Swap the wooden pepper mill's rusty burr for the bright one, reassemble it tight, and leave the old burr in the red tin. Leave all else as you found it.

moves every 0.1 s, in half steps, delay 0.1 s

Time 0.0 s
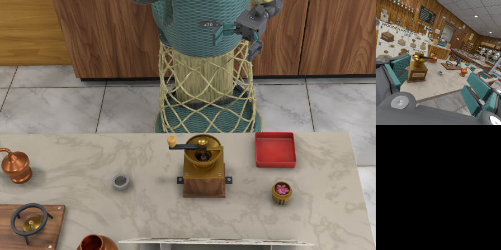C548 R522740548444507418417493556112e482641599

hold
R496500483508504494500
R488502458519508484497
R479502441525510479500
R478502437527512478489
R481502439527512478500
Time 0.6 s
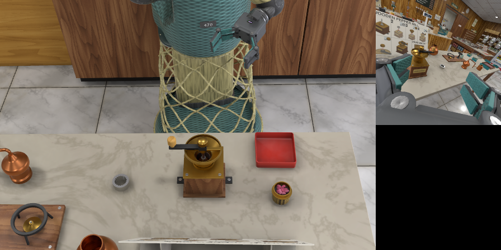C548 R519741538441526424420495560106e470641592

R483500439528512476488
R482500438528512476500
R479500438526510475489
R481502439525510474500
R482502440523512475489
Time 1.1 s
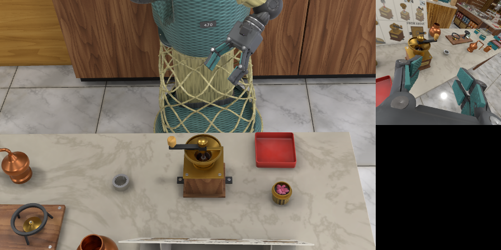C548 R514741522441554440426495567078e448647579

R483500439522512474500e431540458
R483500436523512472490
R480500436523512472500
R482500438522512474493
R483500439520510473500
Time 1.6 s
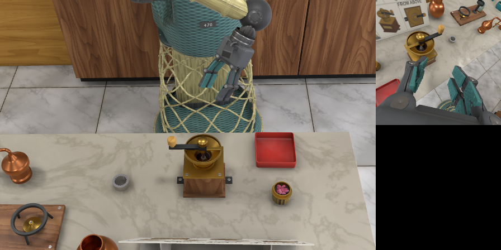C548 R509741505453579462434496575057e430658568

R483500439520510470500
R483500439519512469500
R482500438517512470500
R483500439517512470500
R483500439516512469500
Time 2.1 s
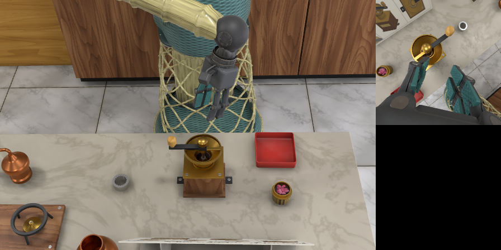C548 R503741486477596486443499582050e417671559

R483500439516512469500
R485498443516512472500
R491498461511508481500
R496500483
hold
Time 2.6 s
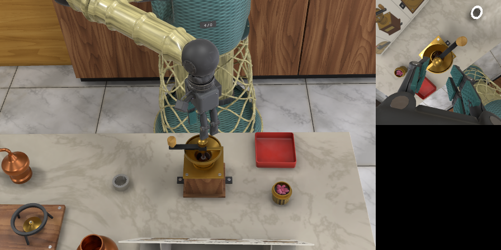C548 R499741472500600501451499587050e410683552

hold
R500504500500502500495
R498518496500516500500e495510496
R497534495500528500493
R498544496500526500500
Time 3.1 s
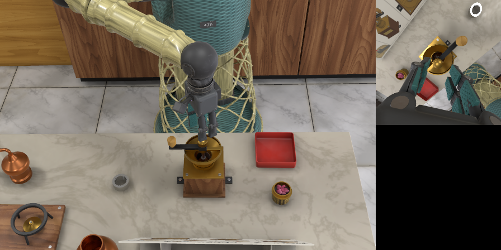C548 R499744471500600500459500591042e410684552

R500548497500520500500
R500542500500512500500
R500532500
R500516500
R502504501
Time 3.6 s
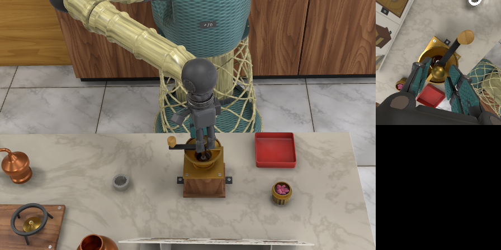C548 R499755471500600501471499596042e409687550

hold
R500500500500500500460
R500500500500500500460
R500500500500500500462
hold
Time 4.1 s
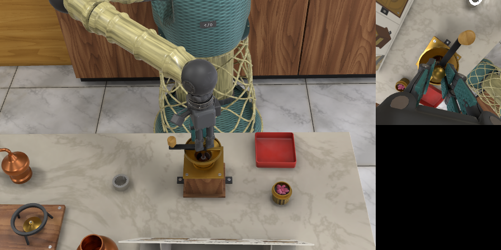C548 R499755471500600500471500596025e409687550

hold
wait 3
R502500501500456500500
R502500501500412500500
R502500501500398500500
R502500501500398500500
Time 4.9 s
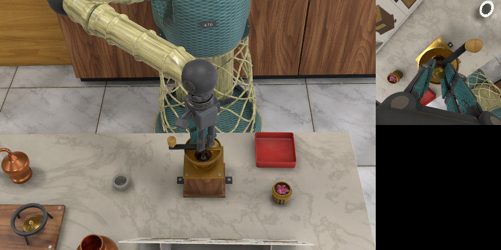C548 R499755471500600500441500581024e408690549

R502500501501396498500
R502500501501398498500
R502500501500398500500
R502500501500398500500e489532488
R502500501501400498500
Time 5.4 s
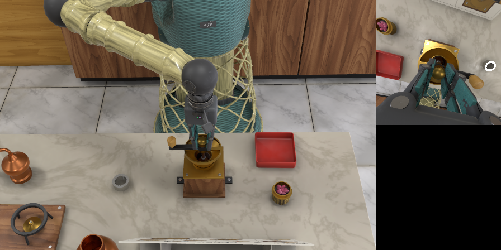C548 R499755471500600500400500496024e405697546

R502500501501398498500
R502498501501398498500
R502498501500398500500
R502500501500400500500
R502500501501400498500
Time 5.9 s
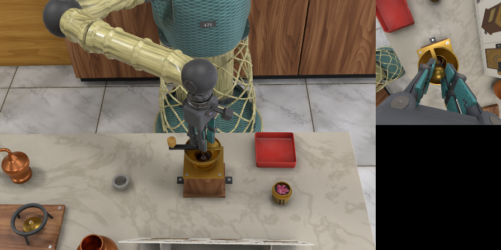C548 R499755471500600499448499415024e403704543

R502500501502398501500
R502498501502398501500e498528490
R502498501503400500500
R502498501501400498500
R502498501500400500500
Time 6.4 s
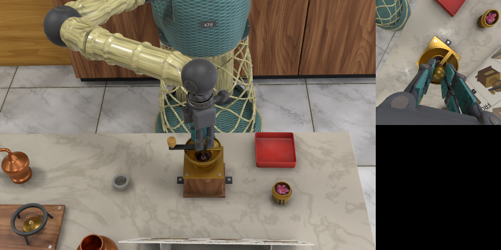C548 R499755471500600500541500409024e402711541

R502498501500398500500
R502498501500398500500
R502498501500398500500
R502498501500398500500
R502498501502398501500e504520493
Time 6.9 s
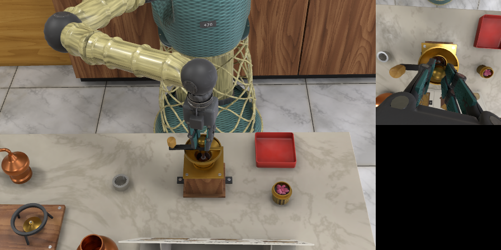C548 R499755471500600500598500483024e402715540

R502498501502400501500
R502498501500406500500
R502498501500442500500
R502500501500480500500
hold
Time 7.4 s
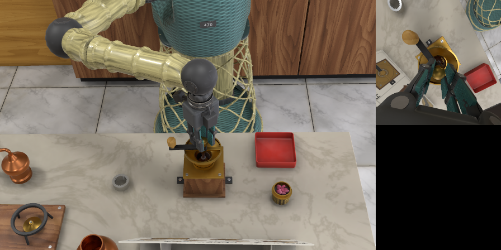C548 R499755471500600500579500561024e402719539

hold
R502500501500500500516
hold
hold
hold
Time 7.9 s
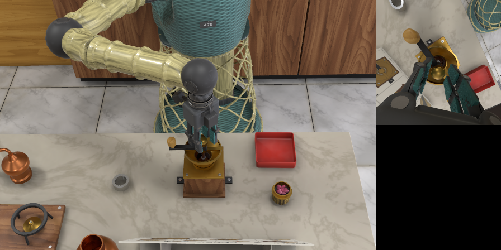C548 R499755471500600500578500562038e402719539

R500498500500508500500
R500498500500544500500e502466510
R502500501500580500500
R502496501500596500500
R500498500500600500500
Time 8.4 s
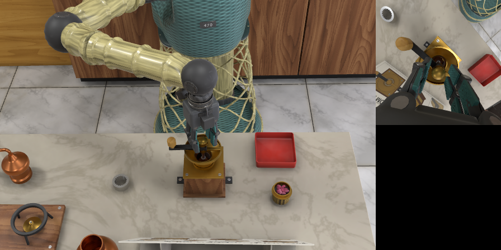C548 R499755471500600500594500534040e402714540

R500500500500600500500
R502498501500600500500
R502498501500600500500
R500500500499600502500
R500500500500600500500
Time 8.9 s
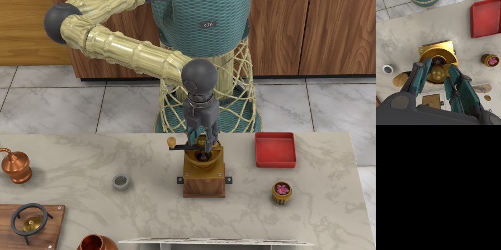C548 R499754471500600500587500450040e403708542

R500498500498600499500
R500498500498600499500
R499498502500600500500
R500500500500598500500e503482505
R502498501500598500500
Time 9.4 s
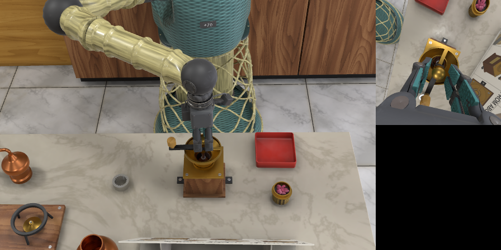C548 R499755471500600500498500400040e404701544

R500500500500600500500
R500500500500602500500
R502498501500606500500
R502498501499606502500
R500498500499606502500
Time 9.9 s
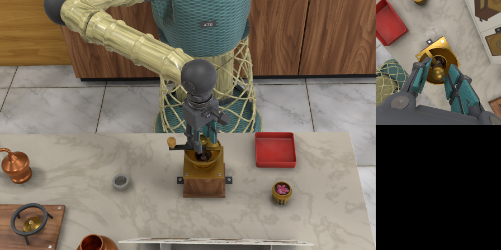C548 R499755471500600500416500446040e406695547

R500498500500604500500
R500498500500604500500
R502500501500604500500e511474512
R502498501500604500500
R499500502500604500500
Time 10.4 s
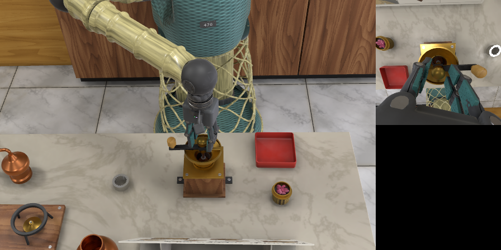C548 R499755471500600500410500543040e409686550

R500498500499604502500
R502498501499604502500
R501498498500588500500
R500500500500546500500
hold
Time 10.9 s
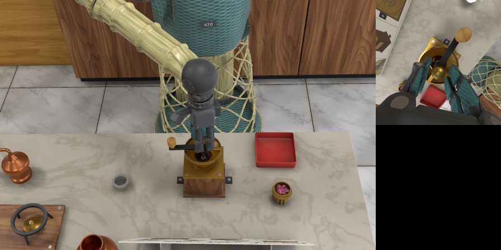C548 R499755471500600500484500599040e415677554

hold
R500498500500500500460
hold
hold
R500500500
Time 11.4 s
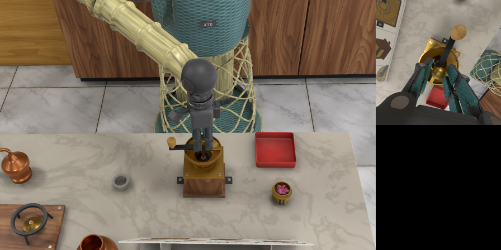C548 R499754471500600500490500599025e415676555

hold
hold
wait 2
R500500500500454500500
R500500500500410500500
R500500500500396500500
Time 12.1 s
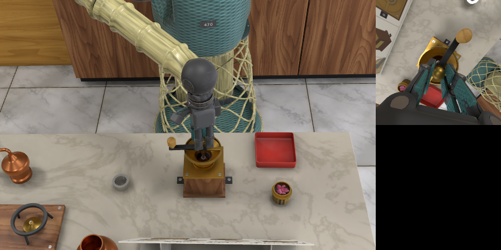C548 R499754471500600500466500594024e414678554

R500500500500394500500
R500500500501396498500
R500500500501396498500
R500500500500396500500
R500500500500396500500
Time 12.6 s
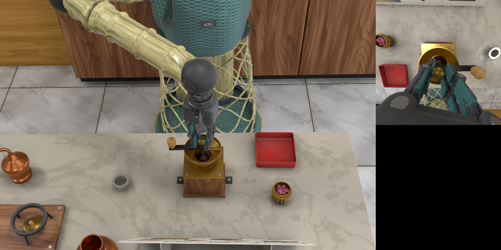C548 R499754471500600500402500521024e409687550

R502500501500394500500
R500500500500394500500
R500500500500396500500
R500500500500396500500
R500500500500398500500
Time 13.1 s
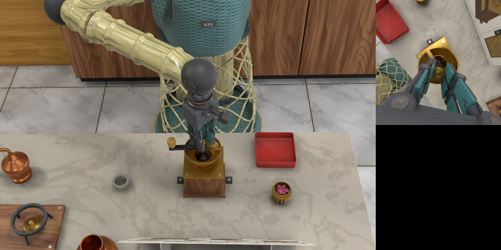C548 R499754471500600500424500435024e405695547

R500500500502400501500e493532489
R500500500502400501500
R500500500500400500500
R500500500500400500500
R500500500500400500500
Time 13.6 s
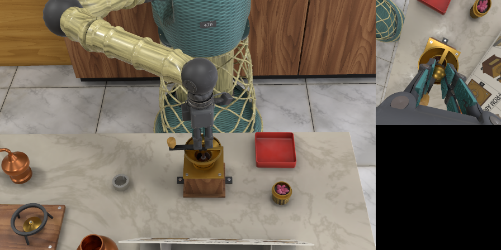C548 R499754471500600500511500401024e403703544

R500500500501400498500
R500500500501400498500
R500500500500398500500
R500500500500400500500
R500500500500400500500
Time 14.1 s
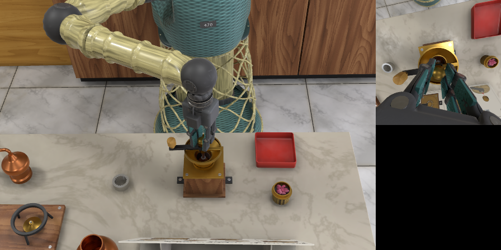C548 R499754471500600500588500453024e402708542

R500500500500400500500
R502500501500400500500
R500500500500402500500e499524492
R500500500500414500500
R500500500500454500500
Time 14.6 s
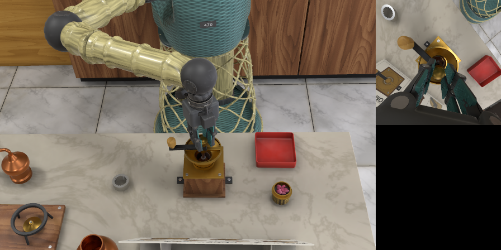C548 R499754471500600500589500545024e402714540

hold
hold
R500500500500500500516
hold
hold
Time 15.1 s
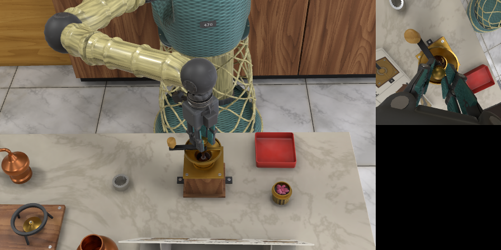C548 R499754471500600500578500562026e402715540

R502500501
R502500501500502500500
R502500501500534500500
R502500501500576500500
R502498501500596500500
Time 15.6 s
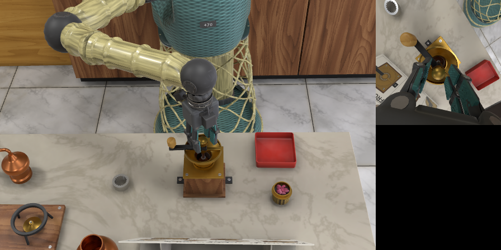C548 R499755471500600500585500553040e402714540

R502498501500600500500
R500500500500598500500
R500500500500600500500
R502498501500602500500e500486506
R502498501500600500500
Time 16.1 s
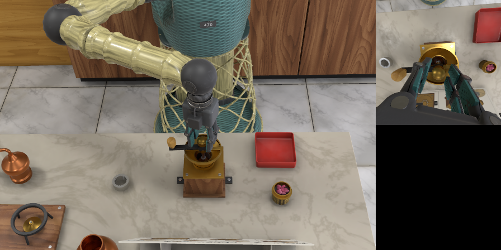C548 R499755471500600500588500453040e402709542

R500500500500600500500
R500498500500600500500
R500498500500600500500
R500498500500600500500
R502498501500600500500
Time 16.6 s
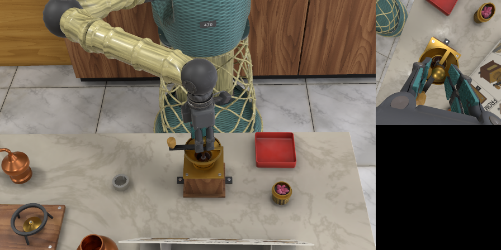C548 R499754471500600500512500401040e403703544

R502500501500600500500
R500500500500600500500e504480508
R500500500499602502500
R500498500499604502500
R502498501500604500500
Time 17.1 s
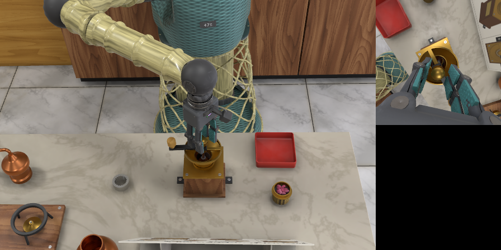C548 R499755470500600500425500434040e405697546

R502498501500606500500
R500498500500606500500
R499500502500604500500
R500500503499606502500e511474512
R502498501499606502500
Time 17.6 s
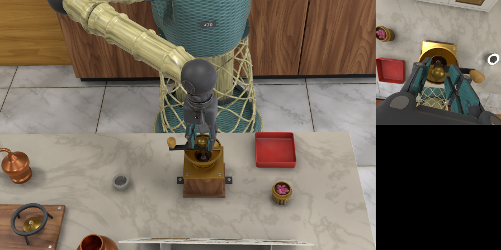C548 R499755471500600500405500530040e408688549

R501498498498604499500
R500498500500604500500
R500498503500604500500
R502498501499594502500
R500498500500558500500
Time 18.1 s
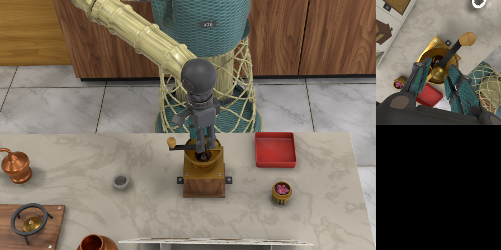C548 R499754471500600500473500596040e413680553

R500498500500518500500
hold
R503500500500498500460
R503500500
R500500500500500500500
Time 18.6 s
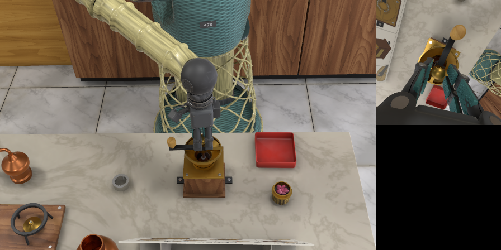C548 R499754471500600500489500599026e415677555

hold
hold
hold
R500500500500454500500
R500500500500410500500
R500500500500396500500
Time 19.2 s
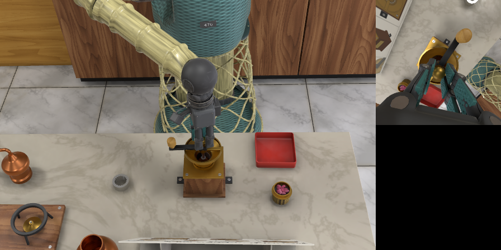C548 R499754471500600500466500594024e414679554

R500500500500394500500
R500500500500396500500
R500500500501396498500
R500500500501394498500
R500500500500394500500
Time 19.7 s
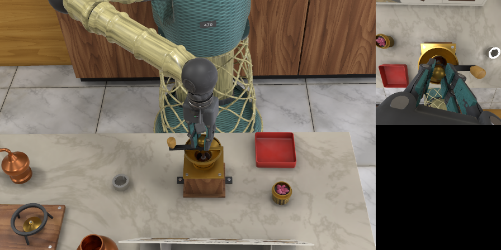C548 R499754471500600500402500521024e409688550

R502500501500394500500
R502500501500396500500
R502500501500396500500
R500500500500396500500
R500500500500396500500
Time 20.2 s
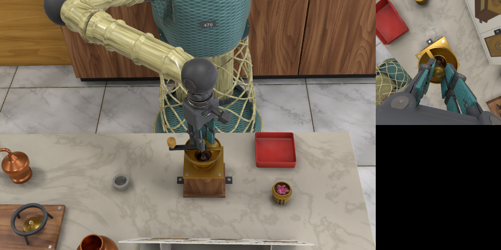C548 R499754471500600500431500428024e405696547

R502500501502400501500
R502500501502400501500
R502500501501400498500e495530488
R502500501501400498500
R502500501501402498500
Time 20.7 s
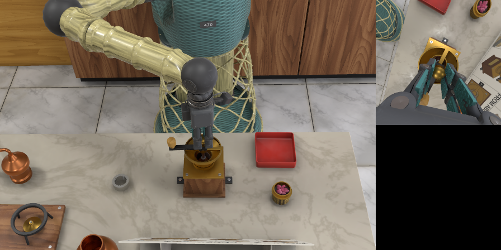C548 R499754471500600500521500402024e403703544

R502500501502400501500
R502500501502400501500
R502500501502400501500
R502500501500400500500
R502498501501400498500
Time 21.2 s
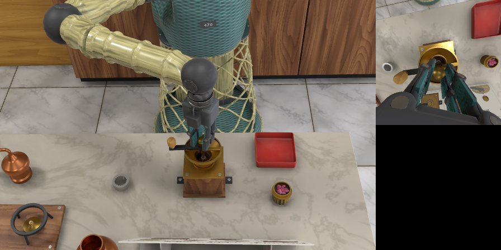C548 R499754471500600499592500462024e402708542

R502496501502402501500e499526492
R502496501500400500500
R502494501500400500500
R502494501500414500500
R502494501500456500500
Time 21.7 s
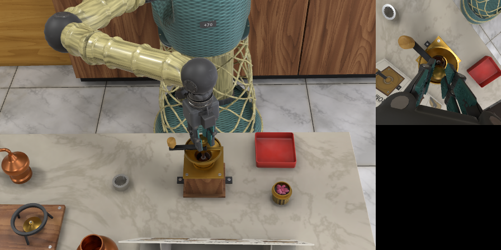C548 R499754471500600500585500553024e402714540

hold
hold
R500494500500500500516
hold
hold
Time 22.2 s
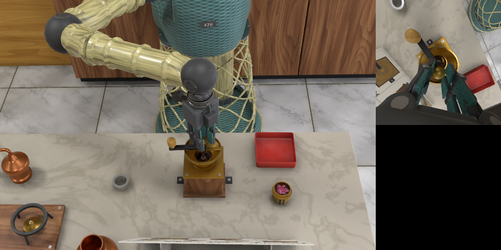C548 R499754470500600500578500562032e402715540

hold
R502502501500504500500
R502502501500534500500
R502502501500574500500
R500502500500596500500
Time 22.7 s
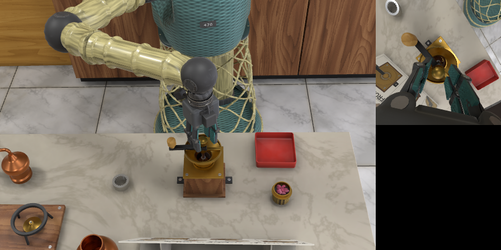C548 R499754471500600500589500546040e402714540

R500500500500600500500
R502500501500600500500
R502502501500600500500
R499502502500600500500e502486504
R500500500500600500500
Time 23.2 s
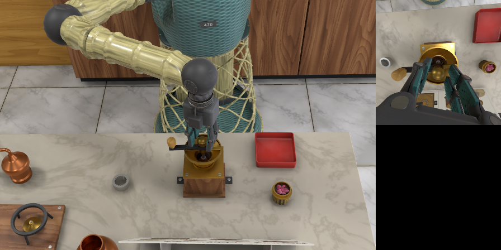C548 R499754471500600500589500454040e403709542

R500500500500600500500
R502498501500600500500
R500498503500600500500
R500498500500600500500
R500498500500600500500e502482507
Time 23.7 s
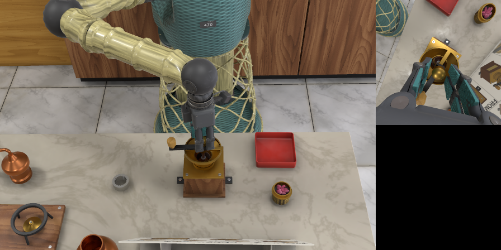C548 R499754471500600500512500401040e403704544

R500500500499600502500
R500500500499600502500
R502498501500600500500
R502498501498600499500
R500498500497602500500
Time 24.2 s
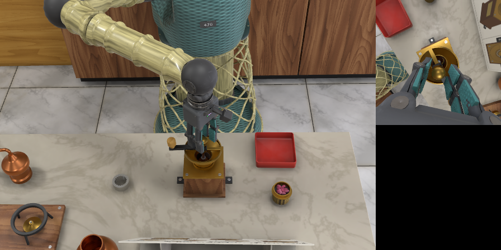C548 R499754471500600500425500434040e405697546

R502500501500604500500
R503498500500604500500
R500500500500606500500e509476511
R499498502500606500500
R499500502500604500500
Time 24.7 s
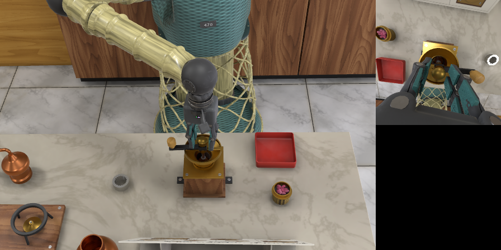C548 R499754471500600500402500518040e408689549

R503498500499606502500
R502498501499606502500
R500498500500604500500
R500498500500596500500
R500498500500558500500
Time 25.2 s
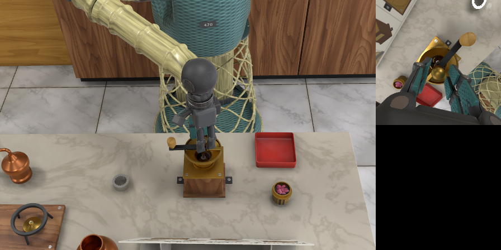C548 R499754471500600500473500596040e413680553

R502498501500520500500
hold
R500500500500498500460
hold
hold
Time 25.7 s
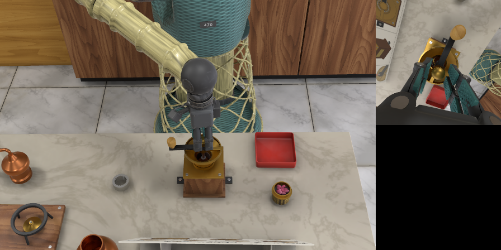C548 R499754471500600500489500599038e415678554

hold
hold
hold
R500500500500456500500
R502500501500410500500
R500500500500396500500
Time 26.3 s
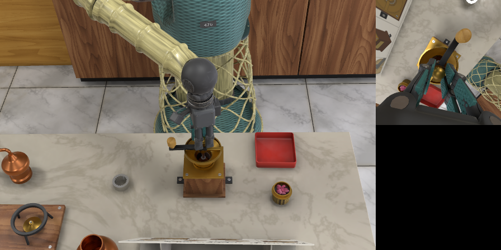C548 R499754471500600500466500594024e414679554

R500500500500394500500
R502500501500392500500
R502500501501394498500
R502500501501396498500
R502500501500396500500
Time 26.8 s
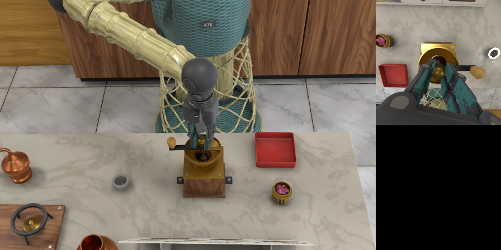C548 R499754471500600500402500521024e409688550

R502500501501394498500
R500500500501394498500
R502500501500394500500
R502500501500396500500e490534487
R502500501501396498500
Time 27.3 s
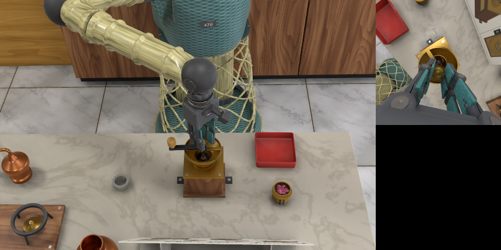C548 R499754471500600499431499428024e405696546

R500500500501398498500
R500500500502400501500
R500500500502400501500
R502500501501400498500
R502500501501400498500
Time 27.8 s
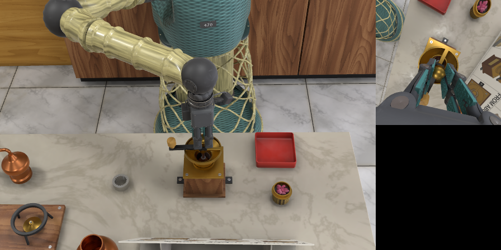C548 R499754471500600500520500402024e403703544

R500500500500400500500
R500500500500400500500
R500500500502400501500
R500498500502400501500
R502498501500400500500e499524492
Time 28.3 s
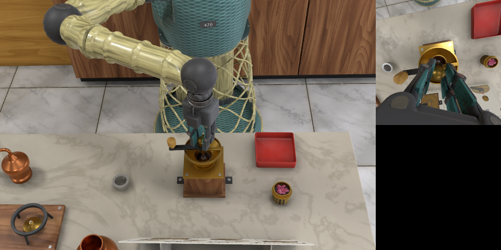C548 R499754471500600500588500453024e402709542

R502496501500398500500
R500496500500400500500
R500494500500402500500
R500494500500414500500
R500494500500456500500
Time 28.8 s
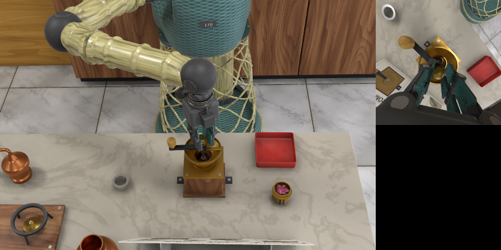C548 R499754471500600500585500552024e402714540

hold
hold
R500494500500500500516
hold
hold
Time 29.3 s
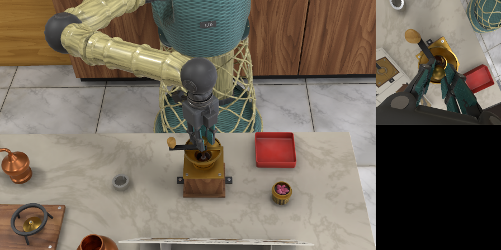C548 R499754470500600500578500562029e402715540

hold
R502502501500502500500
R502502501500534500500
R502500501500576500500
R502500501500596500500
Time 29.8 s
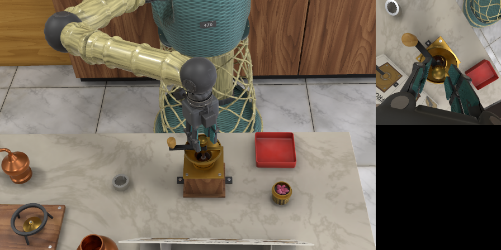C548 R499753470500600500589500546040e402714540

R502500501500600500500e500488503
R500502500500600500500
R500504500500600500500
R502502501500600500500
R502500501500600500500
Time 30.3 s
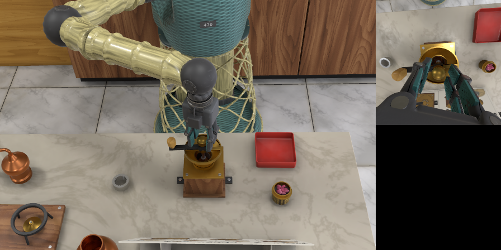C548 R499754471500600500588500453040e402710541

R500500500500600500500
R500500500500600500500
R500500500500598500500e503486505
R500500500500600500500
R500500500500600500500
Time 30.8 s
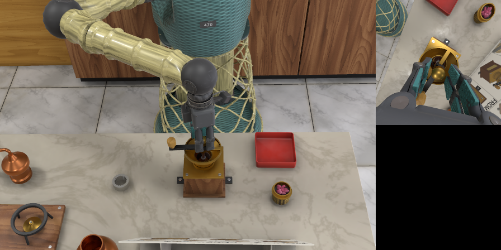C548 R499755471500600500512500401040e403704543

R500498503500600500500
R502498501500600500500
R500498500500600500500
R500500500500600500500
R502500501499602502500
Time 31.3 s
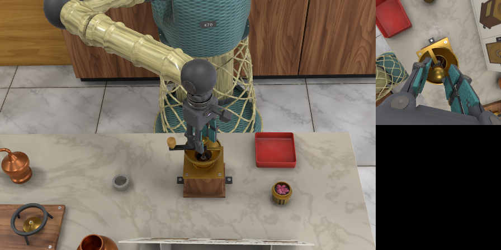C548 R499755471500600500425500434040e405698546

R502500501499604502500e508476509
R502498501500604500500
R498500499500604500500
R500500500500604500500
R502498501500606500500
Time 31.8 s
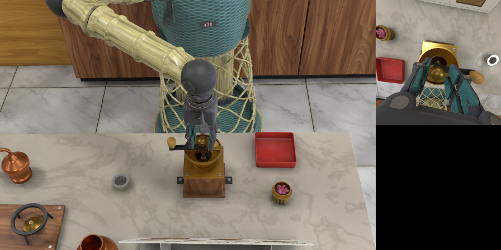C548 R499755470500600500404500528040e408690549

R502498501499606502500
R500500500499606502500
R500500500500604500500
R500500500500598500500
R500498500500560500500
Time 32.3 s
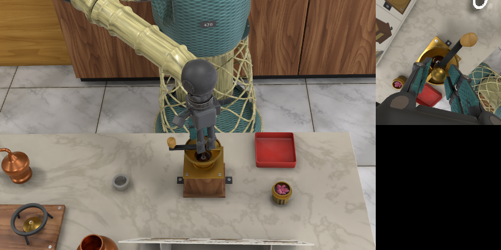C548 R499755471500600500472500596040e413681553

R502498501500518500500
hold
R500500500500500500482
hold
hold
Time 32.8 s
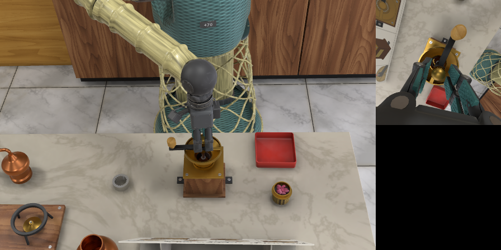C548 R499755471500600500490500599035e414678554

hold
hold
R500500500499500502496
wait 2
R500500500500454500500
R502500501500410500500
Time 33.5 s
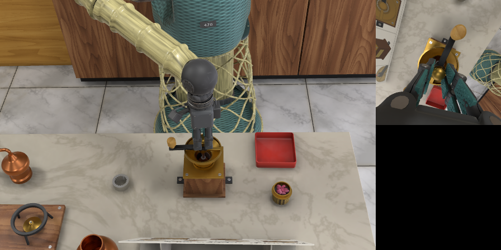C548 R499755471500600500489500599025e414678554

R500500500501396498500
R502500501501394498500e474542481
R502500501500394500500
R502500501501396498500
R502500501501394498500
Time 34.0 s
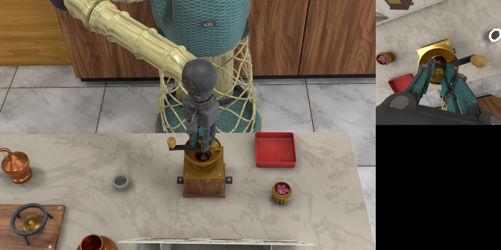C548 R499755471499600500413500549025e409687550

R502500501501394498500
R500500503501396498500
R499500502500396500500
R499500502500396500500
R500500500500398500500
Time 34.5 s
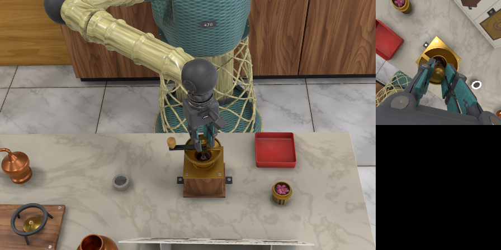C548 R499755471500600500412500452025e405695547

R500500500502400501500
R500500500502402501500
R500500500500400500500
R499500502501400498500e492530491
R500500500501400498500
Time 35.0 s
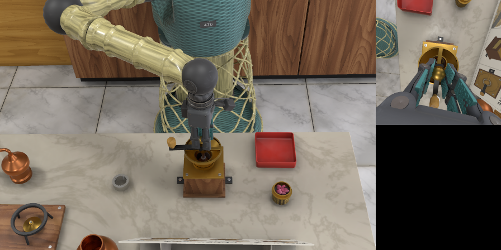C548 R499755471500600500480500402025e404702544

R500500500500398500500
R500500500500400500500
R500498500500400500500
R500498500500400500500
R500496500500400500500
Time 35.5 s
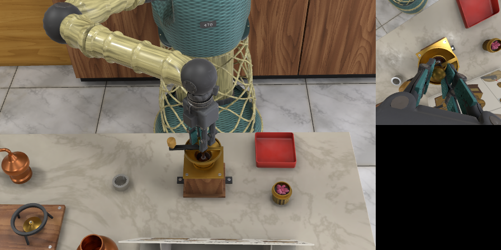C548 R499755471500600500576500435025e402708542

R500496500500402500500
R500494500500400500500
R502496501500398500500e501520493
R502496501500400500500
R502498501500412500500
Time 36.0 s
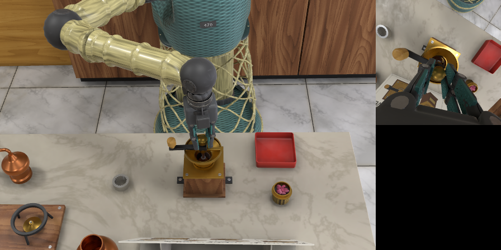C548 R499754471500600500597500526025e402713540

R502498501499450502500
hold
hold
hold
R500492500
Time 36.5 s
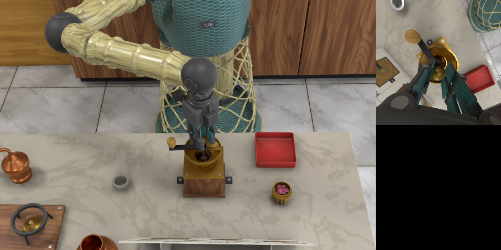C548 R499754471500600500578500562025e402715540

R500486500
R502482501
R502482501
R502474501
R500468500
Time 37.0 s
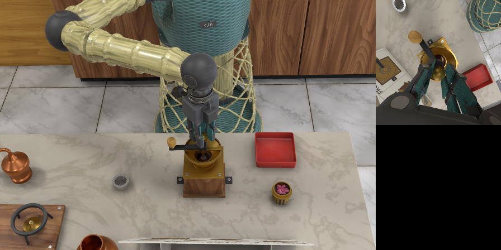C548 R499750471500600500579500562025e403713540

R500478500
R502494501
hold
hold
R521504481500512500500
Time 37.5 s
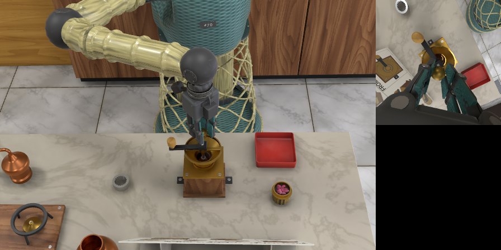C548 R499746471500600500579500562025e404711541

R542510462500526500500
R554520454500534500500
R553524456500534500500
R549528458497534500500
R549536458497536500500
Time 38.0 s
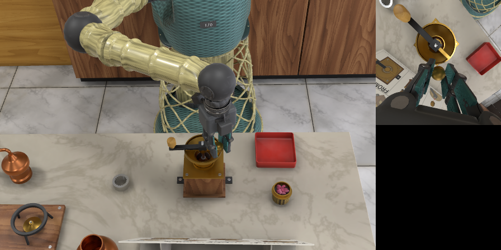C548 R509750461500600501591500542025e417712536

R546542461497536500500
R542548465497534500500
R538552467498534499500
R534556469498536499500
R529562475499536502500
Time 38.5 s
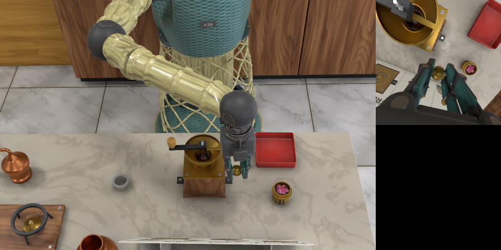C548 R521762451500600501599500511025e433717532

R525566479499534502500
R520568483498534499500
R516570487498536499500
R511570491500536500500
R508570494500534500500
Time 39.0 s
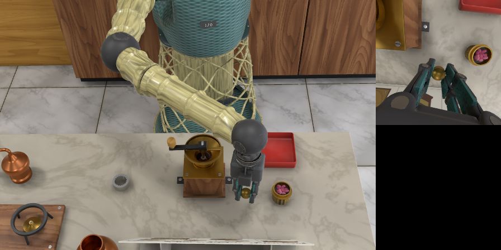C548 R527781445500600500597500476025e442726529

R505564497497526500500
R503554500498518499500
R502540501500510500500
R500528500
R500514500
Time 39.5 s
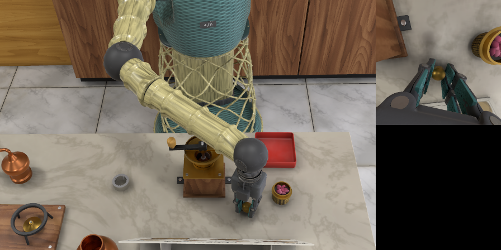C548 R529798444500600500590500456025e443734528

R499502502
hold
hold
R500502500500500500518
hold
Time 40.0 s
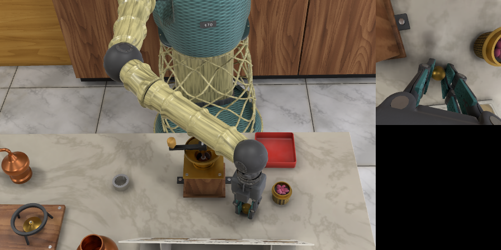C548 R528799444500600500590500456025e442735528

hold
R502498501
hold
hold
hold
R500470500500508500500e499492502
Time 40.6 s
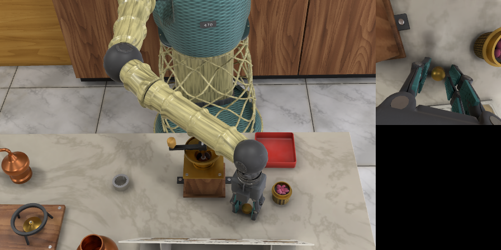C548 R529799444500600500590500456044e442735528

R499438502500516500500
R496422505500524500500
R494424508500532500500
R491422508500536500500
R484424513500536500500
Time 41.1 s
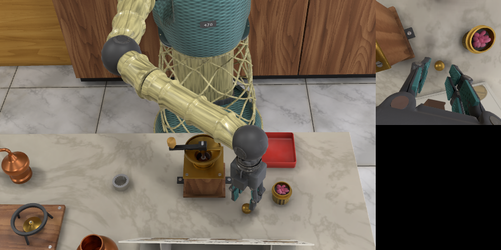C548 R528784445500600500580500440044e441727529

R480424517500536500500
R478426520500536500500
R474430525502536501500
R470434530502534501500
R464438533500536500500
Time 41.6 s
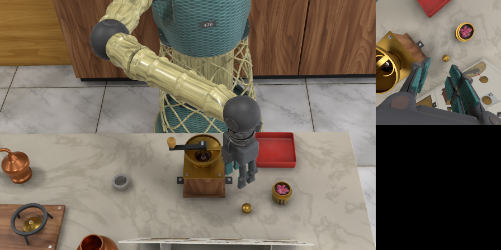C548 R522763450500600500555500416044e435715532

R459442536501536498500
R454448539501534498500
R453458544502534501500
R449468548502536501500
R446480549503536500500
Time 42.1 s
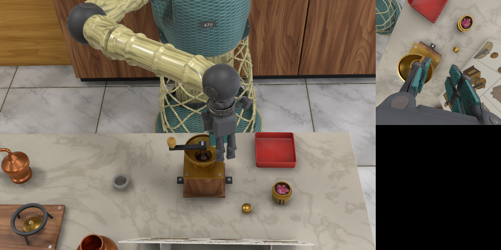C548 R510748460500600499523499403044e419705538

R450498544503530500500
R460510535502524501500
R480508520502514501500
R495502506
hold
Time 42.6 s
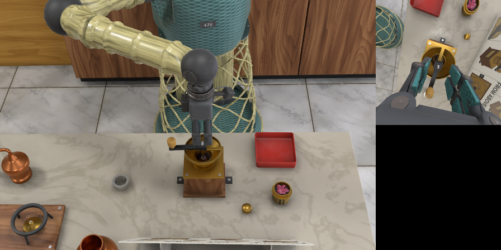C548 R499747471500600500498500400044e404702544

hold
R500520500500498500494
R500538500
R500542497
R500534500
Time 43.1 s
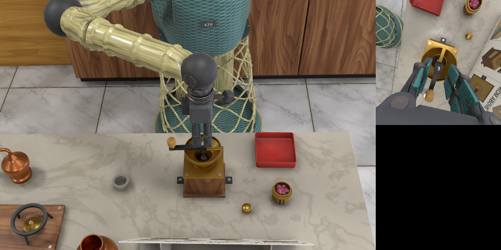C548 R499752471500600500499500400038e404704543

R500528503
R502522501
R500512500
hold
hold
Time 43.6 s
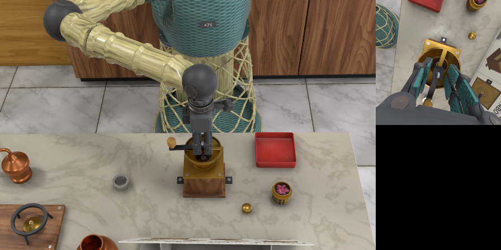C548 R499759471500600500499500400038e403706543

R502498501500500500462
hold
R500500500
R500500500
hold
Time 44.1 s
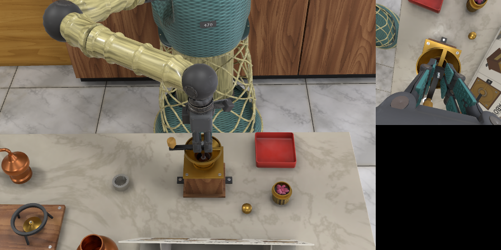C548 R499759471500600500499500400021e403706543

hold
R500492500e498504499
R500482500
R500470500
R502464501
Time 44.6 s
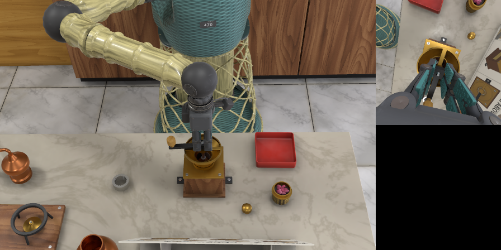C548 R499756470500600500499500400021e403707542

R502458501
R500458500
R500472500
R502490501
hold
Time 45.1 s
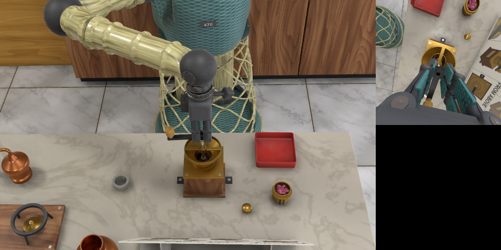C548 R499747471500600500499500400021e404703544

hold
R484500479500506500500
R465504455500514500500
R455522441502518501500
R452540436500522503500
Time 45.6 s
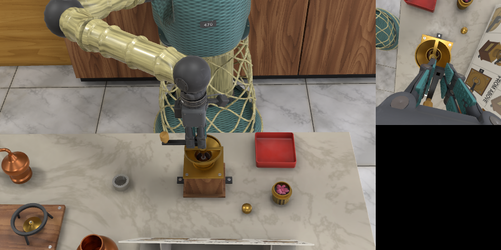C548 R495748466500600501493501400021e404703543

R455554439499522504500
R457564445499522504500
R463572451499522504500
R466578456499522504500
R473584464499522504500
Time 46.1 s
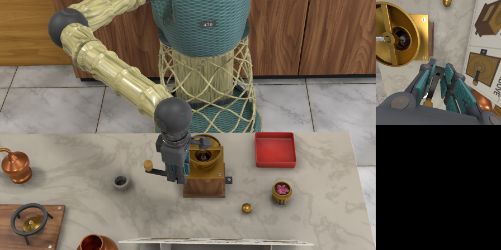C548 R481766448498600502471501404021e406711540

R476588469500524503500
R484590476499522502500
R490590484499520502500
R495576493500516503500
R498556499500510503500
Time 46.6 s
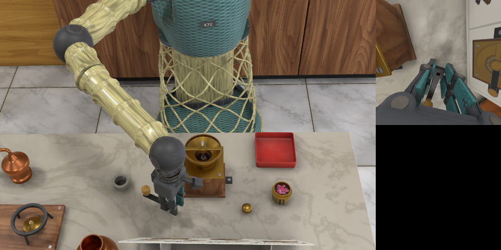C548 R476791441496600504451501413021e407723536

R500540500
R500528503
R500512503
hold
hold
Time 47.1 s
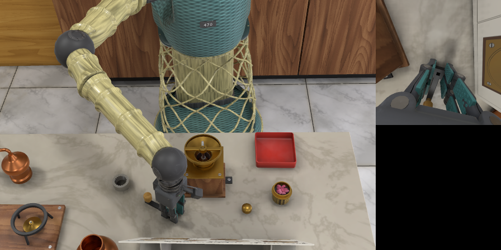C548 R476799441495600503449500414022e407727535

R501502498500500500516
hold
hold
hold
hold
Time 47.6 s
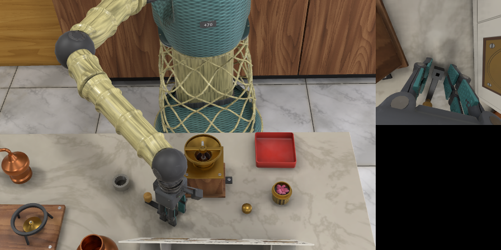C548 R476799441495600503449501414038e407727535

hold
hold
R502470501495506496500e484494507
R502440501491512492505
R500422503485516490500
R505422504482520487517
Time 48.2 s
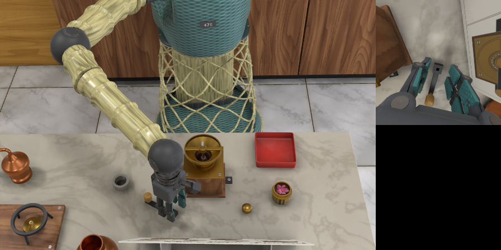C548 R476790441499600498444498417043e404725536

R506422502480522483500
R506422505480522483521
R509422511482522485500
R514420514480522483522
R519424518479522485500
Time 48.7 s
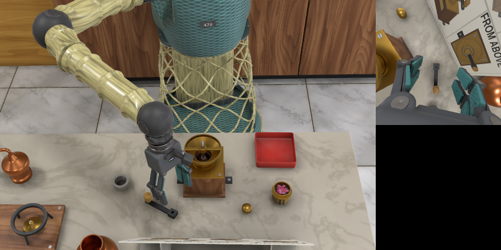C548 R478769443511597478427493432079e393715544

R521428525480522486522
R527436533482522485500
R536444541480522483510
R542462549480522483500
R547480556482522485500e480484520
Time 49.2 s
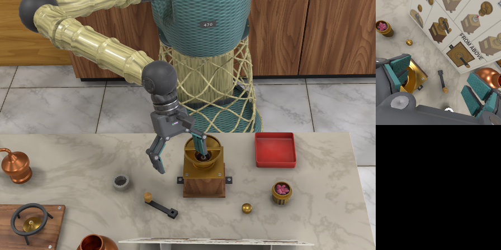C548 R486751451518588456413494451112e384705552

R551498561482522485500e486490514
R549508557482522485500
R541512550483518486500
R532512540486514488500
R519508521492508494500
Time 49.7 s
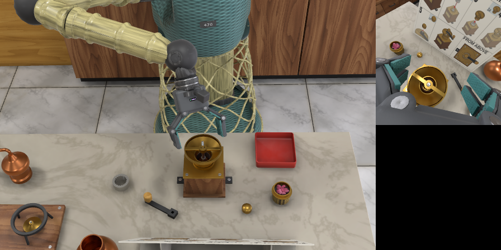C548 R498751466519576438404500470112e380701556

hold
hold
hold
R499528502
R497554500
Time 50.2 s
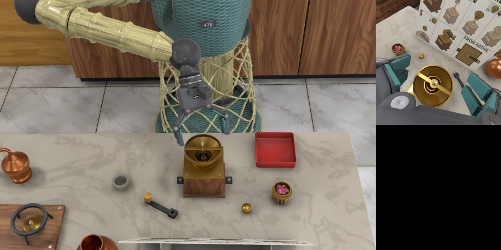C548 R500752468519575436404501472112e381701556

R498564499
R500558500
R502544501
R502530501
R500516500
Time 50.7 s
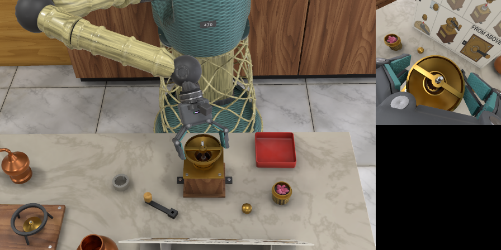C548 R499767468519575436404501472112e380706554

hold
hold
R502500501500500503460
R502500501500500503460
R500500500500500500460
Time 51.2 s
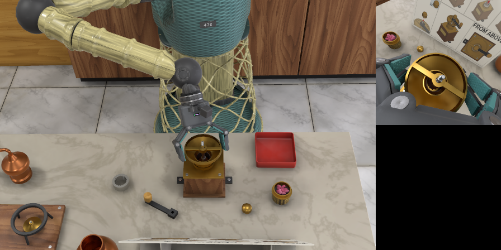C548 R500769468518575436404500472110e381707553

R500500500500500500460
R500500500500500500490
R500500500500500500490
R500500500500500500490
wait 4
R500490500
R502478501
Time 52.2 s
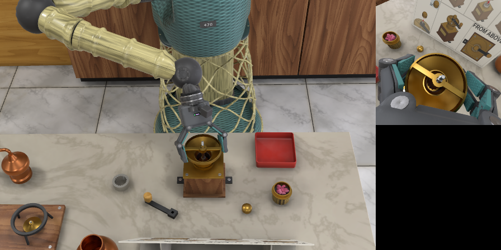C548 R499769468518575436404500472102e381707553

R502460501e498490506
R502446501
R502432501
R502424501
R502428501
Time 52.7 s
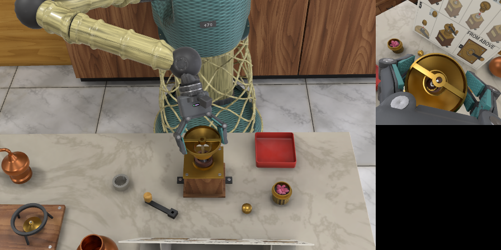C548 R499757468518575436404500472102e380702556

R502440501
R502468501
R500488500
hold
hold
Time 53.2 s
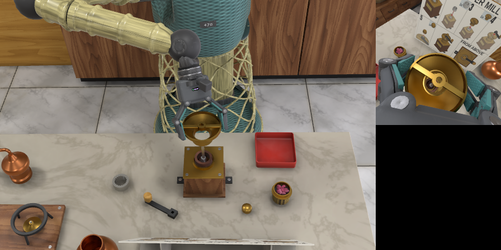C548 R499745468518575436404500472102e381697558

R477492515500504500500
R453488531500506500500
R434504544500506500500e438516537
R427532546500506500500
R430556543501508498500
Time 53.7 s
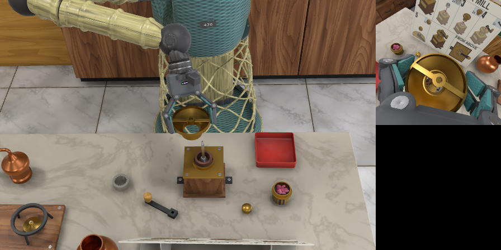C548 R490744474516575435403500476102e373698563

R437566541503508500500
R444576539502508501500
R446582536502508501500
R450586531502508501500
R456586528500508500500e464548514
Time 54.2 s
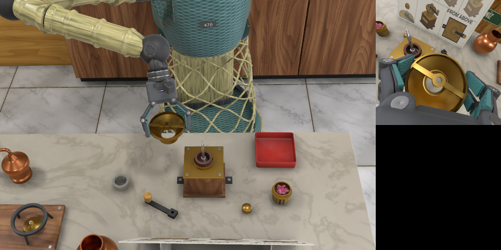C548 R473764485512575435401500483102e357708572

R462588526500508500500
R468590523502508501500
R479578516
R492562509500504500500
R498544506
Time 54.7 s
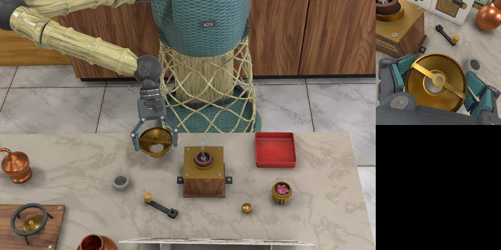C548 R463788491507575434401500489102e350720574

R500528503
R502514501
hold
hold
R500502500501500498510
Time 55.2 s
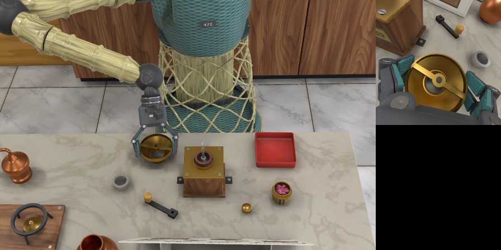C548 R462795491506575434400500491102e351723573

hold
hold
R500500500500500500500
hold
hold
R503468500
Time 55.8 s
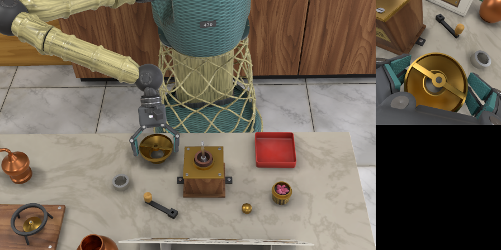C548 R462795491506575434400500491112e350723573

R503436500
R511414496500496500500e500470513
R520404488500492500484e506466508
R534406479500492500500e519458496
R546408473500492500471e531454485
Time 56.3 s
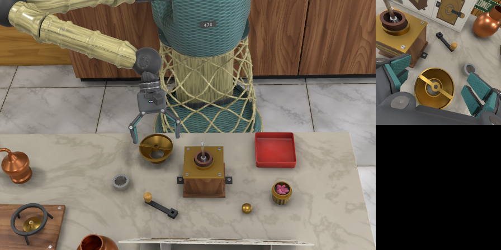C548 R464778490508575434401500488112e351716575

R554416470500492500500e539456478
R561422465500492500460e549458470
R569430459500490500500
R574444455500490500500
R581464453497492500500
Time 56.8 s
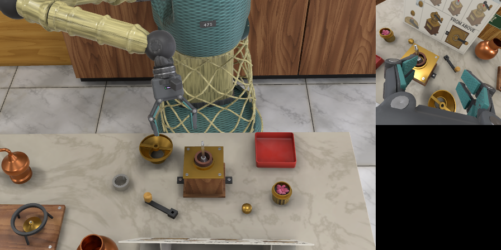C548 R480755481514575436402500479094e363704568

R581482453497492500500
R566504462500494500500
R544516472498496499500
R520512486
hold
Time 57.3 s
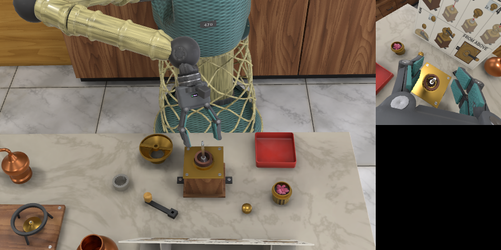C548 R499752469518575436404500473072e380700557

hold
R500530503500500500494
R502558501
R500566500e495534488
R499556502
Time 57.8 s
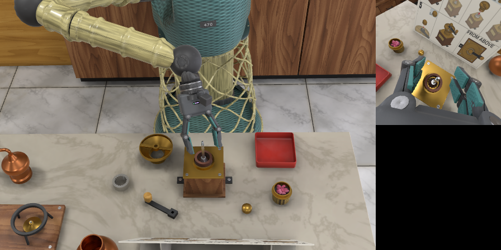C548 R499761469518575436404500473066e380702556

R499544502
R502530501
R502518501500498500500
hold
hold
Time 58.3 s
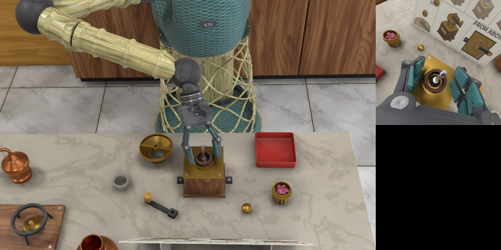C548 R499770469518575436404500472066e380708554

R502498501500500500460
R502498501500500500460
R502500501500500500460
R500500500500500500460
R501500498500500500490
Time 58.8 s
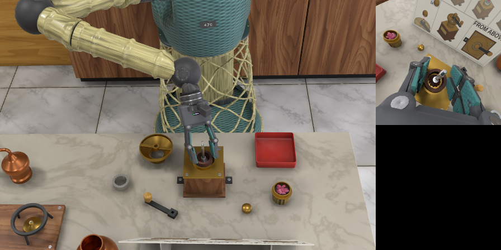C548 R499770469519575436404500472048e380708554

R500500500500500500490
R502500501500500500490
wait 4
R500488500
R500474500
R502454501
R502440501
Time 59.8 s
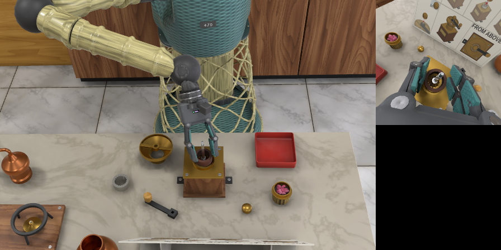C548 R499766469519575436404500472048e380706554

R502426501
R500418500
R500422500
R502436501e504480508
R503462500
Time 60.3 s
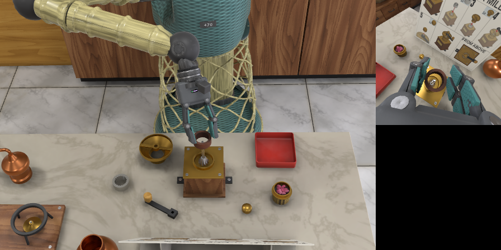C548 R499746469519575436404500472048e380698558

hold
R500500500
hold
R505498504
R528496513500496500500
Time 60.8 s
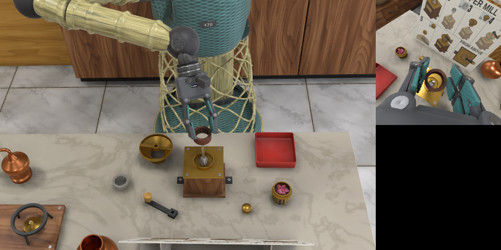C548 R499743469519575436404500472048e380697559

R555496525500492500500
R575512535499490502500
R584532540499488502500
R583552538500488500500
R578562535501488498500e544522466
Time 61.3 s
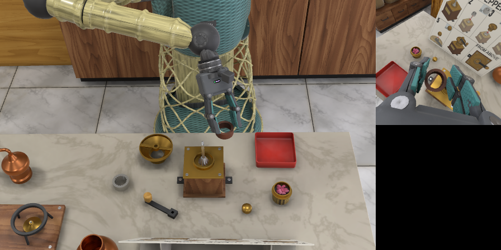C548 R517748477523575438407500464048e389695554

R574570533501486498500
R571574534500486500500
R568572534500486500500
R570572535500486500500
R573568535500488500500
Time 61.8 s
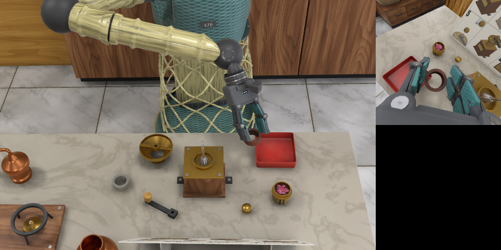C548 R537768487531575442412500453048e402701545

R571560534500488500500
R562544529500490500500
R544524522498492499500e533520483
R521510512
R505502504
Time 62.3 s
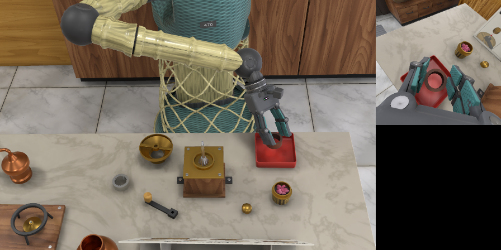C548 R553780494536575444416500445048e416707538

hold
hold
R506520500
R508542499
R506548500
R502540501
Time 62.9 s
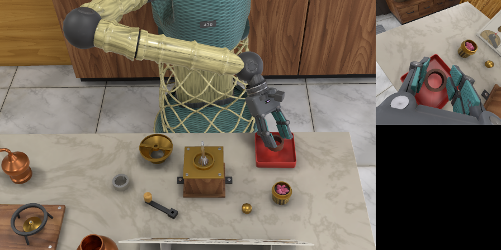C548 R554785494536575444416500445048e418710537

R500530503
R500524503
R500512500
R500508500502500501500
hold
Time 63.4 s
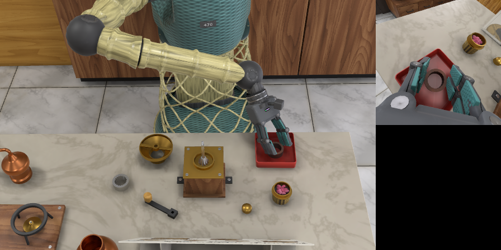C548 R554792494537574444416500445048e419714535

hold
R500510500502500501514
hold
R500508500
hold
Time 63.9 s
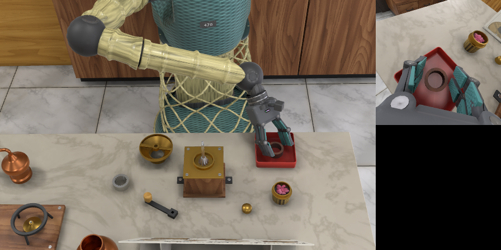C548 R554794494536575445416500445062e419714535

hold
hold
hold
R496466502500502500500
R486436504500504500500
R454432511500508500500
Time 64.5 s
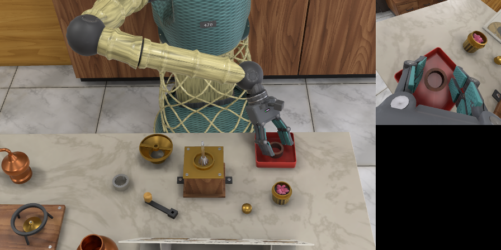C548 R554791494536575444416500446062e418713536

R422446515500512500500
R403460515500514500500e416480534
R397470513500516500504
R394478508502516501500
R394482502502516501506
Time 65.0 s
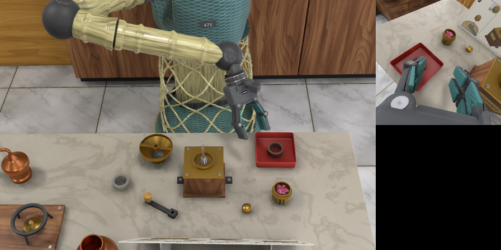C548 R533777497530575440410500455062e400705544

R392486498502516501500
R391490492502516501500e414508546
R394492486502516501500e417514545
R392494482502516501505e423514548
R395494479500516500500e427516549
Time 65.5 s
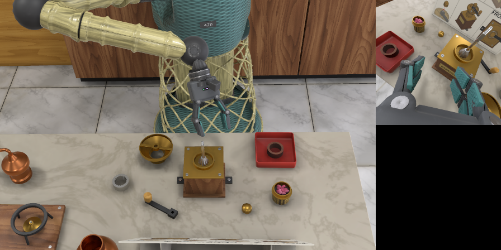C548 R506773497522575438405501468068e376705557

R398498475500514500500e433518548
R398498469500514503500e439520545
R399500465500516503503
R400502460500516500500
R403504457500516500500
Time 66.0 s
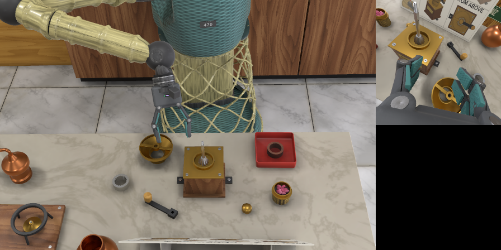C548 R474772489512575435402500483076e357711571

R404506453500516503500
R408510448500516503500
R413516445500516500500
R417520443500516500500e481526513
R436526451499512502500
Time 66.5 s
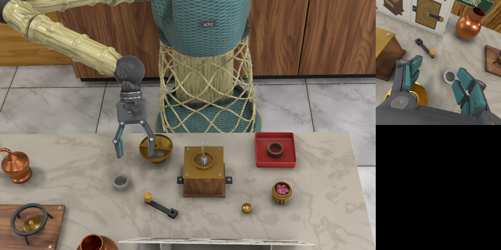C548 R447774475502576435400500497076e347716579

R459530465499510502500
R481518482
hold
hold
hold
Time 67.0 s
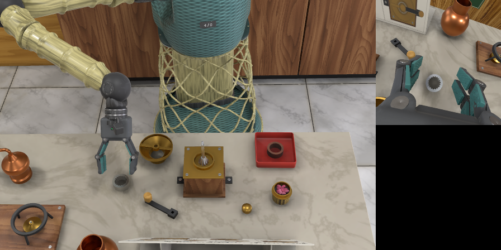C548 R437780467497576435400500505076e346720579

hold
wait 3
R499522502500500500491
R496542502500500500488
R494548500
R497542500
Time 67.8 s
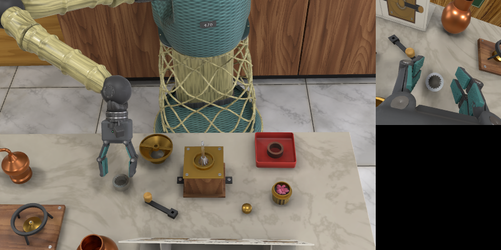C548 R436785467497576435400500505064e346722579

R502532501
R503524503
R502514501
hold
hold
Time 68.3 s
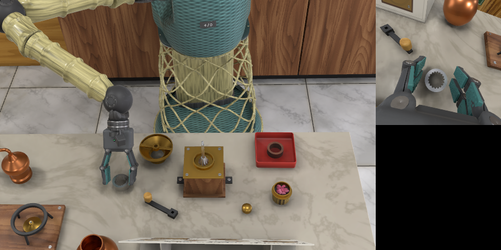C548 R436793467497575434400500505064e346724578

R502498501500500500460
R502498501500500500460
R502500501500500500460
R502500501500500500460
R502500501500500500490
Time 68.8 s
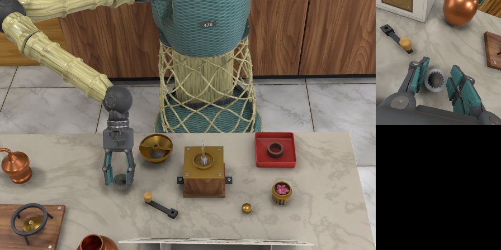C548 R436793467497575434400500505049e346724578

R500500500500500500490
R500500500500500500490
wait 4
R500488500
R503474500
R512452502500496500500
R523434501500494500500
R540420502500492500500e512474495
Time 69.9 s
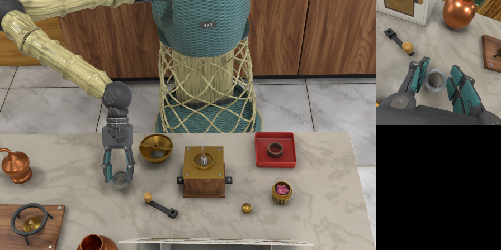C548 R437788467498575434400500504049e346722579

R556414502500488500500
R568416503500488500500
R574420502500488500500
R577424502500488500500
R578428503500488500500
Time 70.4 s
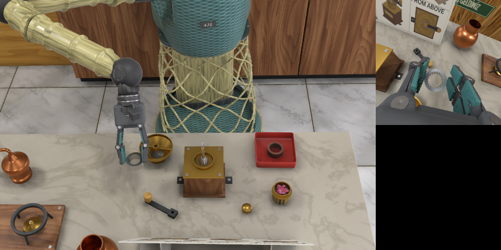C548 R452766468504576435400500493049e352712575

R583432504500488500500
R588436504500488500500
R591442504498488499500e553468469
R594450506498488499500e554472467
R595464505500488500500e560472467
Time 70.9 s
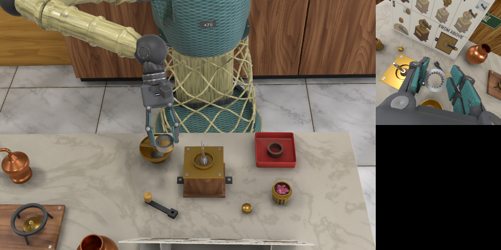C548 R476747468512576436402500482049e366701567

R598474504500488500500e562476466
R581490503500490500500e551486470
R557502504498494499500e534494479
R526504503
hold
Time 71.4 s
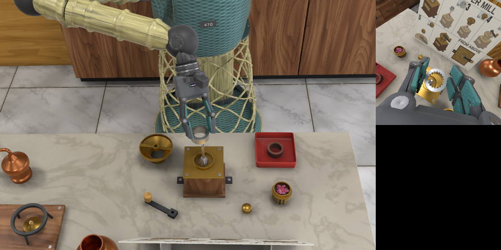C548 R499742469517576437404500473049e381695559

R500498500500498500500
hold
hold
hold
hold
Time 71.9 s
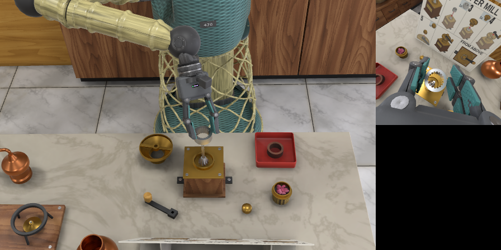C548 R500743469518576437404500472049e381696559

R499498502
hold
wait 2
R499520502
R499544502
R500564500
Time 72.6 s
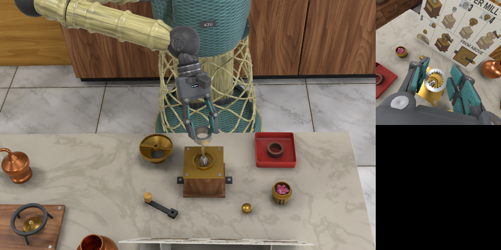C548 R499744469518576437404500472049e381696559

R502572501
R502570501
R500562503
R500546503
R500532503
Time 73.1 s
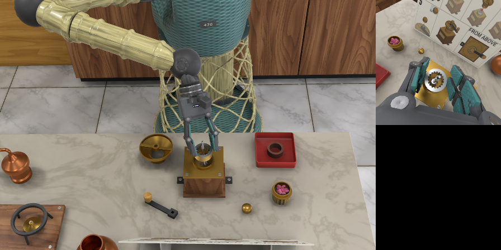C548 R499763469518576437404500472049e380703555

R502524501e501516493
R500520500e500516494
R500512500
R502502501
R502502501
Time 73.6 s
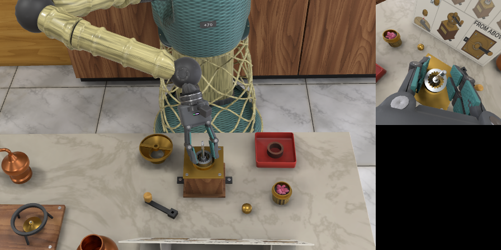C548 R499769469518575437404500472049e380706554

hold
R502502501500500500517
hold
hold
hold
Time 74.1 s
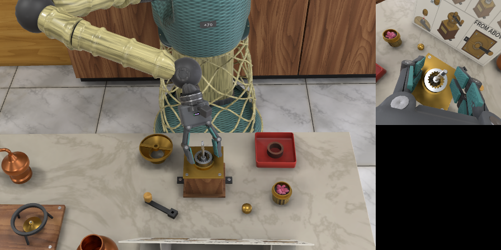C548 R499770469518575437404500472066e380706554

hold
R500500500
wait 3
R502470501
R500440500
R497420503500502500500
R491418508502504501511
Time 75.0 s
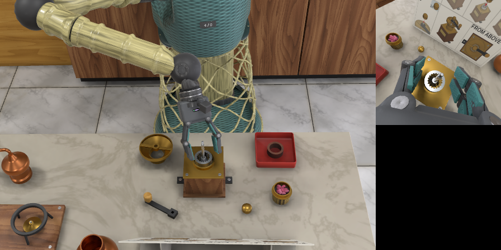C548 R499764469518575437404500472066e380704555

R464442522502506501500
R437478538502508501527
R423516545501510498500e435518540
R426546545503510500520e435534534
R431564541503510503500
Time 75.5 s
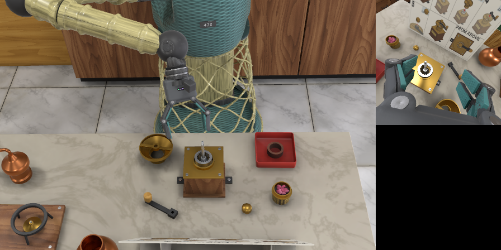C548 R487753477514576436402501479093e370700565

R434568541502510501509
R435570540502508501500
R438570537503508500500
R449564533503508500500
R460550526502506501500
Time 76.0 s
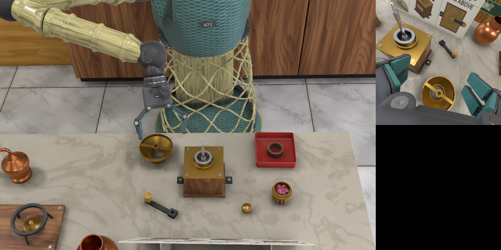C548 R470769487509577437401500486112e355710574

R479528516502504501500
hold
hold
hold
hold
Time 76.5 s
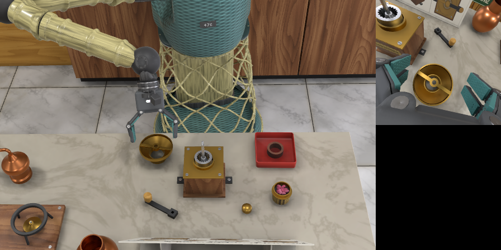C548 R462779492506577437400500490112e350714577

hold
R500526500
R500552500
R500560500
R499554502e502526488
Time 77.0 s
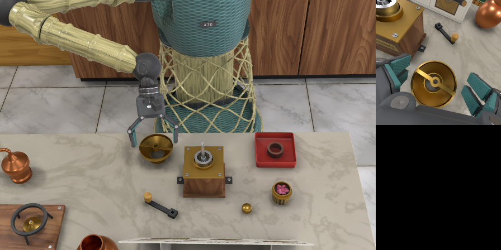C548 R462786491506578437400500490112e351716575

R500544503e501524490
R502530501e501518493
R502516501
hold
hold
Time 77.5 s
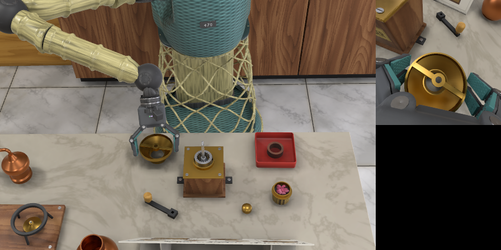C548 R462795492506578437400500490112e351721573

R502498501500500500460
R500500500500500500460
R500500500500500500460
R500500500502500501460
R503500500500500500490
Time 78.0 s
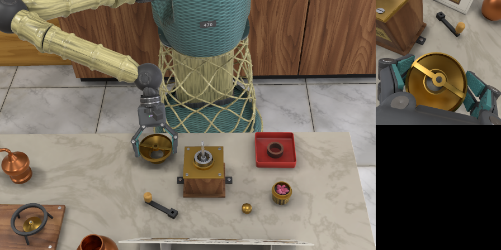C548 R462795492506578437400500490102e351721573

R503500500500500500490
R500500500500500500490
hold
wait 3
R500488500
R503474500
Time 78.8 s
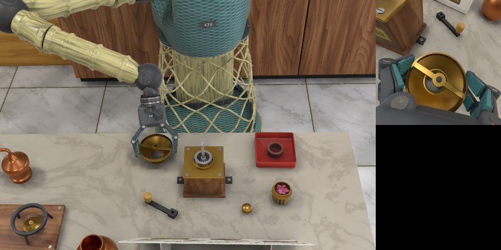C548 R462795492506578437400500490102e351721573

R507454498500498500500
R514436493500496500500
R524418487500494500500
R534408479499492502500
R540406474500492503500
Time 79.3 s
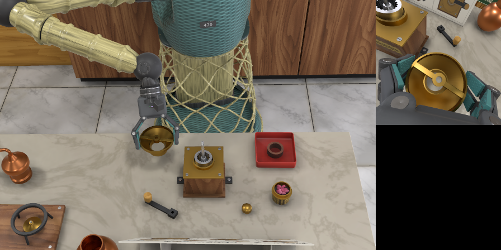C548 R465781490508578438401500487102e352714574

R546410473500492500500e534460484
R551410470498492499500e538466480
R554414467500492500500
R559420464500492500500
R565428460498492499500
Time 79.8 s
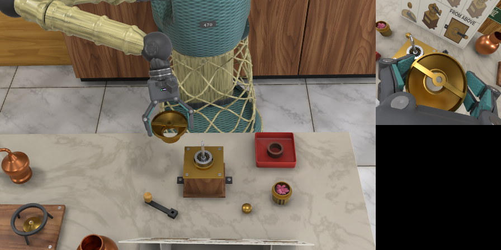C548 R478756482513578439402500480102e363702570

R571444456498492499500
R574462455497492500500
R563486462499494502500
R546506473500496500500
R522510487
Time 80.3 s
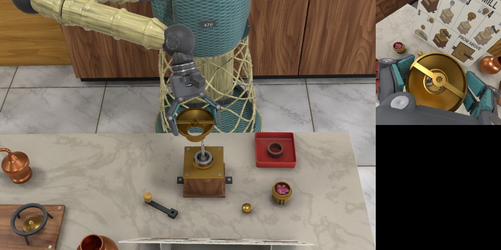C548 R496743470516578440404499473102e380694560

R505504497498498499500
hold
hold
hold
hold
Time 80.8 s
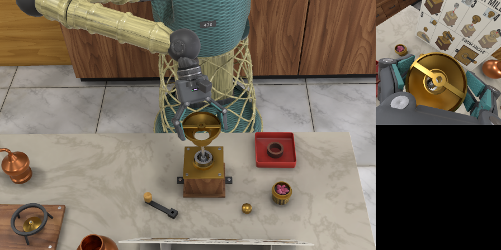C548 R499745468518578440404500471102e382695558

R499524502
R499548502e495524490
R499560502
R499558502
R500548503
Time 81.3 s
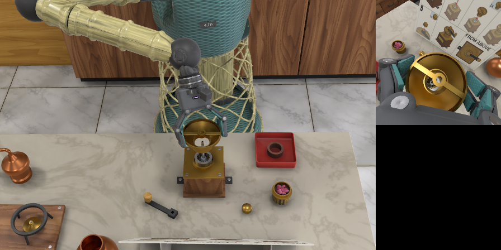C548 R499754468518578440404500471102e382699557

R502536501
R502532501
R502532501
R499532502
R499530502
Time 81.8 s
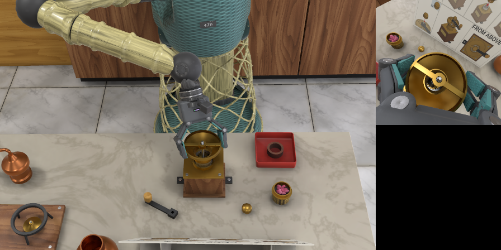C548 R499765468518578440404500471102e382703555

R499516502
hold
hold
R499506502500500500510
hold
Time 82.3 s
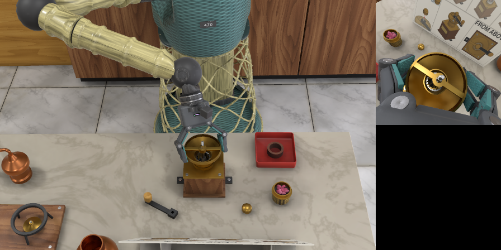C548 R499769468518578440404500471102e382704554

hold
hold
hold
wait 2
R502470501
R500438497502500501500
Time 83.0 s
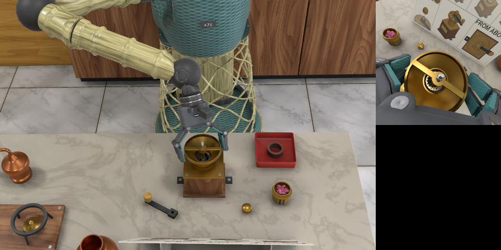C548 R499769468518578440404500471112e381705554

R492424488506492505500e499478510
R481428476514482512487e499486507
R465442458518478513500
R457456445520476514473
R452476439520474517500
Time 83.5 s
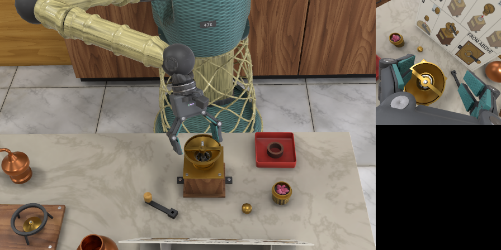C548 R494752463519584449408497461099e382700556

R449496436520474517476
R452524442520474517500
R456546447520474517476
R467564459518476515500
R476576472518476515491
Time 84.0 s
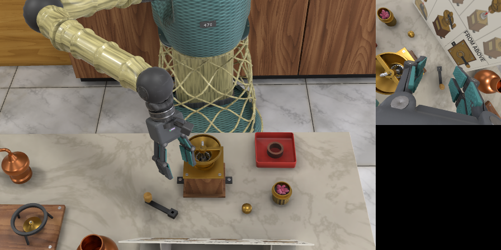C548 R482752448516594469421494440061e389705550

R483582483520474517500
R488584487520474517500
R494582492517476517500
R495576496516478516500
R498556499512484510500
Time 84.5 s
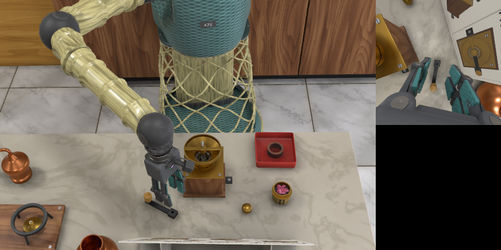C548 R476777442505600493440498420044e399716541

R499536502508490506500
R500516503505494504500
hold
hold
hold
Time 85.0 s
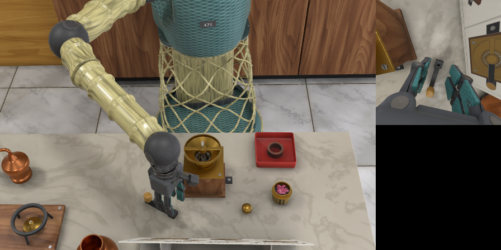C548 R476786441500600501448501414044e404720538

R500522500497500500494
R501544498497500500492
R501550498500500500500
R500542500
R499530502
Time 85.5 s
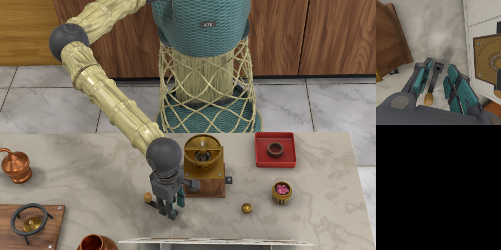C548 R476793441500600500448500414036e404723537

R499522502
R502512501
hold
hold
R500498500500500500464
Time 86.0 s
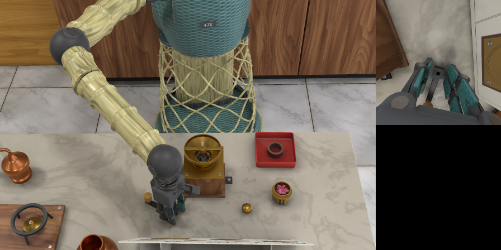C548 R476799441500600500448500414036e403725537

R500500500
hold
hold
hold
hold
R502490501
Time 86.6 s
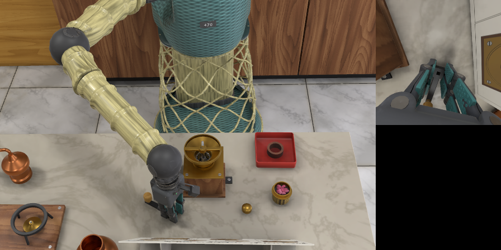C548 R476798441500600500448500414021e403725537

R502476501
R502456501500494500500
R505438504500488500500
R509420511502484501500
R514406517502480501500e504466508
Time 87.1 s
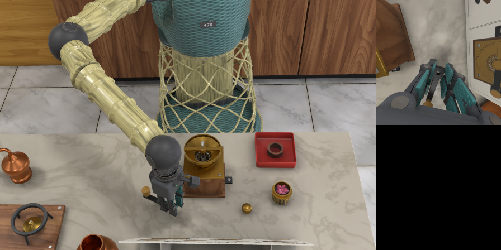C548 R476788442500600500454500411021e403722537

R519404524499478502500
R524408531500478500500
R530414539502478501500
R536418544502478501500
R541422550502478501500
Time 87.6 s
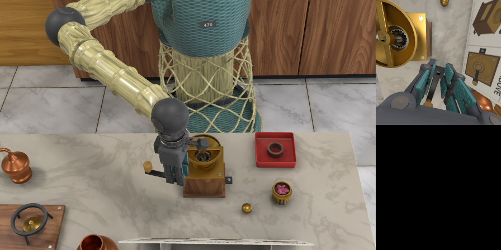C548 R483763450500600499473499404021e404711541

R544430556500478500500
R549444563500478500500
R551460564503480500500
R544484556503484500500
R533502541502488501500
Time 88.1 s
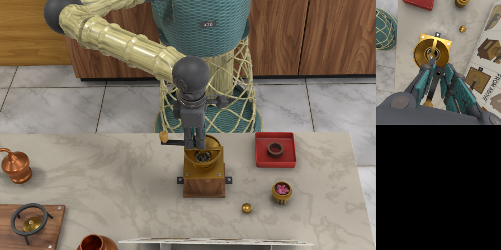C548 R496747466500600499493499400021e404701544

R518506523
R505502507501498498500
hold
hold
R502512501
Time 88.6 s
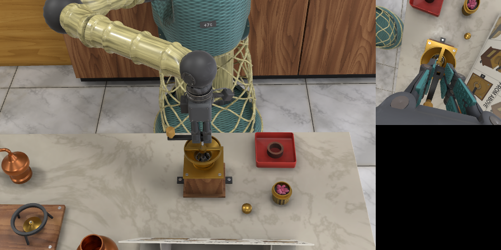C548 R499748470500600500498500400021e404701544

R500522503
R499526502
R500524500
R500524500
R500524500
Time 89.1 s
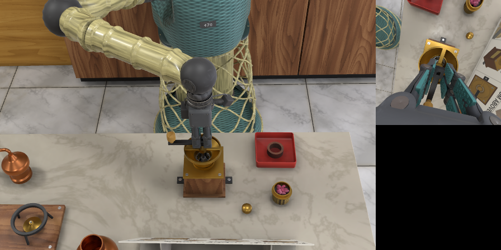C548 R499754471500600500498500400021e403703544

R500524500
R500520500
R500512500
hold
hold
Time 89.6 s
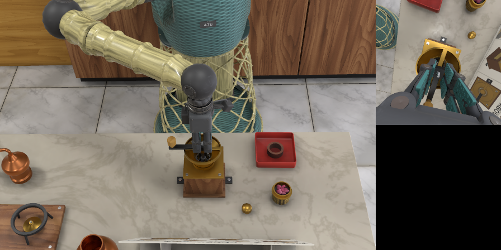C548 R499759471500600500498500400021e403705543

R500506500500500500518
hold
hold
hold
hold
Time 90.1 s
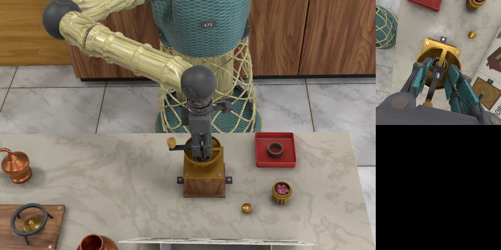C548 R498760470500600500498500400040e402705543

hold
R502500501
hold
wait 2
R500468500500494500500
R505440497500488500500
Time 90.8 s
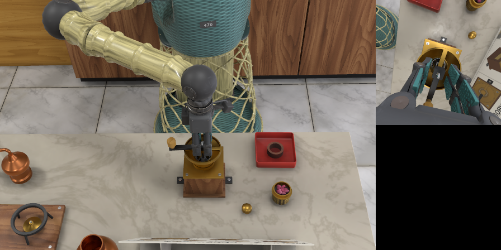C548 R498759471500600500498500400040e402705543

R520434486499478502500
R536452470500468503503
R550480456502464501500
R555504450500462500500
R556522453498462499500
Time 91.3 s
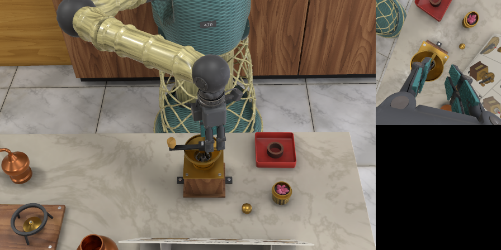C548 R507747463500600501525501403043e414702541

R554532454497462500505
R549544458499462502500
R546552461500462500500
R541560464498462499500
R536564467497462500500
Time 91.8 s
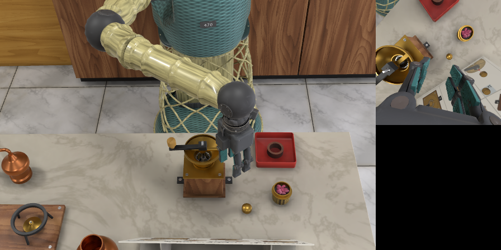C548 R521757451500600501558501419048e433710534

R530568473497462500500
R527572478498462499503
R520574483498462499500
R513574488499464502500
R508564494499470502500
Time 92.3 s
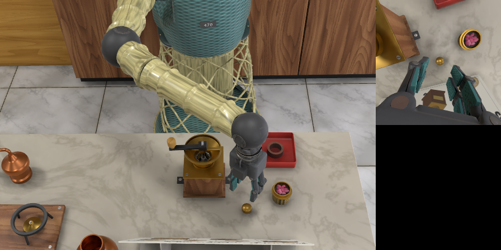C548 R528777444500600500583500445051e443722530

R505548497498476499500
R500524500
R499506502500496500500
hold
hold
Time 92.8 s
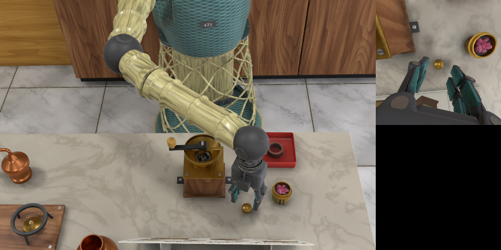C548 R528785444500600500591500458051e443727529

R500522500500500500492
R500544500
R503550500
R502542501
R502530501
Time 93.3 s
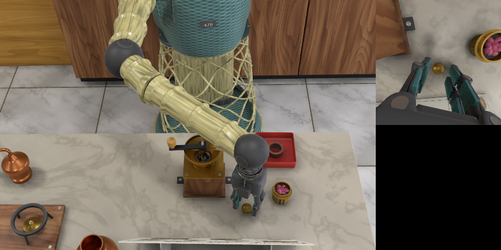C548 R529794444500600500591501458043e443731528

R500522500
R500514500
hold
hold
R500498500498500499479
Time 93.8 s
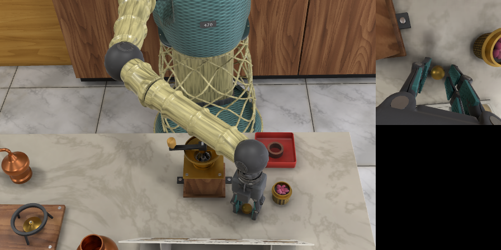C548 R529798444500600500591500458043e443734528

R500500500
hold
hold
hold
hold
R500488500
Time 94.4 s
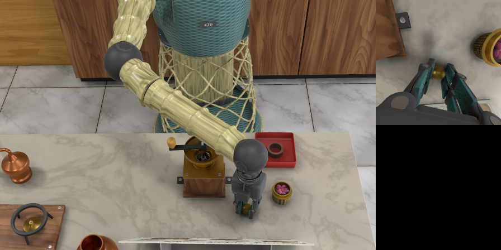C548 R529798444500600500591500458025e442734528

R500474500
R500456503500490500500
R499442504502478501500
R496430505502470501500
R494424508500466500500
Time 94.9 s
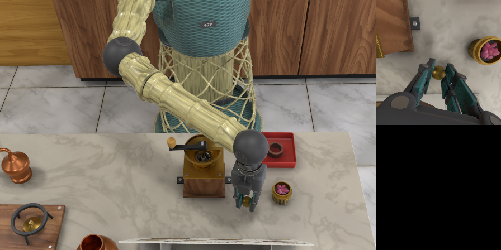C548 R528788444500600500595500468025e443730528

R488426511500464500500
R483426514500464500500
R479430519500466500500
R476430522502466501500
R472436526502466501500
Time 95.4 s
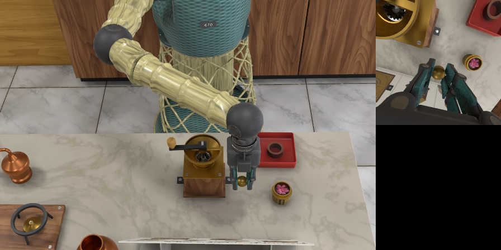C548 R524768448500600499600500502025e437720531

R468438528502464501500
R464442533500464500500
R459446536500466500500
R455456541503466500500
R453464544503464500500
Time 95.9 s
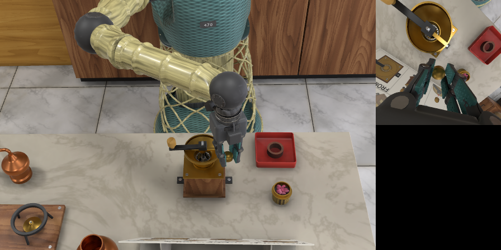C548 R514752457500600499594500535025e425712535

R449474546502464501500
R447484547502466501500
R454500542503470500500e437512515
R463510534503476500500e448518511
R479510519502486501500
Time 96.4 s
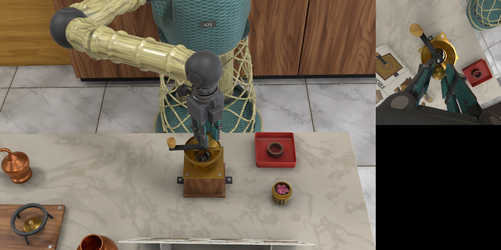C548 R501748469500600499578500563025e407711540

hold
hold
hold
R499500502
R499508502500500500490
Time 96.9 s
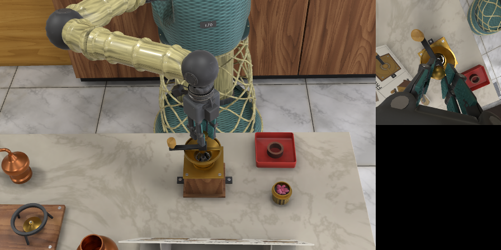C548 R499748471500600500576501566025e404712540

R497520500
R497528500
R499528502
R500520500
R500510500
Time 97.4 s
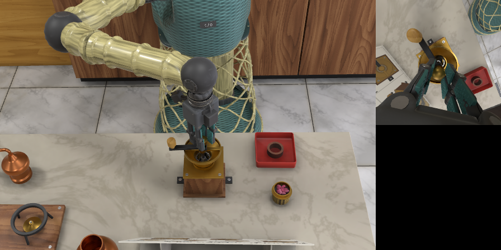C548 R499754471500600500576500566025e402714540

hold
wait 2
R500506500500508500500
R500506500500544500500
R499506502502580501500
R500506500502596501500
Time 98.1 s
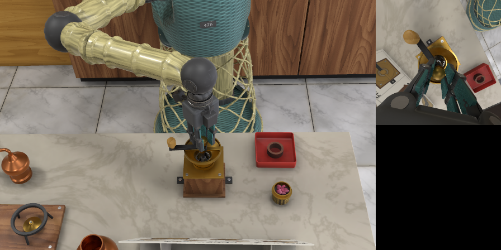C548 R499754471500600499584500554024e402714540

R500506500500600500500
R500506500500600500500
R499506502500600500500e499488504
R499506502500600500500
R500506500500600500500
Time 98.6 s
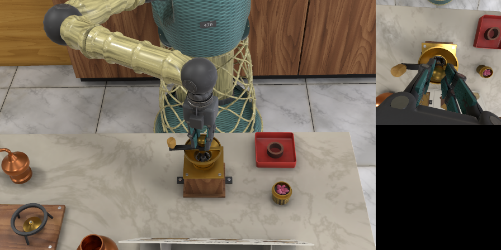C548 R499754471500600499593500464024e402709542

R500506500500600500500
R500504500500600500500
R499504502500602500500
R499504502500604500500
R499504502500604500500
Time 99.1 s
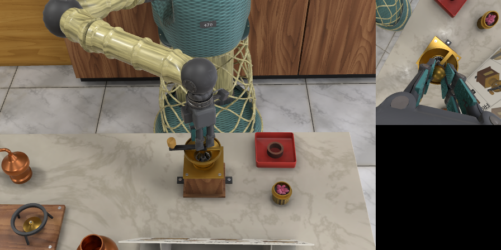C548 R499754471500600500533500406024e403703544

R500504500500606500500e503484505
R500504500500606500500
R499504502500604500500
R499504502500604500500
R499504502502606501500
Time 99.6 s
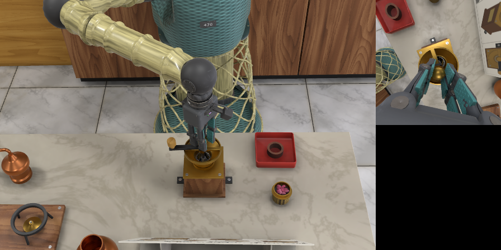C548 R499754471500600500431500428024e405697546

R499504502502606501500
R500504500500606500500
R499504502500606500500
R499504502502606501500
R499504502502606501500
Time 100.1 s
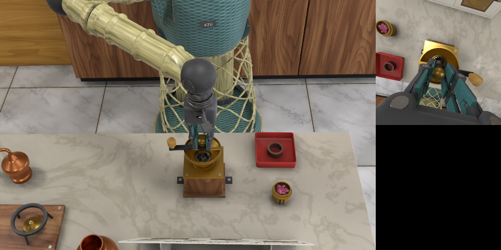C548 R499754471501600500400501509024e408688550

R500504500500604500500
R500504500502604501500
R499504502502604501500
R499504502500606503500
R499504502500604503500e526470516
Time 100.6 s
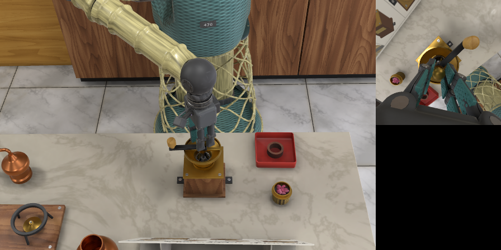C548 R499754471501600500464500593024e413679554

R499504502502582501500
R499502502502538501500
hold
hold
R499504502500500500516
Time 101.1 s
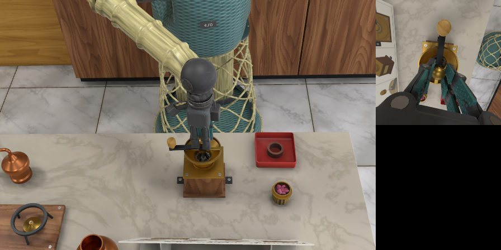C548 R499754471501600500520500598024e417674557

hold
hold
R501498498
R503498500502492501500
R502500501502454501500
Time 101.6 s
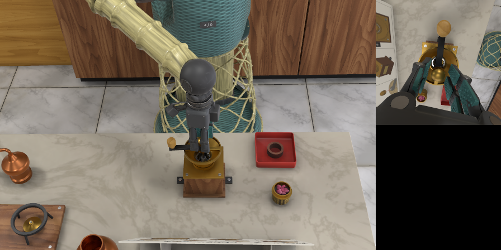C548 R499755471501600500520500598040e417674556

R500500500500416500500
R498500499500400500500
R500500500500396500500
R502500501500396500500
R502500501500394500500
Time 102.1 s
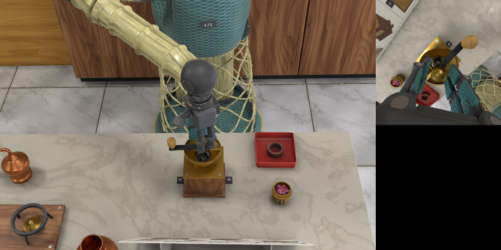C548 R499755471500600500449500586040e412681553

R502500501500396500500
R502500501501396498500
R500498500501396498500
R500500500500396500500
R500500500500396500500
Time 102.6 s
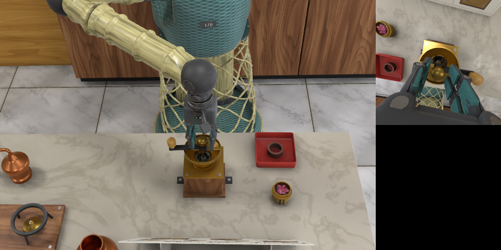C548 R499755471500600500401500512040e407690549

R502500501500396500500
R500500500500396500500
R500500500500398500500
R502500501500396500500
R502500501500396500500
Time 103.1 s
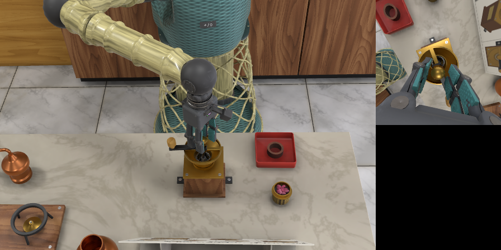C548 R498754471500600500445500417040e404698546

R500500500500400500500
R500500500502400501500
R500500500502400501500
R502500501500402500500
R502500501501400498500
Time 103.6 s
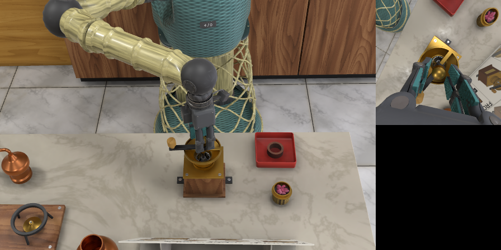C548 R498755471500600500538500408040e403704543

R500498500500400500500e496528489
R501500498500400500500
R502500501500402500500
R502500501500402500500
R502498501500400500500
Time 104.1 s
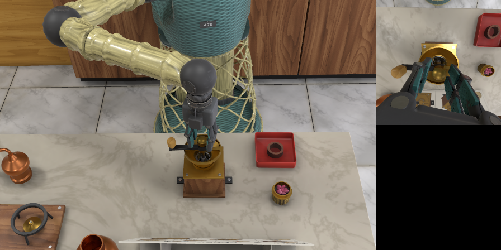C548 R498755471500600500598500479040e402711541

R500500500500424500500
R500502500500464500500
R502500501
hold
R502498501500502500460
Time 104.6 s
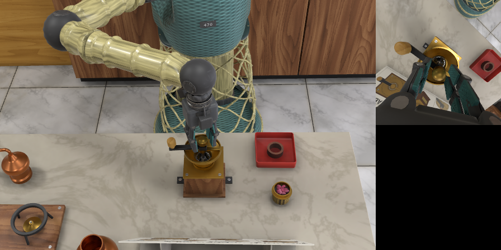C548 R498755471500600500594500533040e402713541

R500500500
hold
hold
hold
hold
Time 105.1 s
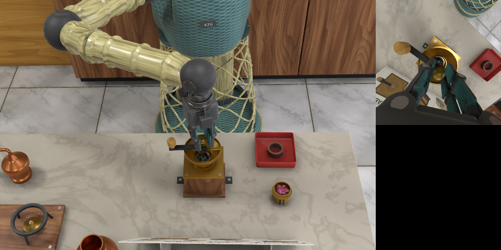C548 R499754471501600500595499532024e402713541

R500500500500542503500
R500500500500584503500
R500500500500598500500
R500500500500600500500
R499500502499600502500e502486504
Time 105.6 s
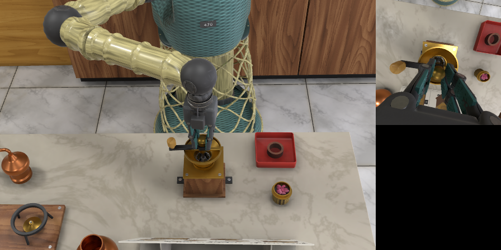C548 R499754471500600500596500473024e402710541

R499500502499600502500
R499500502500600500500
R500500500500600500500
R499500502500600500500
R499502502500600500500
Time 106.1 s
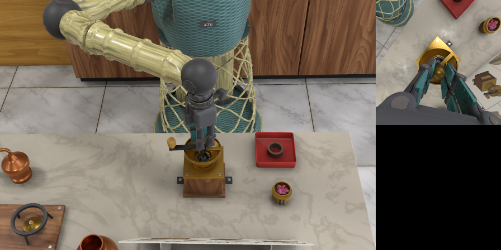C548 R499754471500600500542500409024e403705543

R499502502500602500500
R499502502500604500500
R499502502500604500500
R499502502500602500500
R499502502502604501500
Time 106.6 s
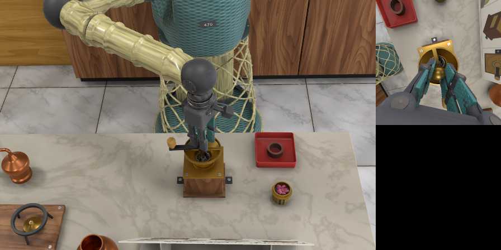C548 R499754471500600500447500415024e404698546

R499502502502606501500e509478508
R499502502500604500500
R499502502500602500500
R499502502502606501500
R499502502502604501500
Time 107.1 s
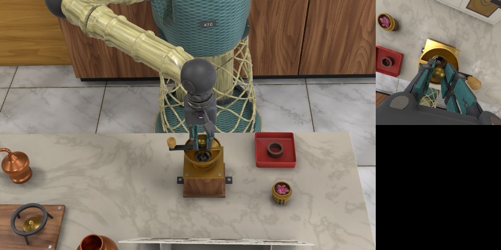C548 R499755471501600500400501499024e407691548

R499502502499606502500
R499502502500606503500
R499502502502606501500
R499502502502604501500
R499502502502604501500
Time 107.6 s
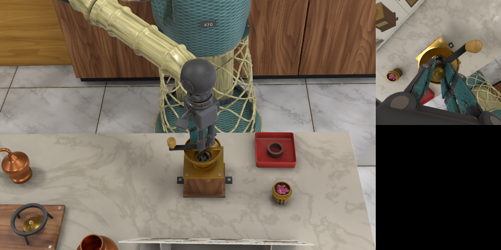C548 R499755471501600500455500589024e411682552

R499502502500606503500
R500502500500580503500e521476512
R500502500502538501500
hold
hold
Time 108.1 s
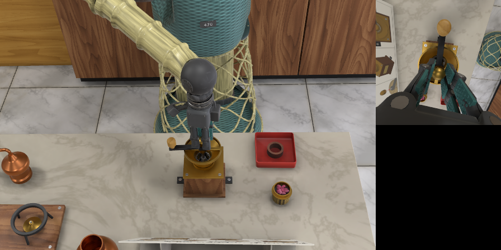C548 R499755471500600500520500598024e417675556

R499502502500498500516
hold
R500500500
hold
R502498501502492501500
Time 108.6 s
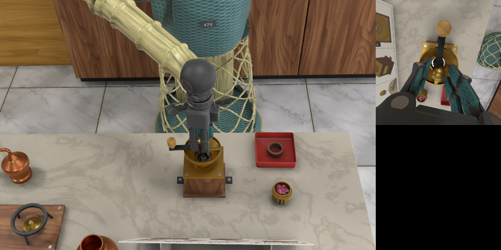C548 R499755471500600500520500598040e416675556

R500500500500456500500
R500500500500416500500
R500500500500400500500
R502500501500394500500
R502500501500394500500
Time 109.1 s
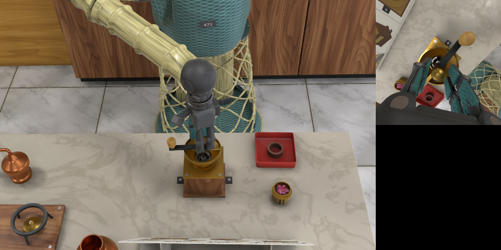C548 R499755471500600500458500591040e413680553

R502500501500396500500
R500500500500396500500
R500500500500396500500
R502500501500396500500
R502500501500396500500
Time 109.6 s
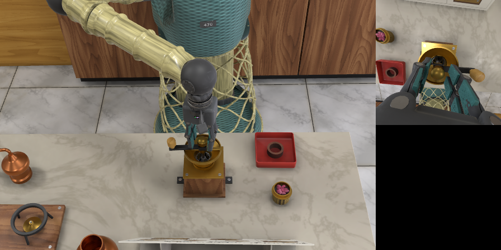C548 R499755471500600500401500512040e408689549

R502500501500396500500
R500500500500396500500
R500500500502396501500
R502500501502396501500
R502500501500396500500
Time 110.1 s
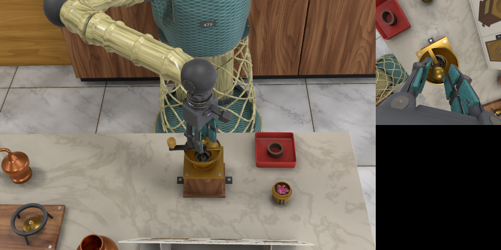C548 R499755471500600500437500422040e405697546

R500500500501396498500
R500500500500398500500e493532489
R500500500500400500500
R500500500500402500500
R502498501500402500500
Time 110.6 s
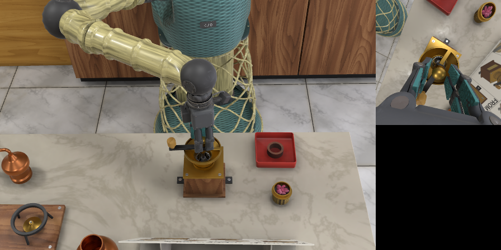C548 R498755471500600500530500405040e403704544

R502500501500402500500
R503502500502402501500
R500500500502400501500
R502498501500400500500
R502500501500400500500
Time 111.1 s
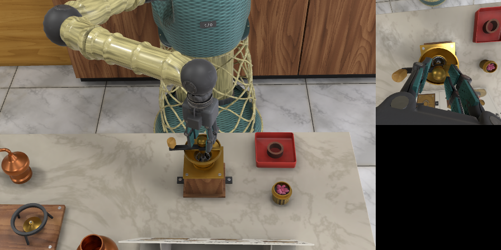C548 R498755471500600500595500470040e402709542

R502500501500402500500
R500500500500424500500
R500500500500464500500
hold
hold
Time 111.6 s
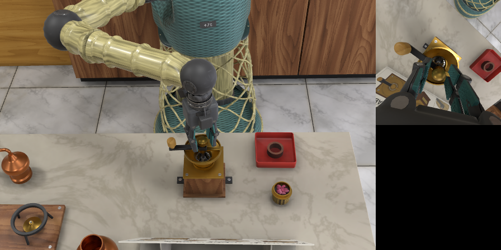C548 R498755471500600500594500533040e402713541

R502500501500500500460
hold
hold
hold
hold
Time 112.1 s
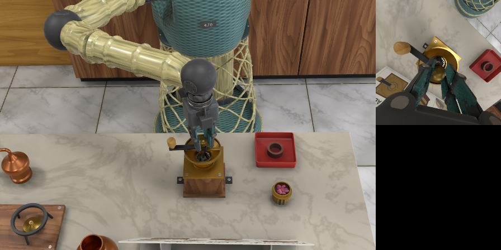C548 R499755471500600500594500533024e402713541

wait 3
R500500500500544500500e500498500
R500500500500586500500
R500500500500598500500
R500500500500600500500
R500500500500600500500
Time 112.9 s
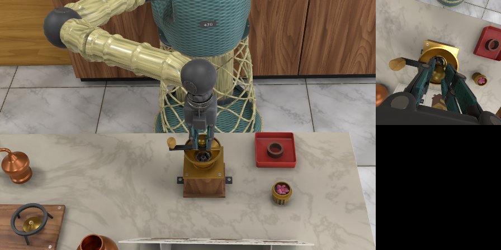C548 R499755471500600500598500482024e402711541

R498500499500600500500
R497500500499600502500e502486504
R497500500499598502500
R499500502500600500500
R499500502500600500500
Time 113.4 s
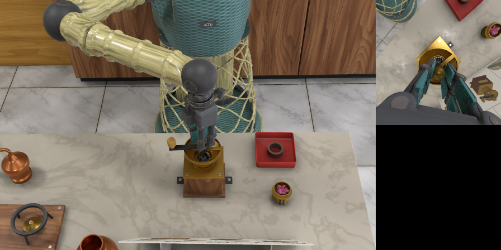C548 R499755471500600500542500409024e403706543

R499500502500602500500
R499500502500602500500
R499500502500606500500
R499500502500606500500
R499500502502606501500
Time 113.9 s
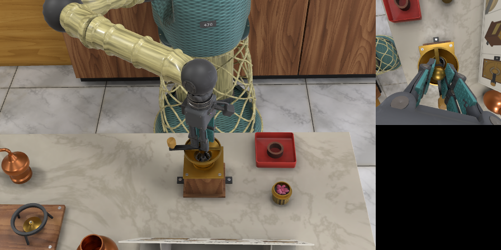C548 R499755471500600500457500410024e404699545

R499500502502606501500
R499500502500606500500
R499500502500606500500
R499502502500604500500e509476511
R499502502499604502500
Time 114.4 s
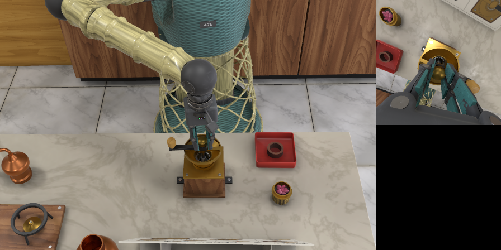C548 R499755470501600500400501499024e407691548

R499502502500606503500
R499502502502606501500
R500502500502604501500
R500502500500606503500
R500502500500606503500
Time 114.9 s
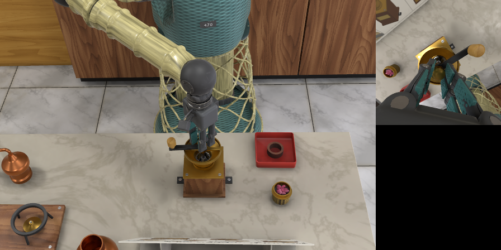C548 R499755471501600500446500584024e411683552

R500502500500604503500
R500502500500578500500
R500502500500536500500
hold
hold
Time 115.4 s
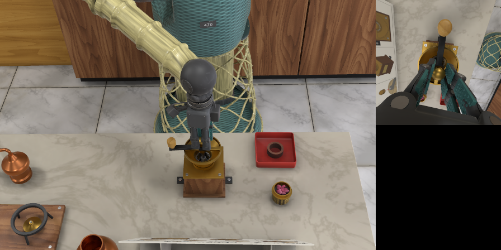C548 R499755471501600500520500598024e417675556

R500502500502500501516
hold
hold
hold
R502496501499492502500
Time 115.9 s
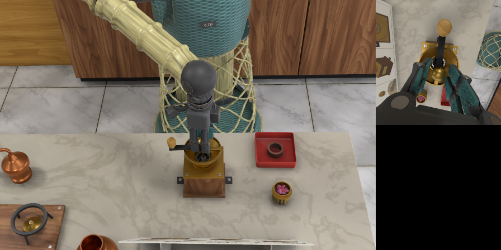C548 R499756471500600501520499598040e417675556

R502498501500454500500
R500500500500416500500
R498500499500400500500
R502500501500394500500
R502500501500396500500e473540482
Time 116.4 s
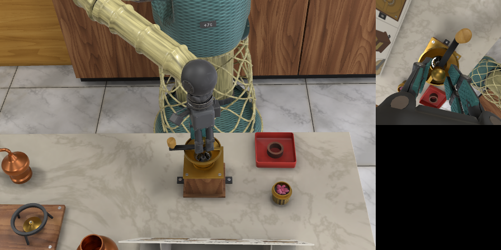C548 R499755471500600500467500594040e413680553

R500500500501396498500
R500500500501396498500
R500500500500396500500
R502500501500396500500
R502500501500396500500
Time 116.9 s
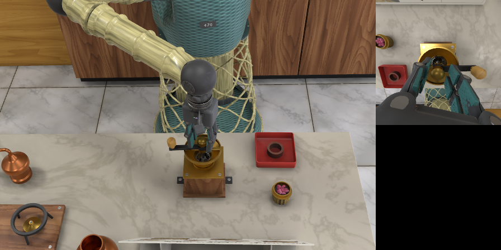C548 R498755471500600500405500532040e408690549

R500500500500398500500
R502500501500396500500
R502500501500396500500
R500500500500396500500
R500500500500394500500
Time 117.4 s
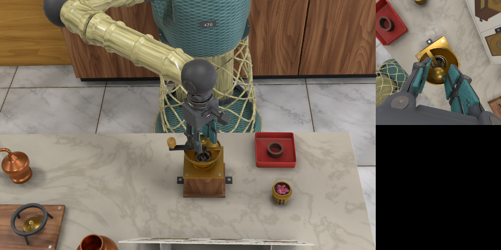C548 R499755471500600500429500430040e405697546

R502500501500396500500
R502500501502398501500
R500500500502400501500
R500500500500402500500e495528490
R499500502500402500500
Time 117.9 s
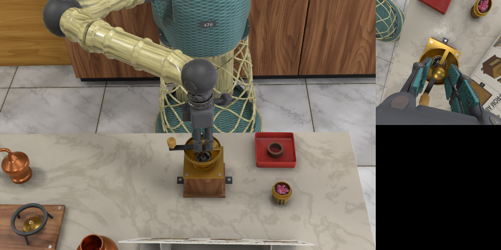C548 R499755471500600500521500402040e403704544

R500498500500400500500
R502500501500400500500
R502500501500400500500
R502500501502402501500
R502500501502402501500
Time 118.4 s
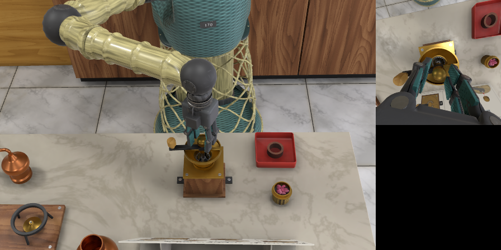C548 R498755471500600499592500461040e402710542

R503498500500402500500
R500498500500424500500
R500500500500464500500
hold
hold
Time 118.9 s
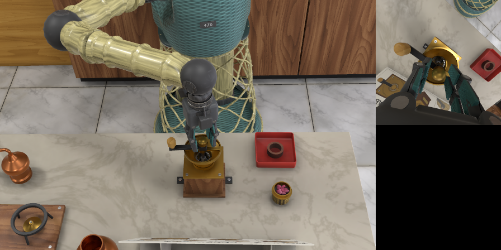C548 R498755471500600500595500532040e402713541

R502500501500500500460
hold
R500500500
hold
hold
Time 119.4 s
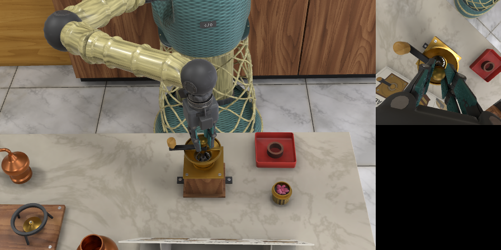C548 R499755471500600500595500532024e402713540

hold
R499500502500542500500e500498500
R499500502500586500500
R499500502500600500500
R499500502500602500500
R499500502500600500500
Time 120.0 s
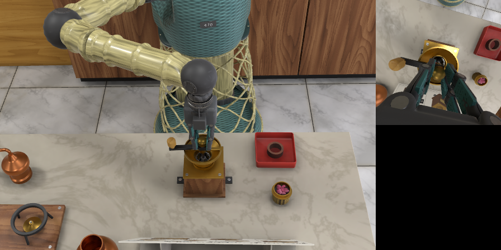C548 R499755471500600500598500482024e402711541

R499500502500602500500e502486504
R499500502500600500500
R499500502500600500500
R499500502500602500500
R499500502500602500500
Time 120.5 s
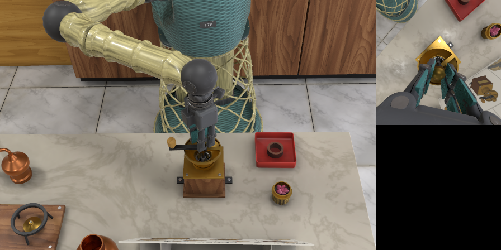C548 R499755471500600500551500414024e403706543

R499500502500602500500
R499500502500604500500
R499500502500606500500
R499500502502604501500e505480507
R499500502502604501500
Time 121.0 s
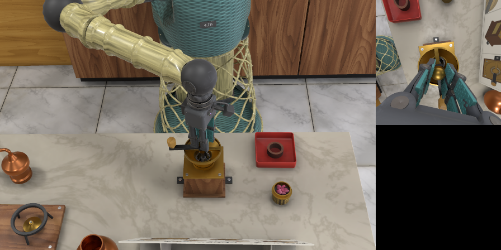C548 R499755471500600500447500415024e404699545

R499502502500606500500
R499502502500608500500
R499502502500606500500
R499502502500606500500
R499502502502606501500
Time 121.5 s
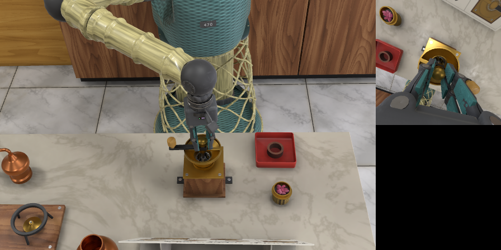C548 R499755471501600500400501498024e406692548

R499502502502604501500
R499502502500606503500
R499502502500606503500
R499502502500606503500e520472514
R499502502502606501500
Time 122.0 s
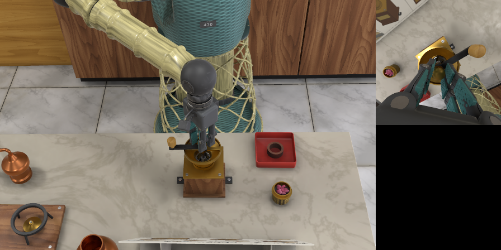C548 R499755471501600500446501584024e411683552

R499502502502604501500
R499502502502582501500
R499502502502538501500
hold
R499502502502502501500
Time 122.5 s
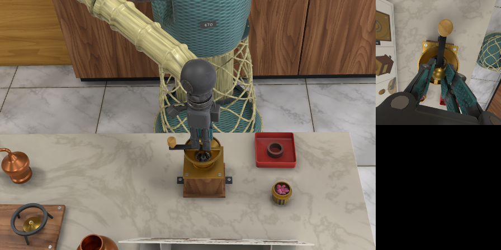C548 R499755471501600500519500598024e415676555

hold
R499502502502502501516
hold
hold
hold
R500498500500476500500
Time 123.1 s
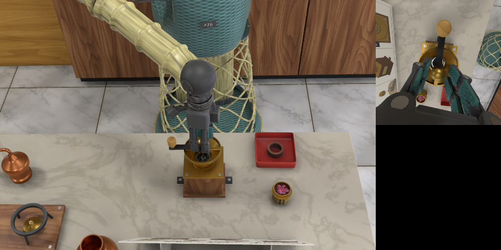C548 R499756471500600500520500598040e415676555

R500498500500432500500
R500500500500404500500
R503502500500396500500
R502500501500396500500
R502500501500394500500
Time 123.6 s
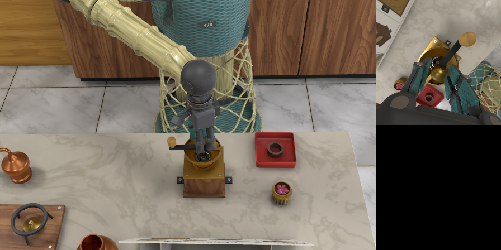C548 R499755471500600500467500594040e412682552

R500500500500396500500
R500500500500396500500
R500500500500398500500
R502498501500396500500
R502500501500396500500
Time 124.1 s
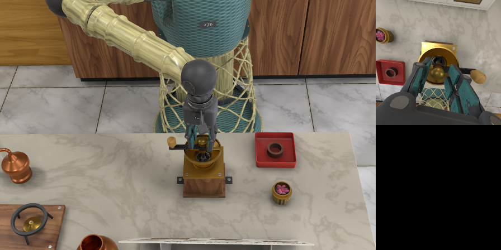C548 R499755471500600500401500512040e407691548

R500500500501394498500
R500500500500396500500
R503500500500396500500
R502500501500396500500
R500500500500396500500
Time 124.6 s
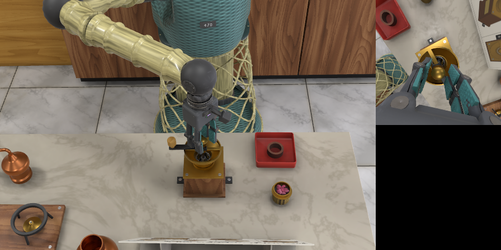C548 R499755471500600500437500423040e404699546

R500500500500396500500e495530488
R502500501502398501500
R500500500500402500500
R502498501500402500500
R500500500500400500500
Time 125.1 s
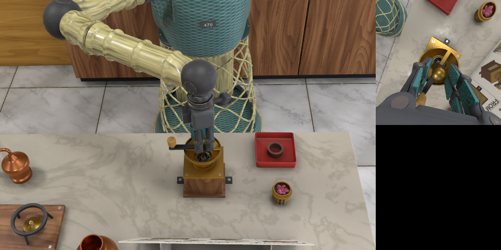C548 R499755471500600500530500405040e402706543

R503502500500400500500
R502500501500402500500
R502498501500400500500
R500500500500402500500
R500500500500402500500e499524492
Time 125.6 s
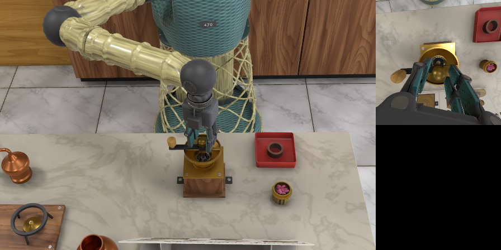C548 R499755471500600500595499470040e402711541

R500500500500408500500
R502500501500444500500
R502498501499482502500
hold
R500500500500500500460
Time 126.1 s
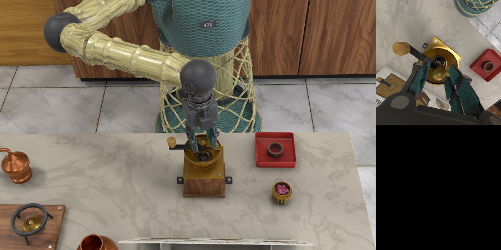C548 R498755471500600500595500533040e402715540

R500500500
hold
hold
hold
hold
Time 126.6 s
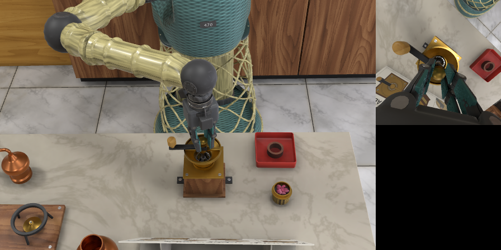C548 R499755471500600500595500533024e402715540

R499498502502542501500
R499498502502586501500
R499500502500600500500
R499500502500600500500
R499500502500600500500
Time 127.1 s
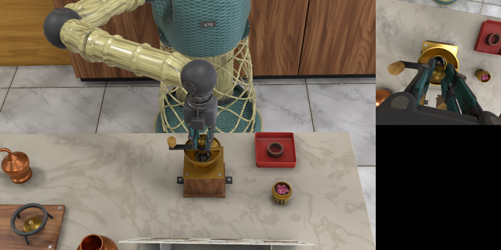C548 R499755471500600500596500473024e402712541

R499500502500602500500e502486504
R499500502500600500500
R499500502500602500500
R499500502500602500500
R499500502500602500500
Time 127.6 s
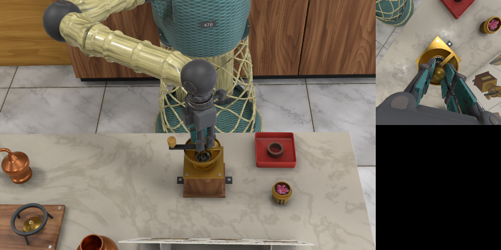C548 R499755471500600500533500406024e402707543

R499500502500602500500
R499500502500600500500
R499500502500600500500
R499500502502604501500e506478508
R499500502502606501500
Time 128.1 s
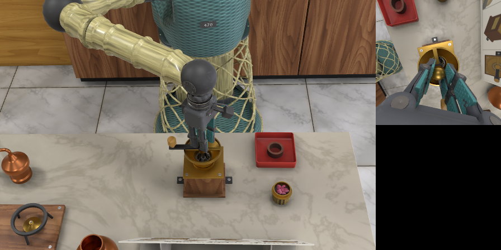C548 R499755471500600500441500419024e404700545

R499500502500606500500
R499500502500606500500
R499500502500606500500
R499500502502606501500
R499500502502606501500e512474510
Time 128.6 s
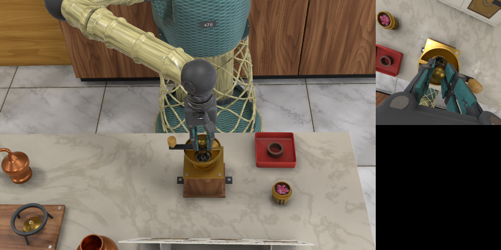C548 R499755471500600500400500507024e406692548

R499500502500606500500
R499500502500606500500
R499502502502606501500
R499502502500606503500
R499502502500608503500
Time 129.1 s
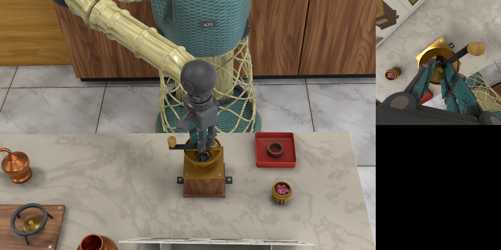C548 R499755471501600500443500582024e410684551

R499500502500608500500
R499500502500588500500
R499500502500546500500
hold
hold
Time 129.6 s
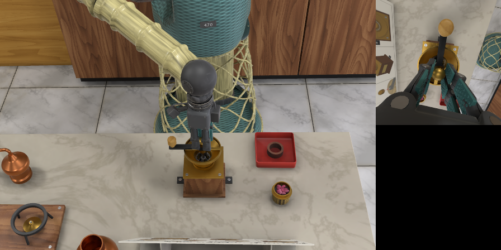C548 R499756471501600500518500598024e415676555

R499500502502504501516
hold
hold
hold
R500498500500496500500
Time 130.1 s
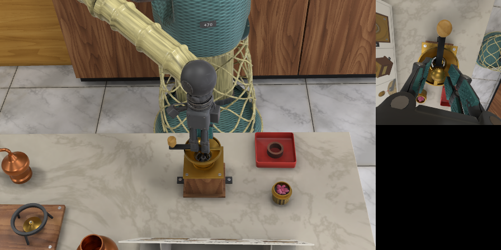C548 R499756471500600500520500598040e416676555

R500498500500462500500
R502498501500424500500e477532483
R501500498500406500500
R501500498500402500500
R502500501500402500500
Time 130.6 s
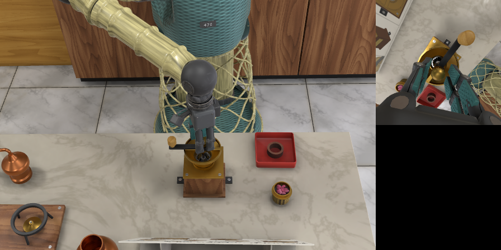C548 R499755471500600500472500596040e412682552

R503498503500406500500
R500500500500440500500
R500500500
hold
R502498501500500500460
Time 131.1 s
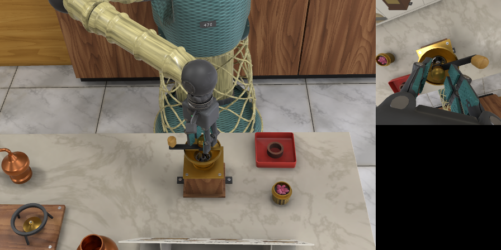C548 R499755471500600500420500560040e409687550

R500500500
hold
hold
hold
hold
R500500500500542500500
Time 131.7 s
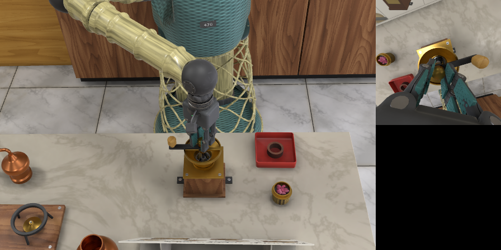C548 R499755471500600500420500560024e409687550

R500500500500584500500
R500500500500600500500
R500500500500600500500
R500500500499600502500
R500500500499596502500
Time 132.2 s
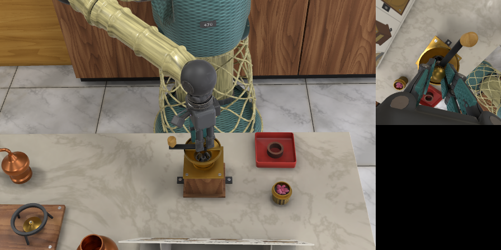C548 R499755471501600500475500597024e412681553

R500500500500562500500
R500500500502524501500
hold
hold
R500500500500506500521
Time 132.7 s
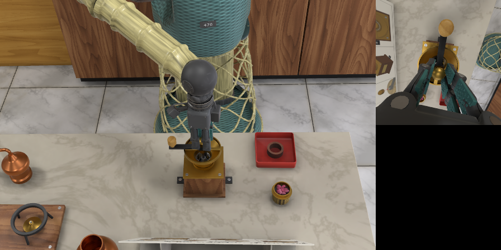C548 R499755471500600500518500598025e415677555

hold
hold
hold
R502484501
R502460501
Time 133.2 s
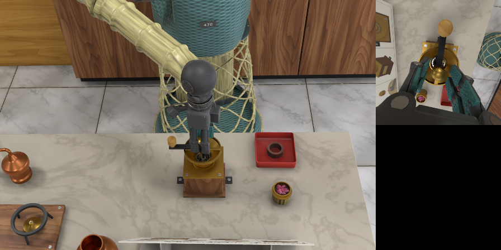C548 R499756471500600500520500598046e416676555

R500444506494496500500
R498444512484488500500
R495450519477484499521e461472537
R492454525473482498500e453470544
R491458529473482498538
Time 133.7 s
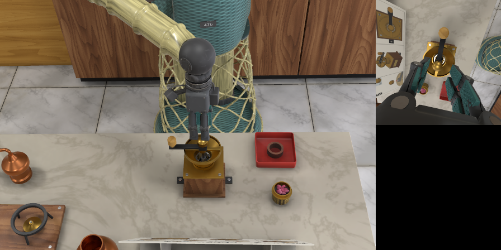C548 R498743473501599490513510599049e411670561

R491458532473482498500
R492460535473480498528
R490462536473480498500
R489462535473482498514
R490462536476482498500
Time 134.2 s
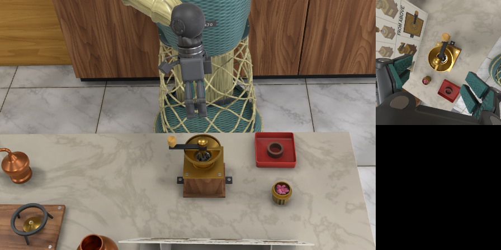C548 R496731482507593464495536593109e398662576

R493464536476482498500
R492466535474482499500
R492474528480486499500
hold
hold
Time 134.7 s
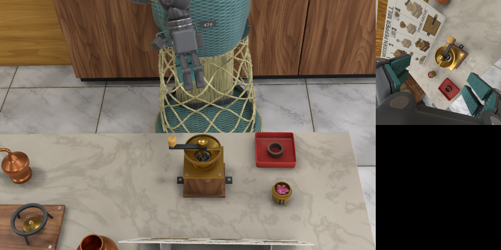C548 R493722491515582445482557580112e385659589

hold
R502500501
R500498503
hold
hold
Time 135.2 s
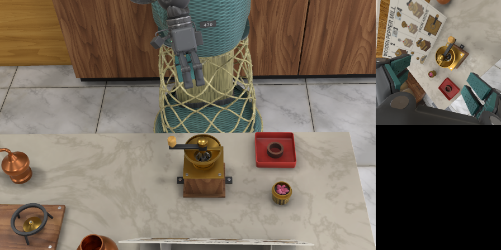C548 R493722491516582445482557580112e385659589

hold
hold
hold
hold
hold
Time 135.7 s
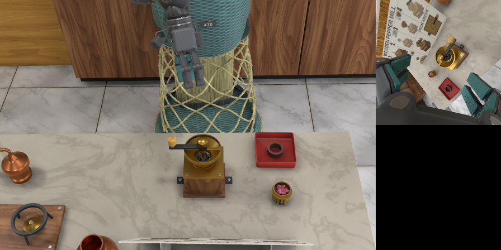C548 R493722491516582445482557580112e385659589

hold
hold
hold
hold
hold
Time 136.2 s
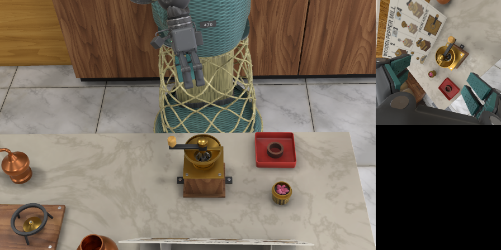C548 R493722491516582445482557580112e385659589

done
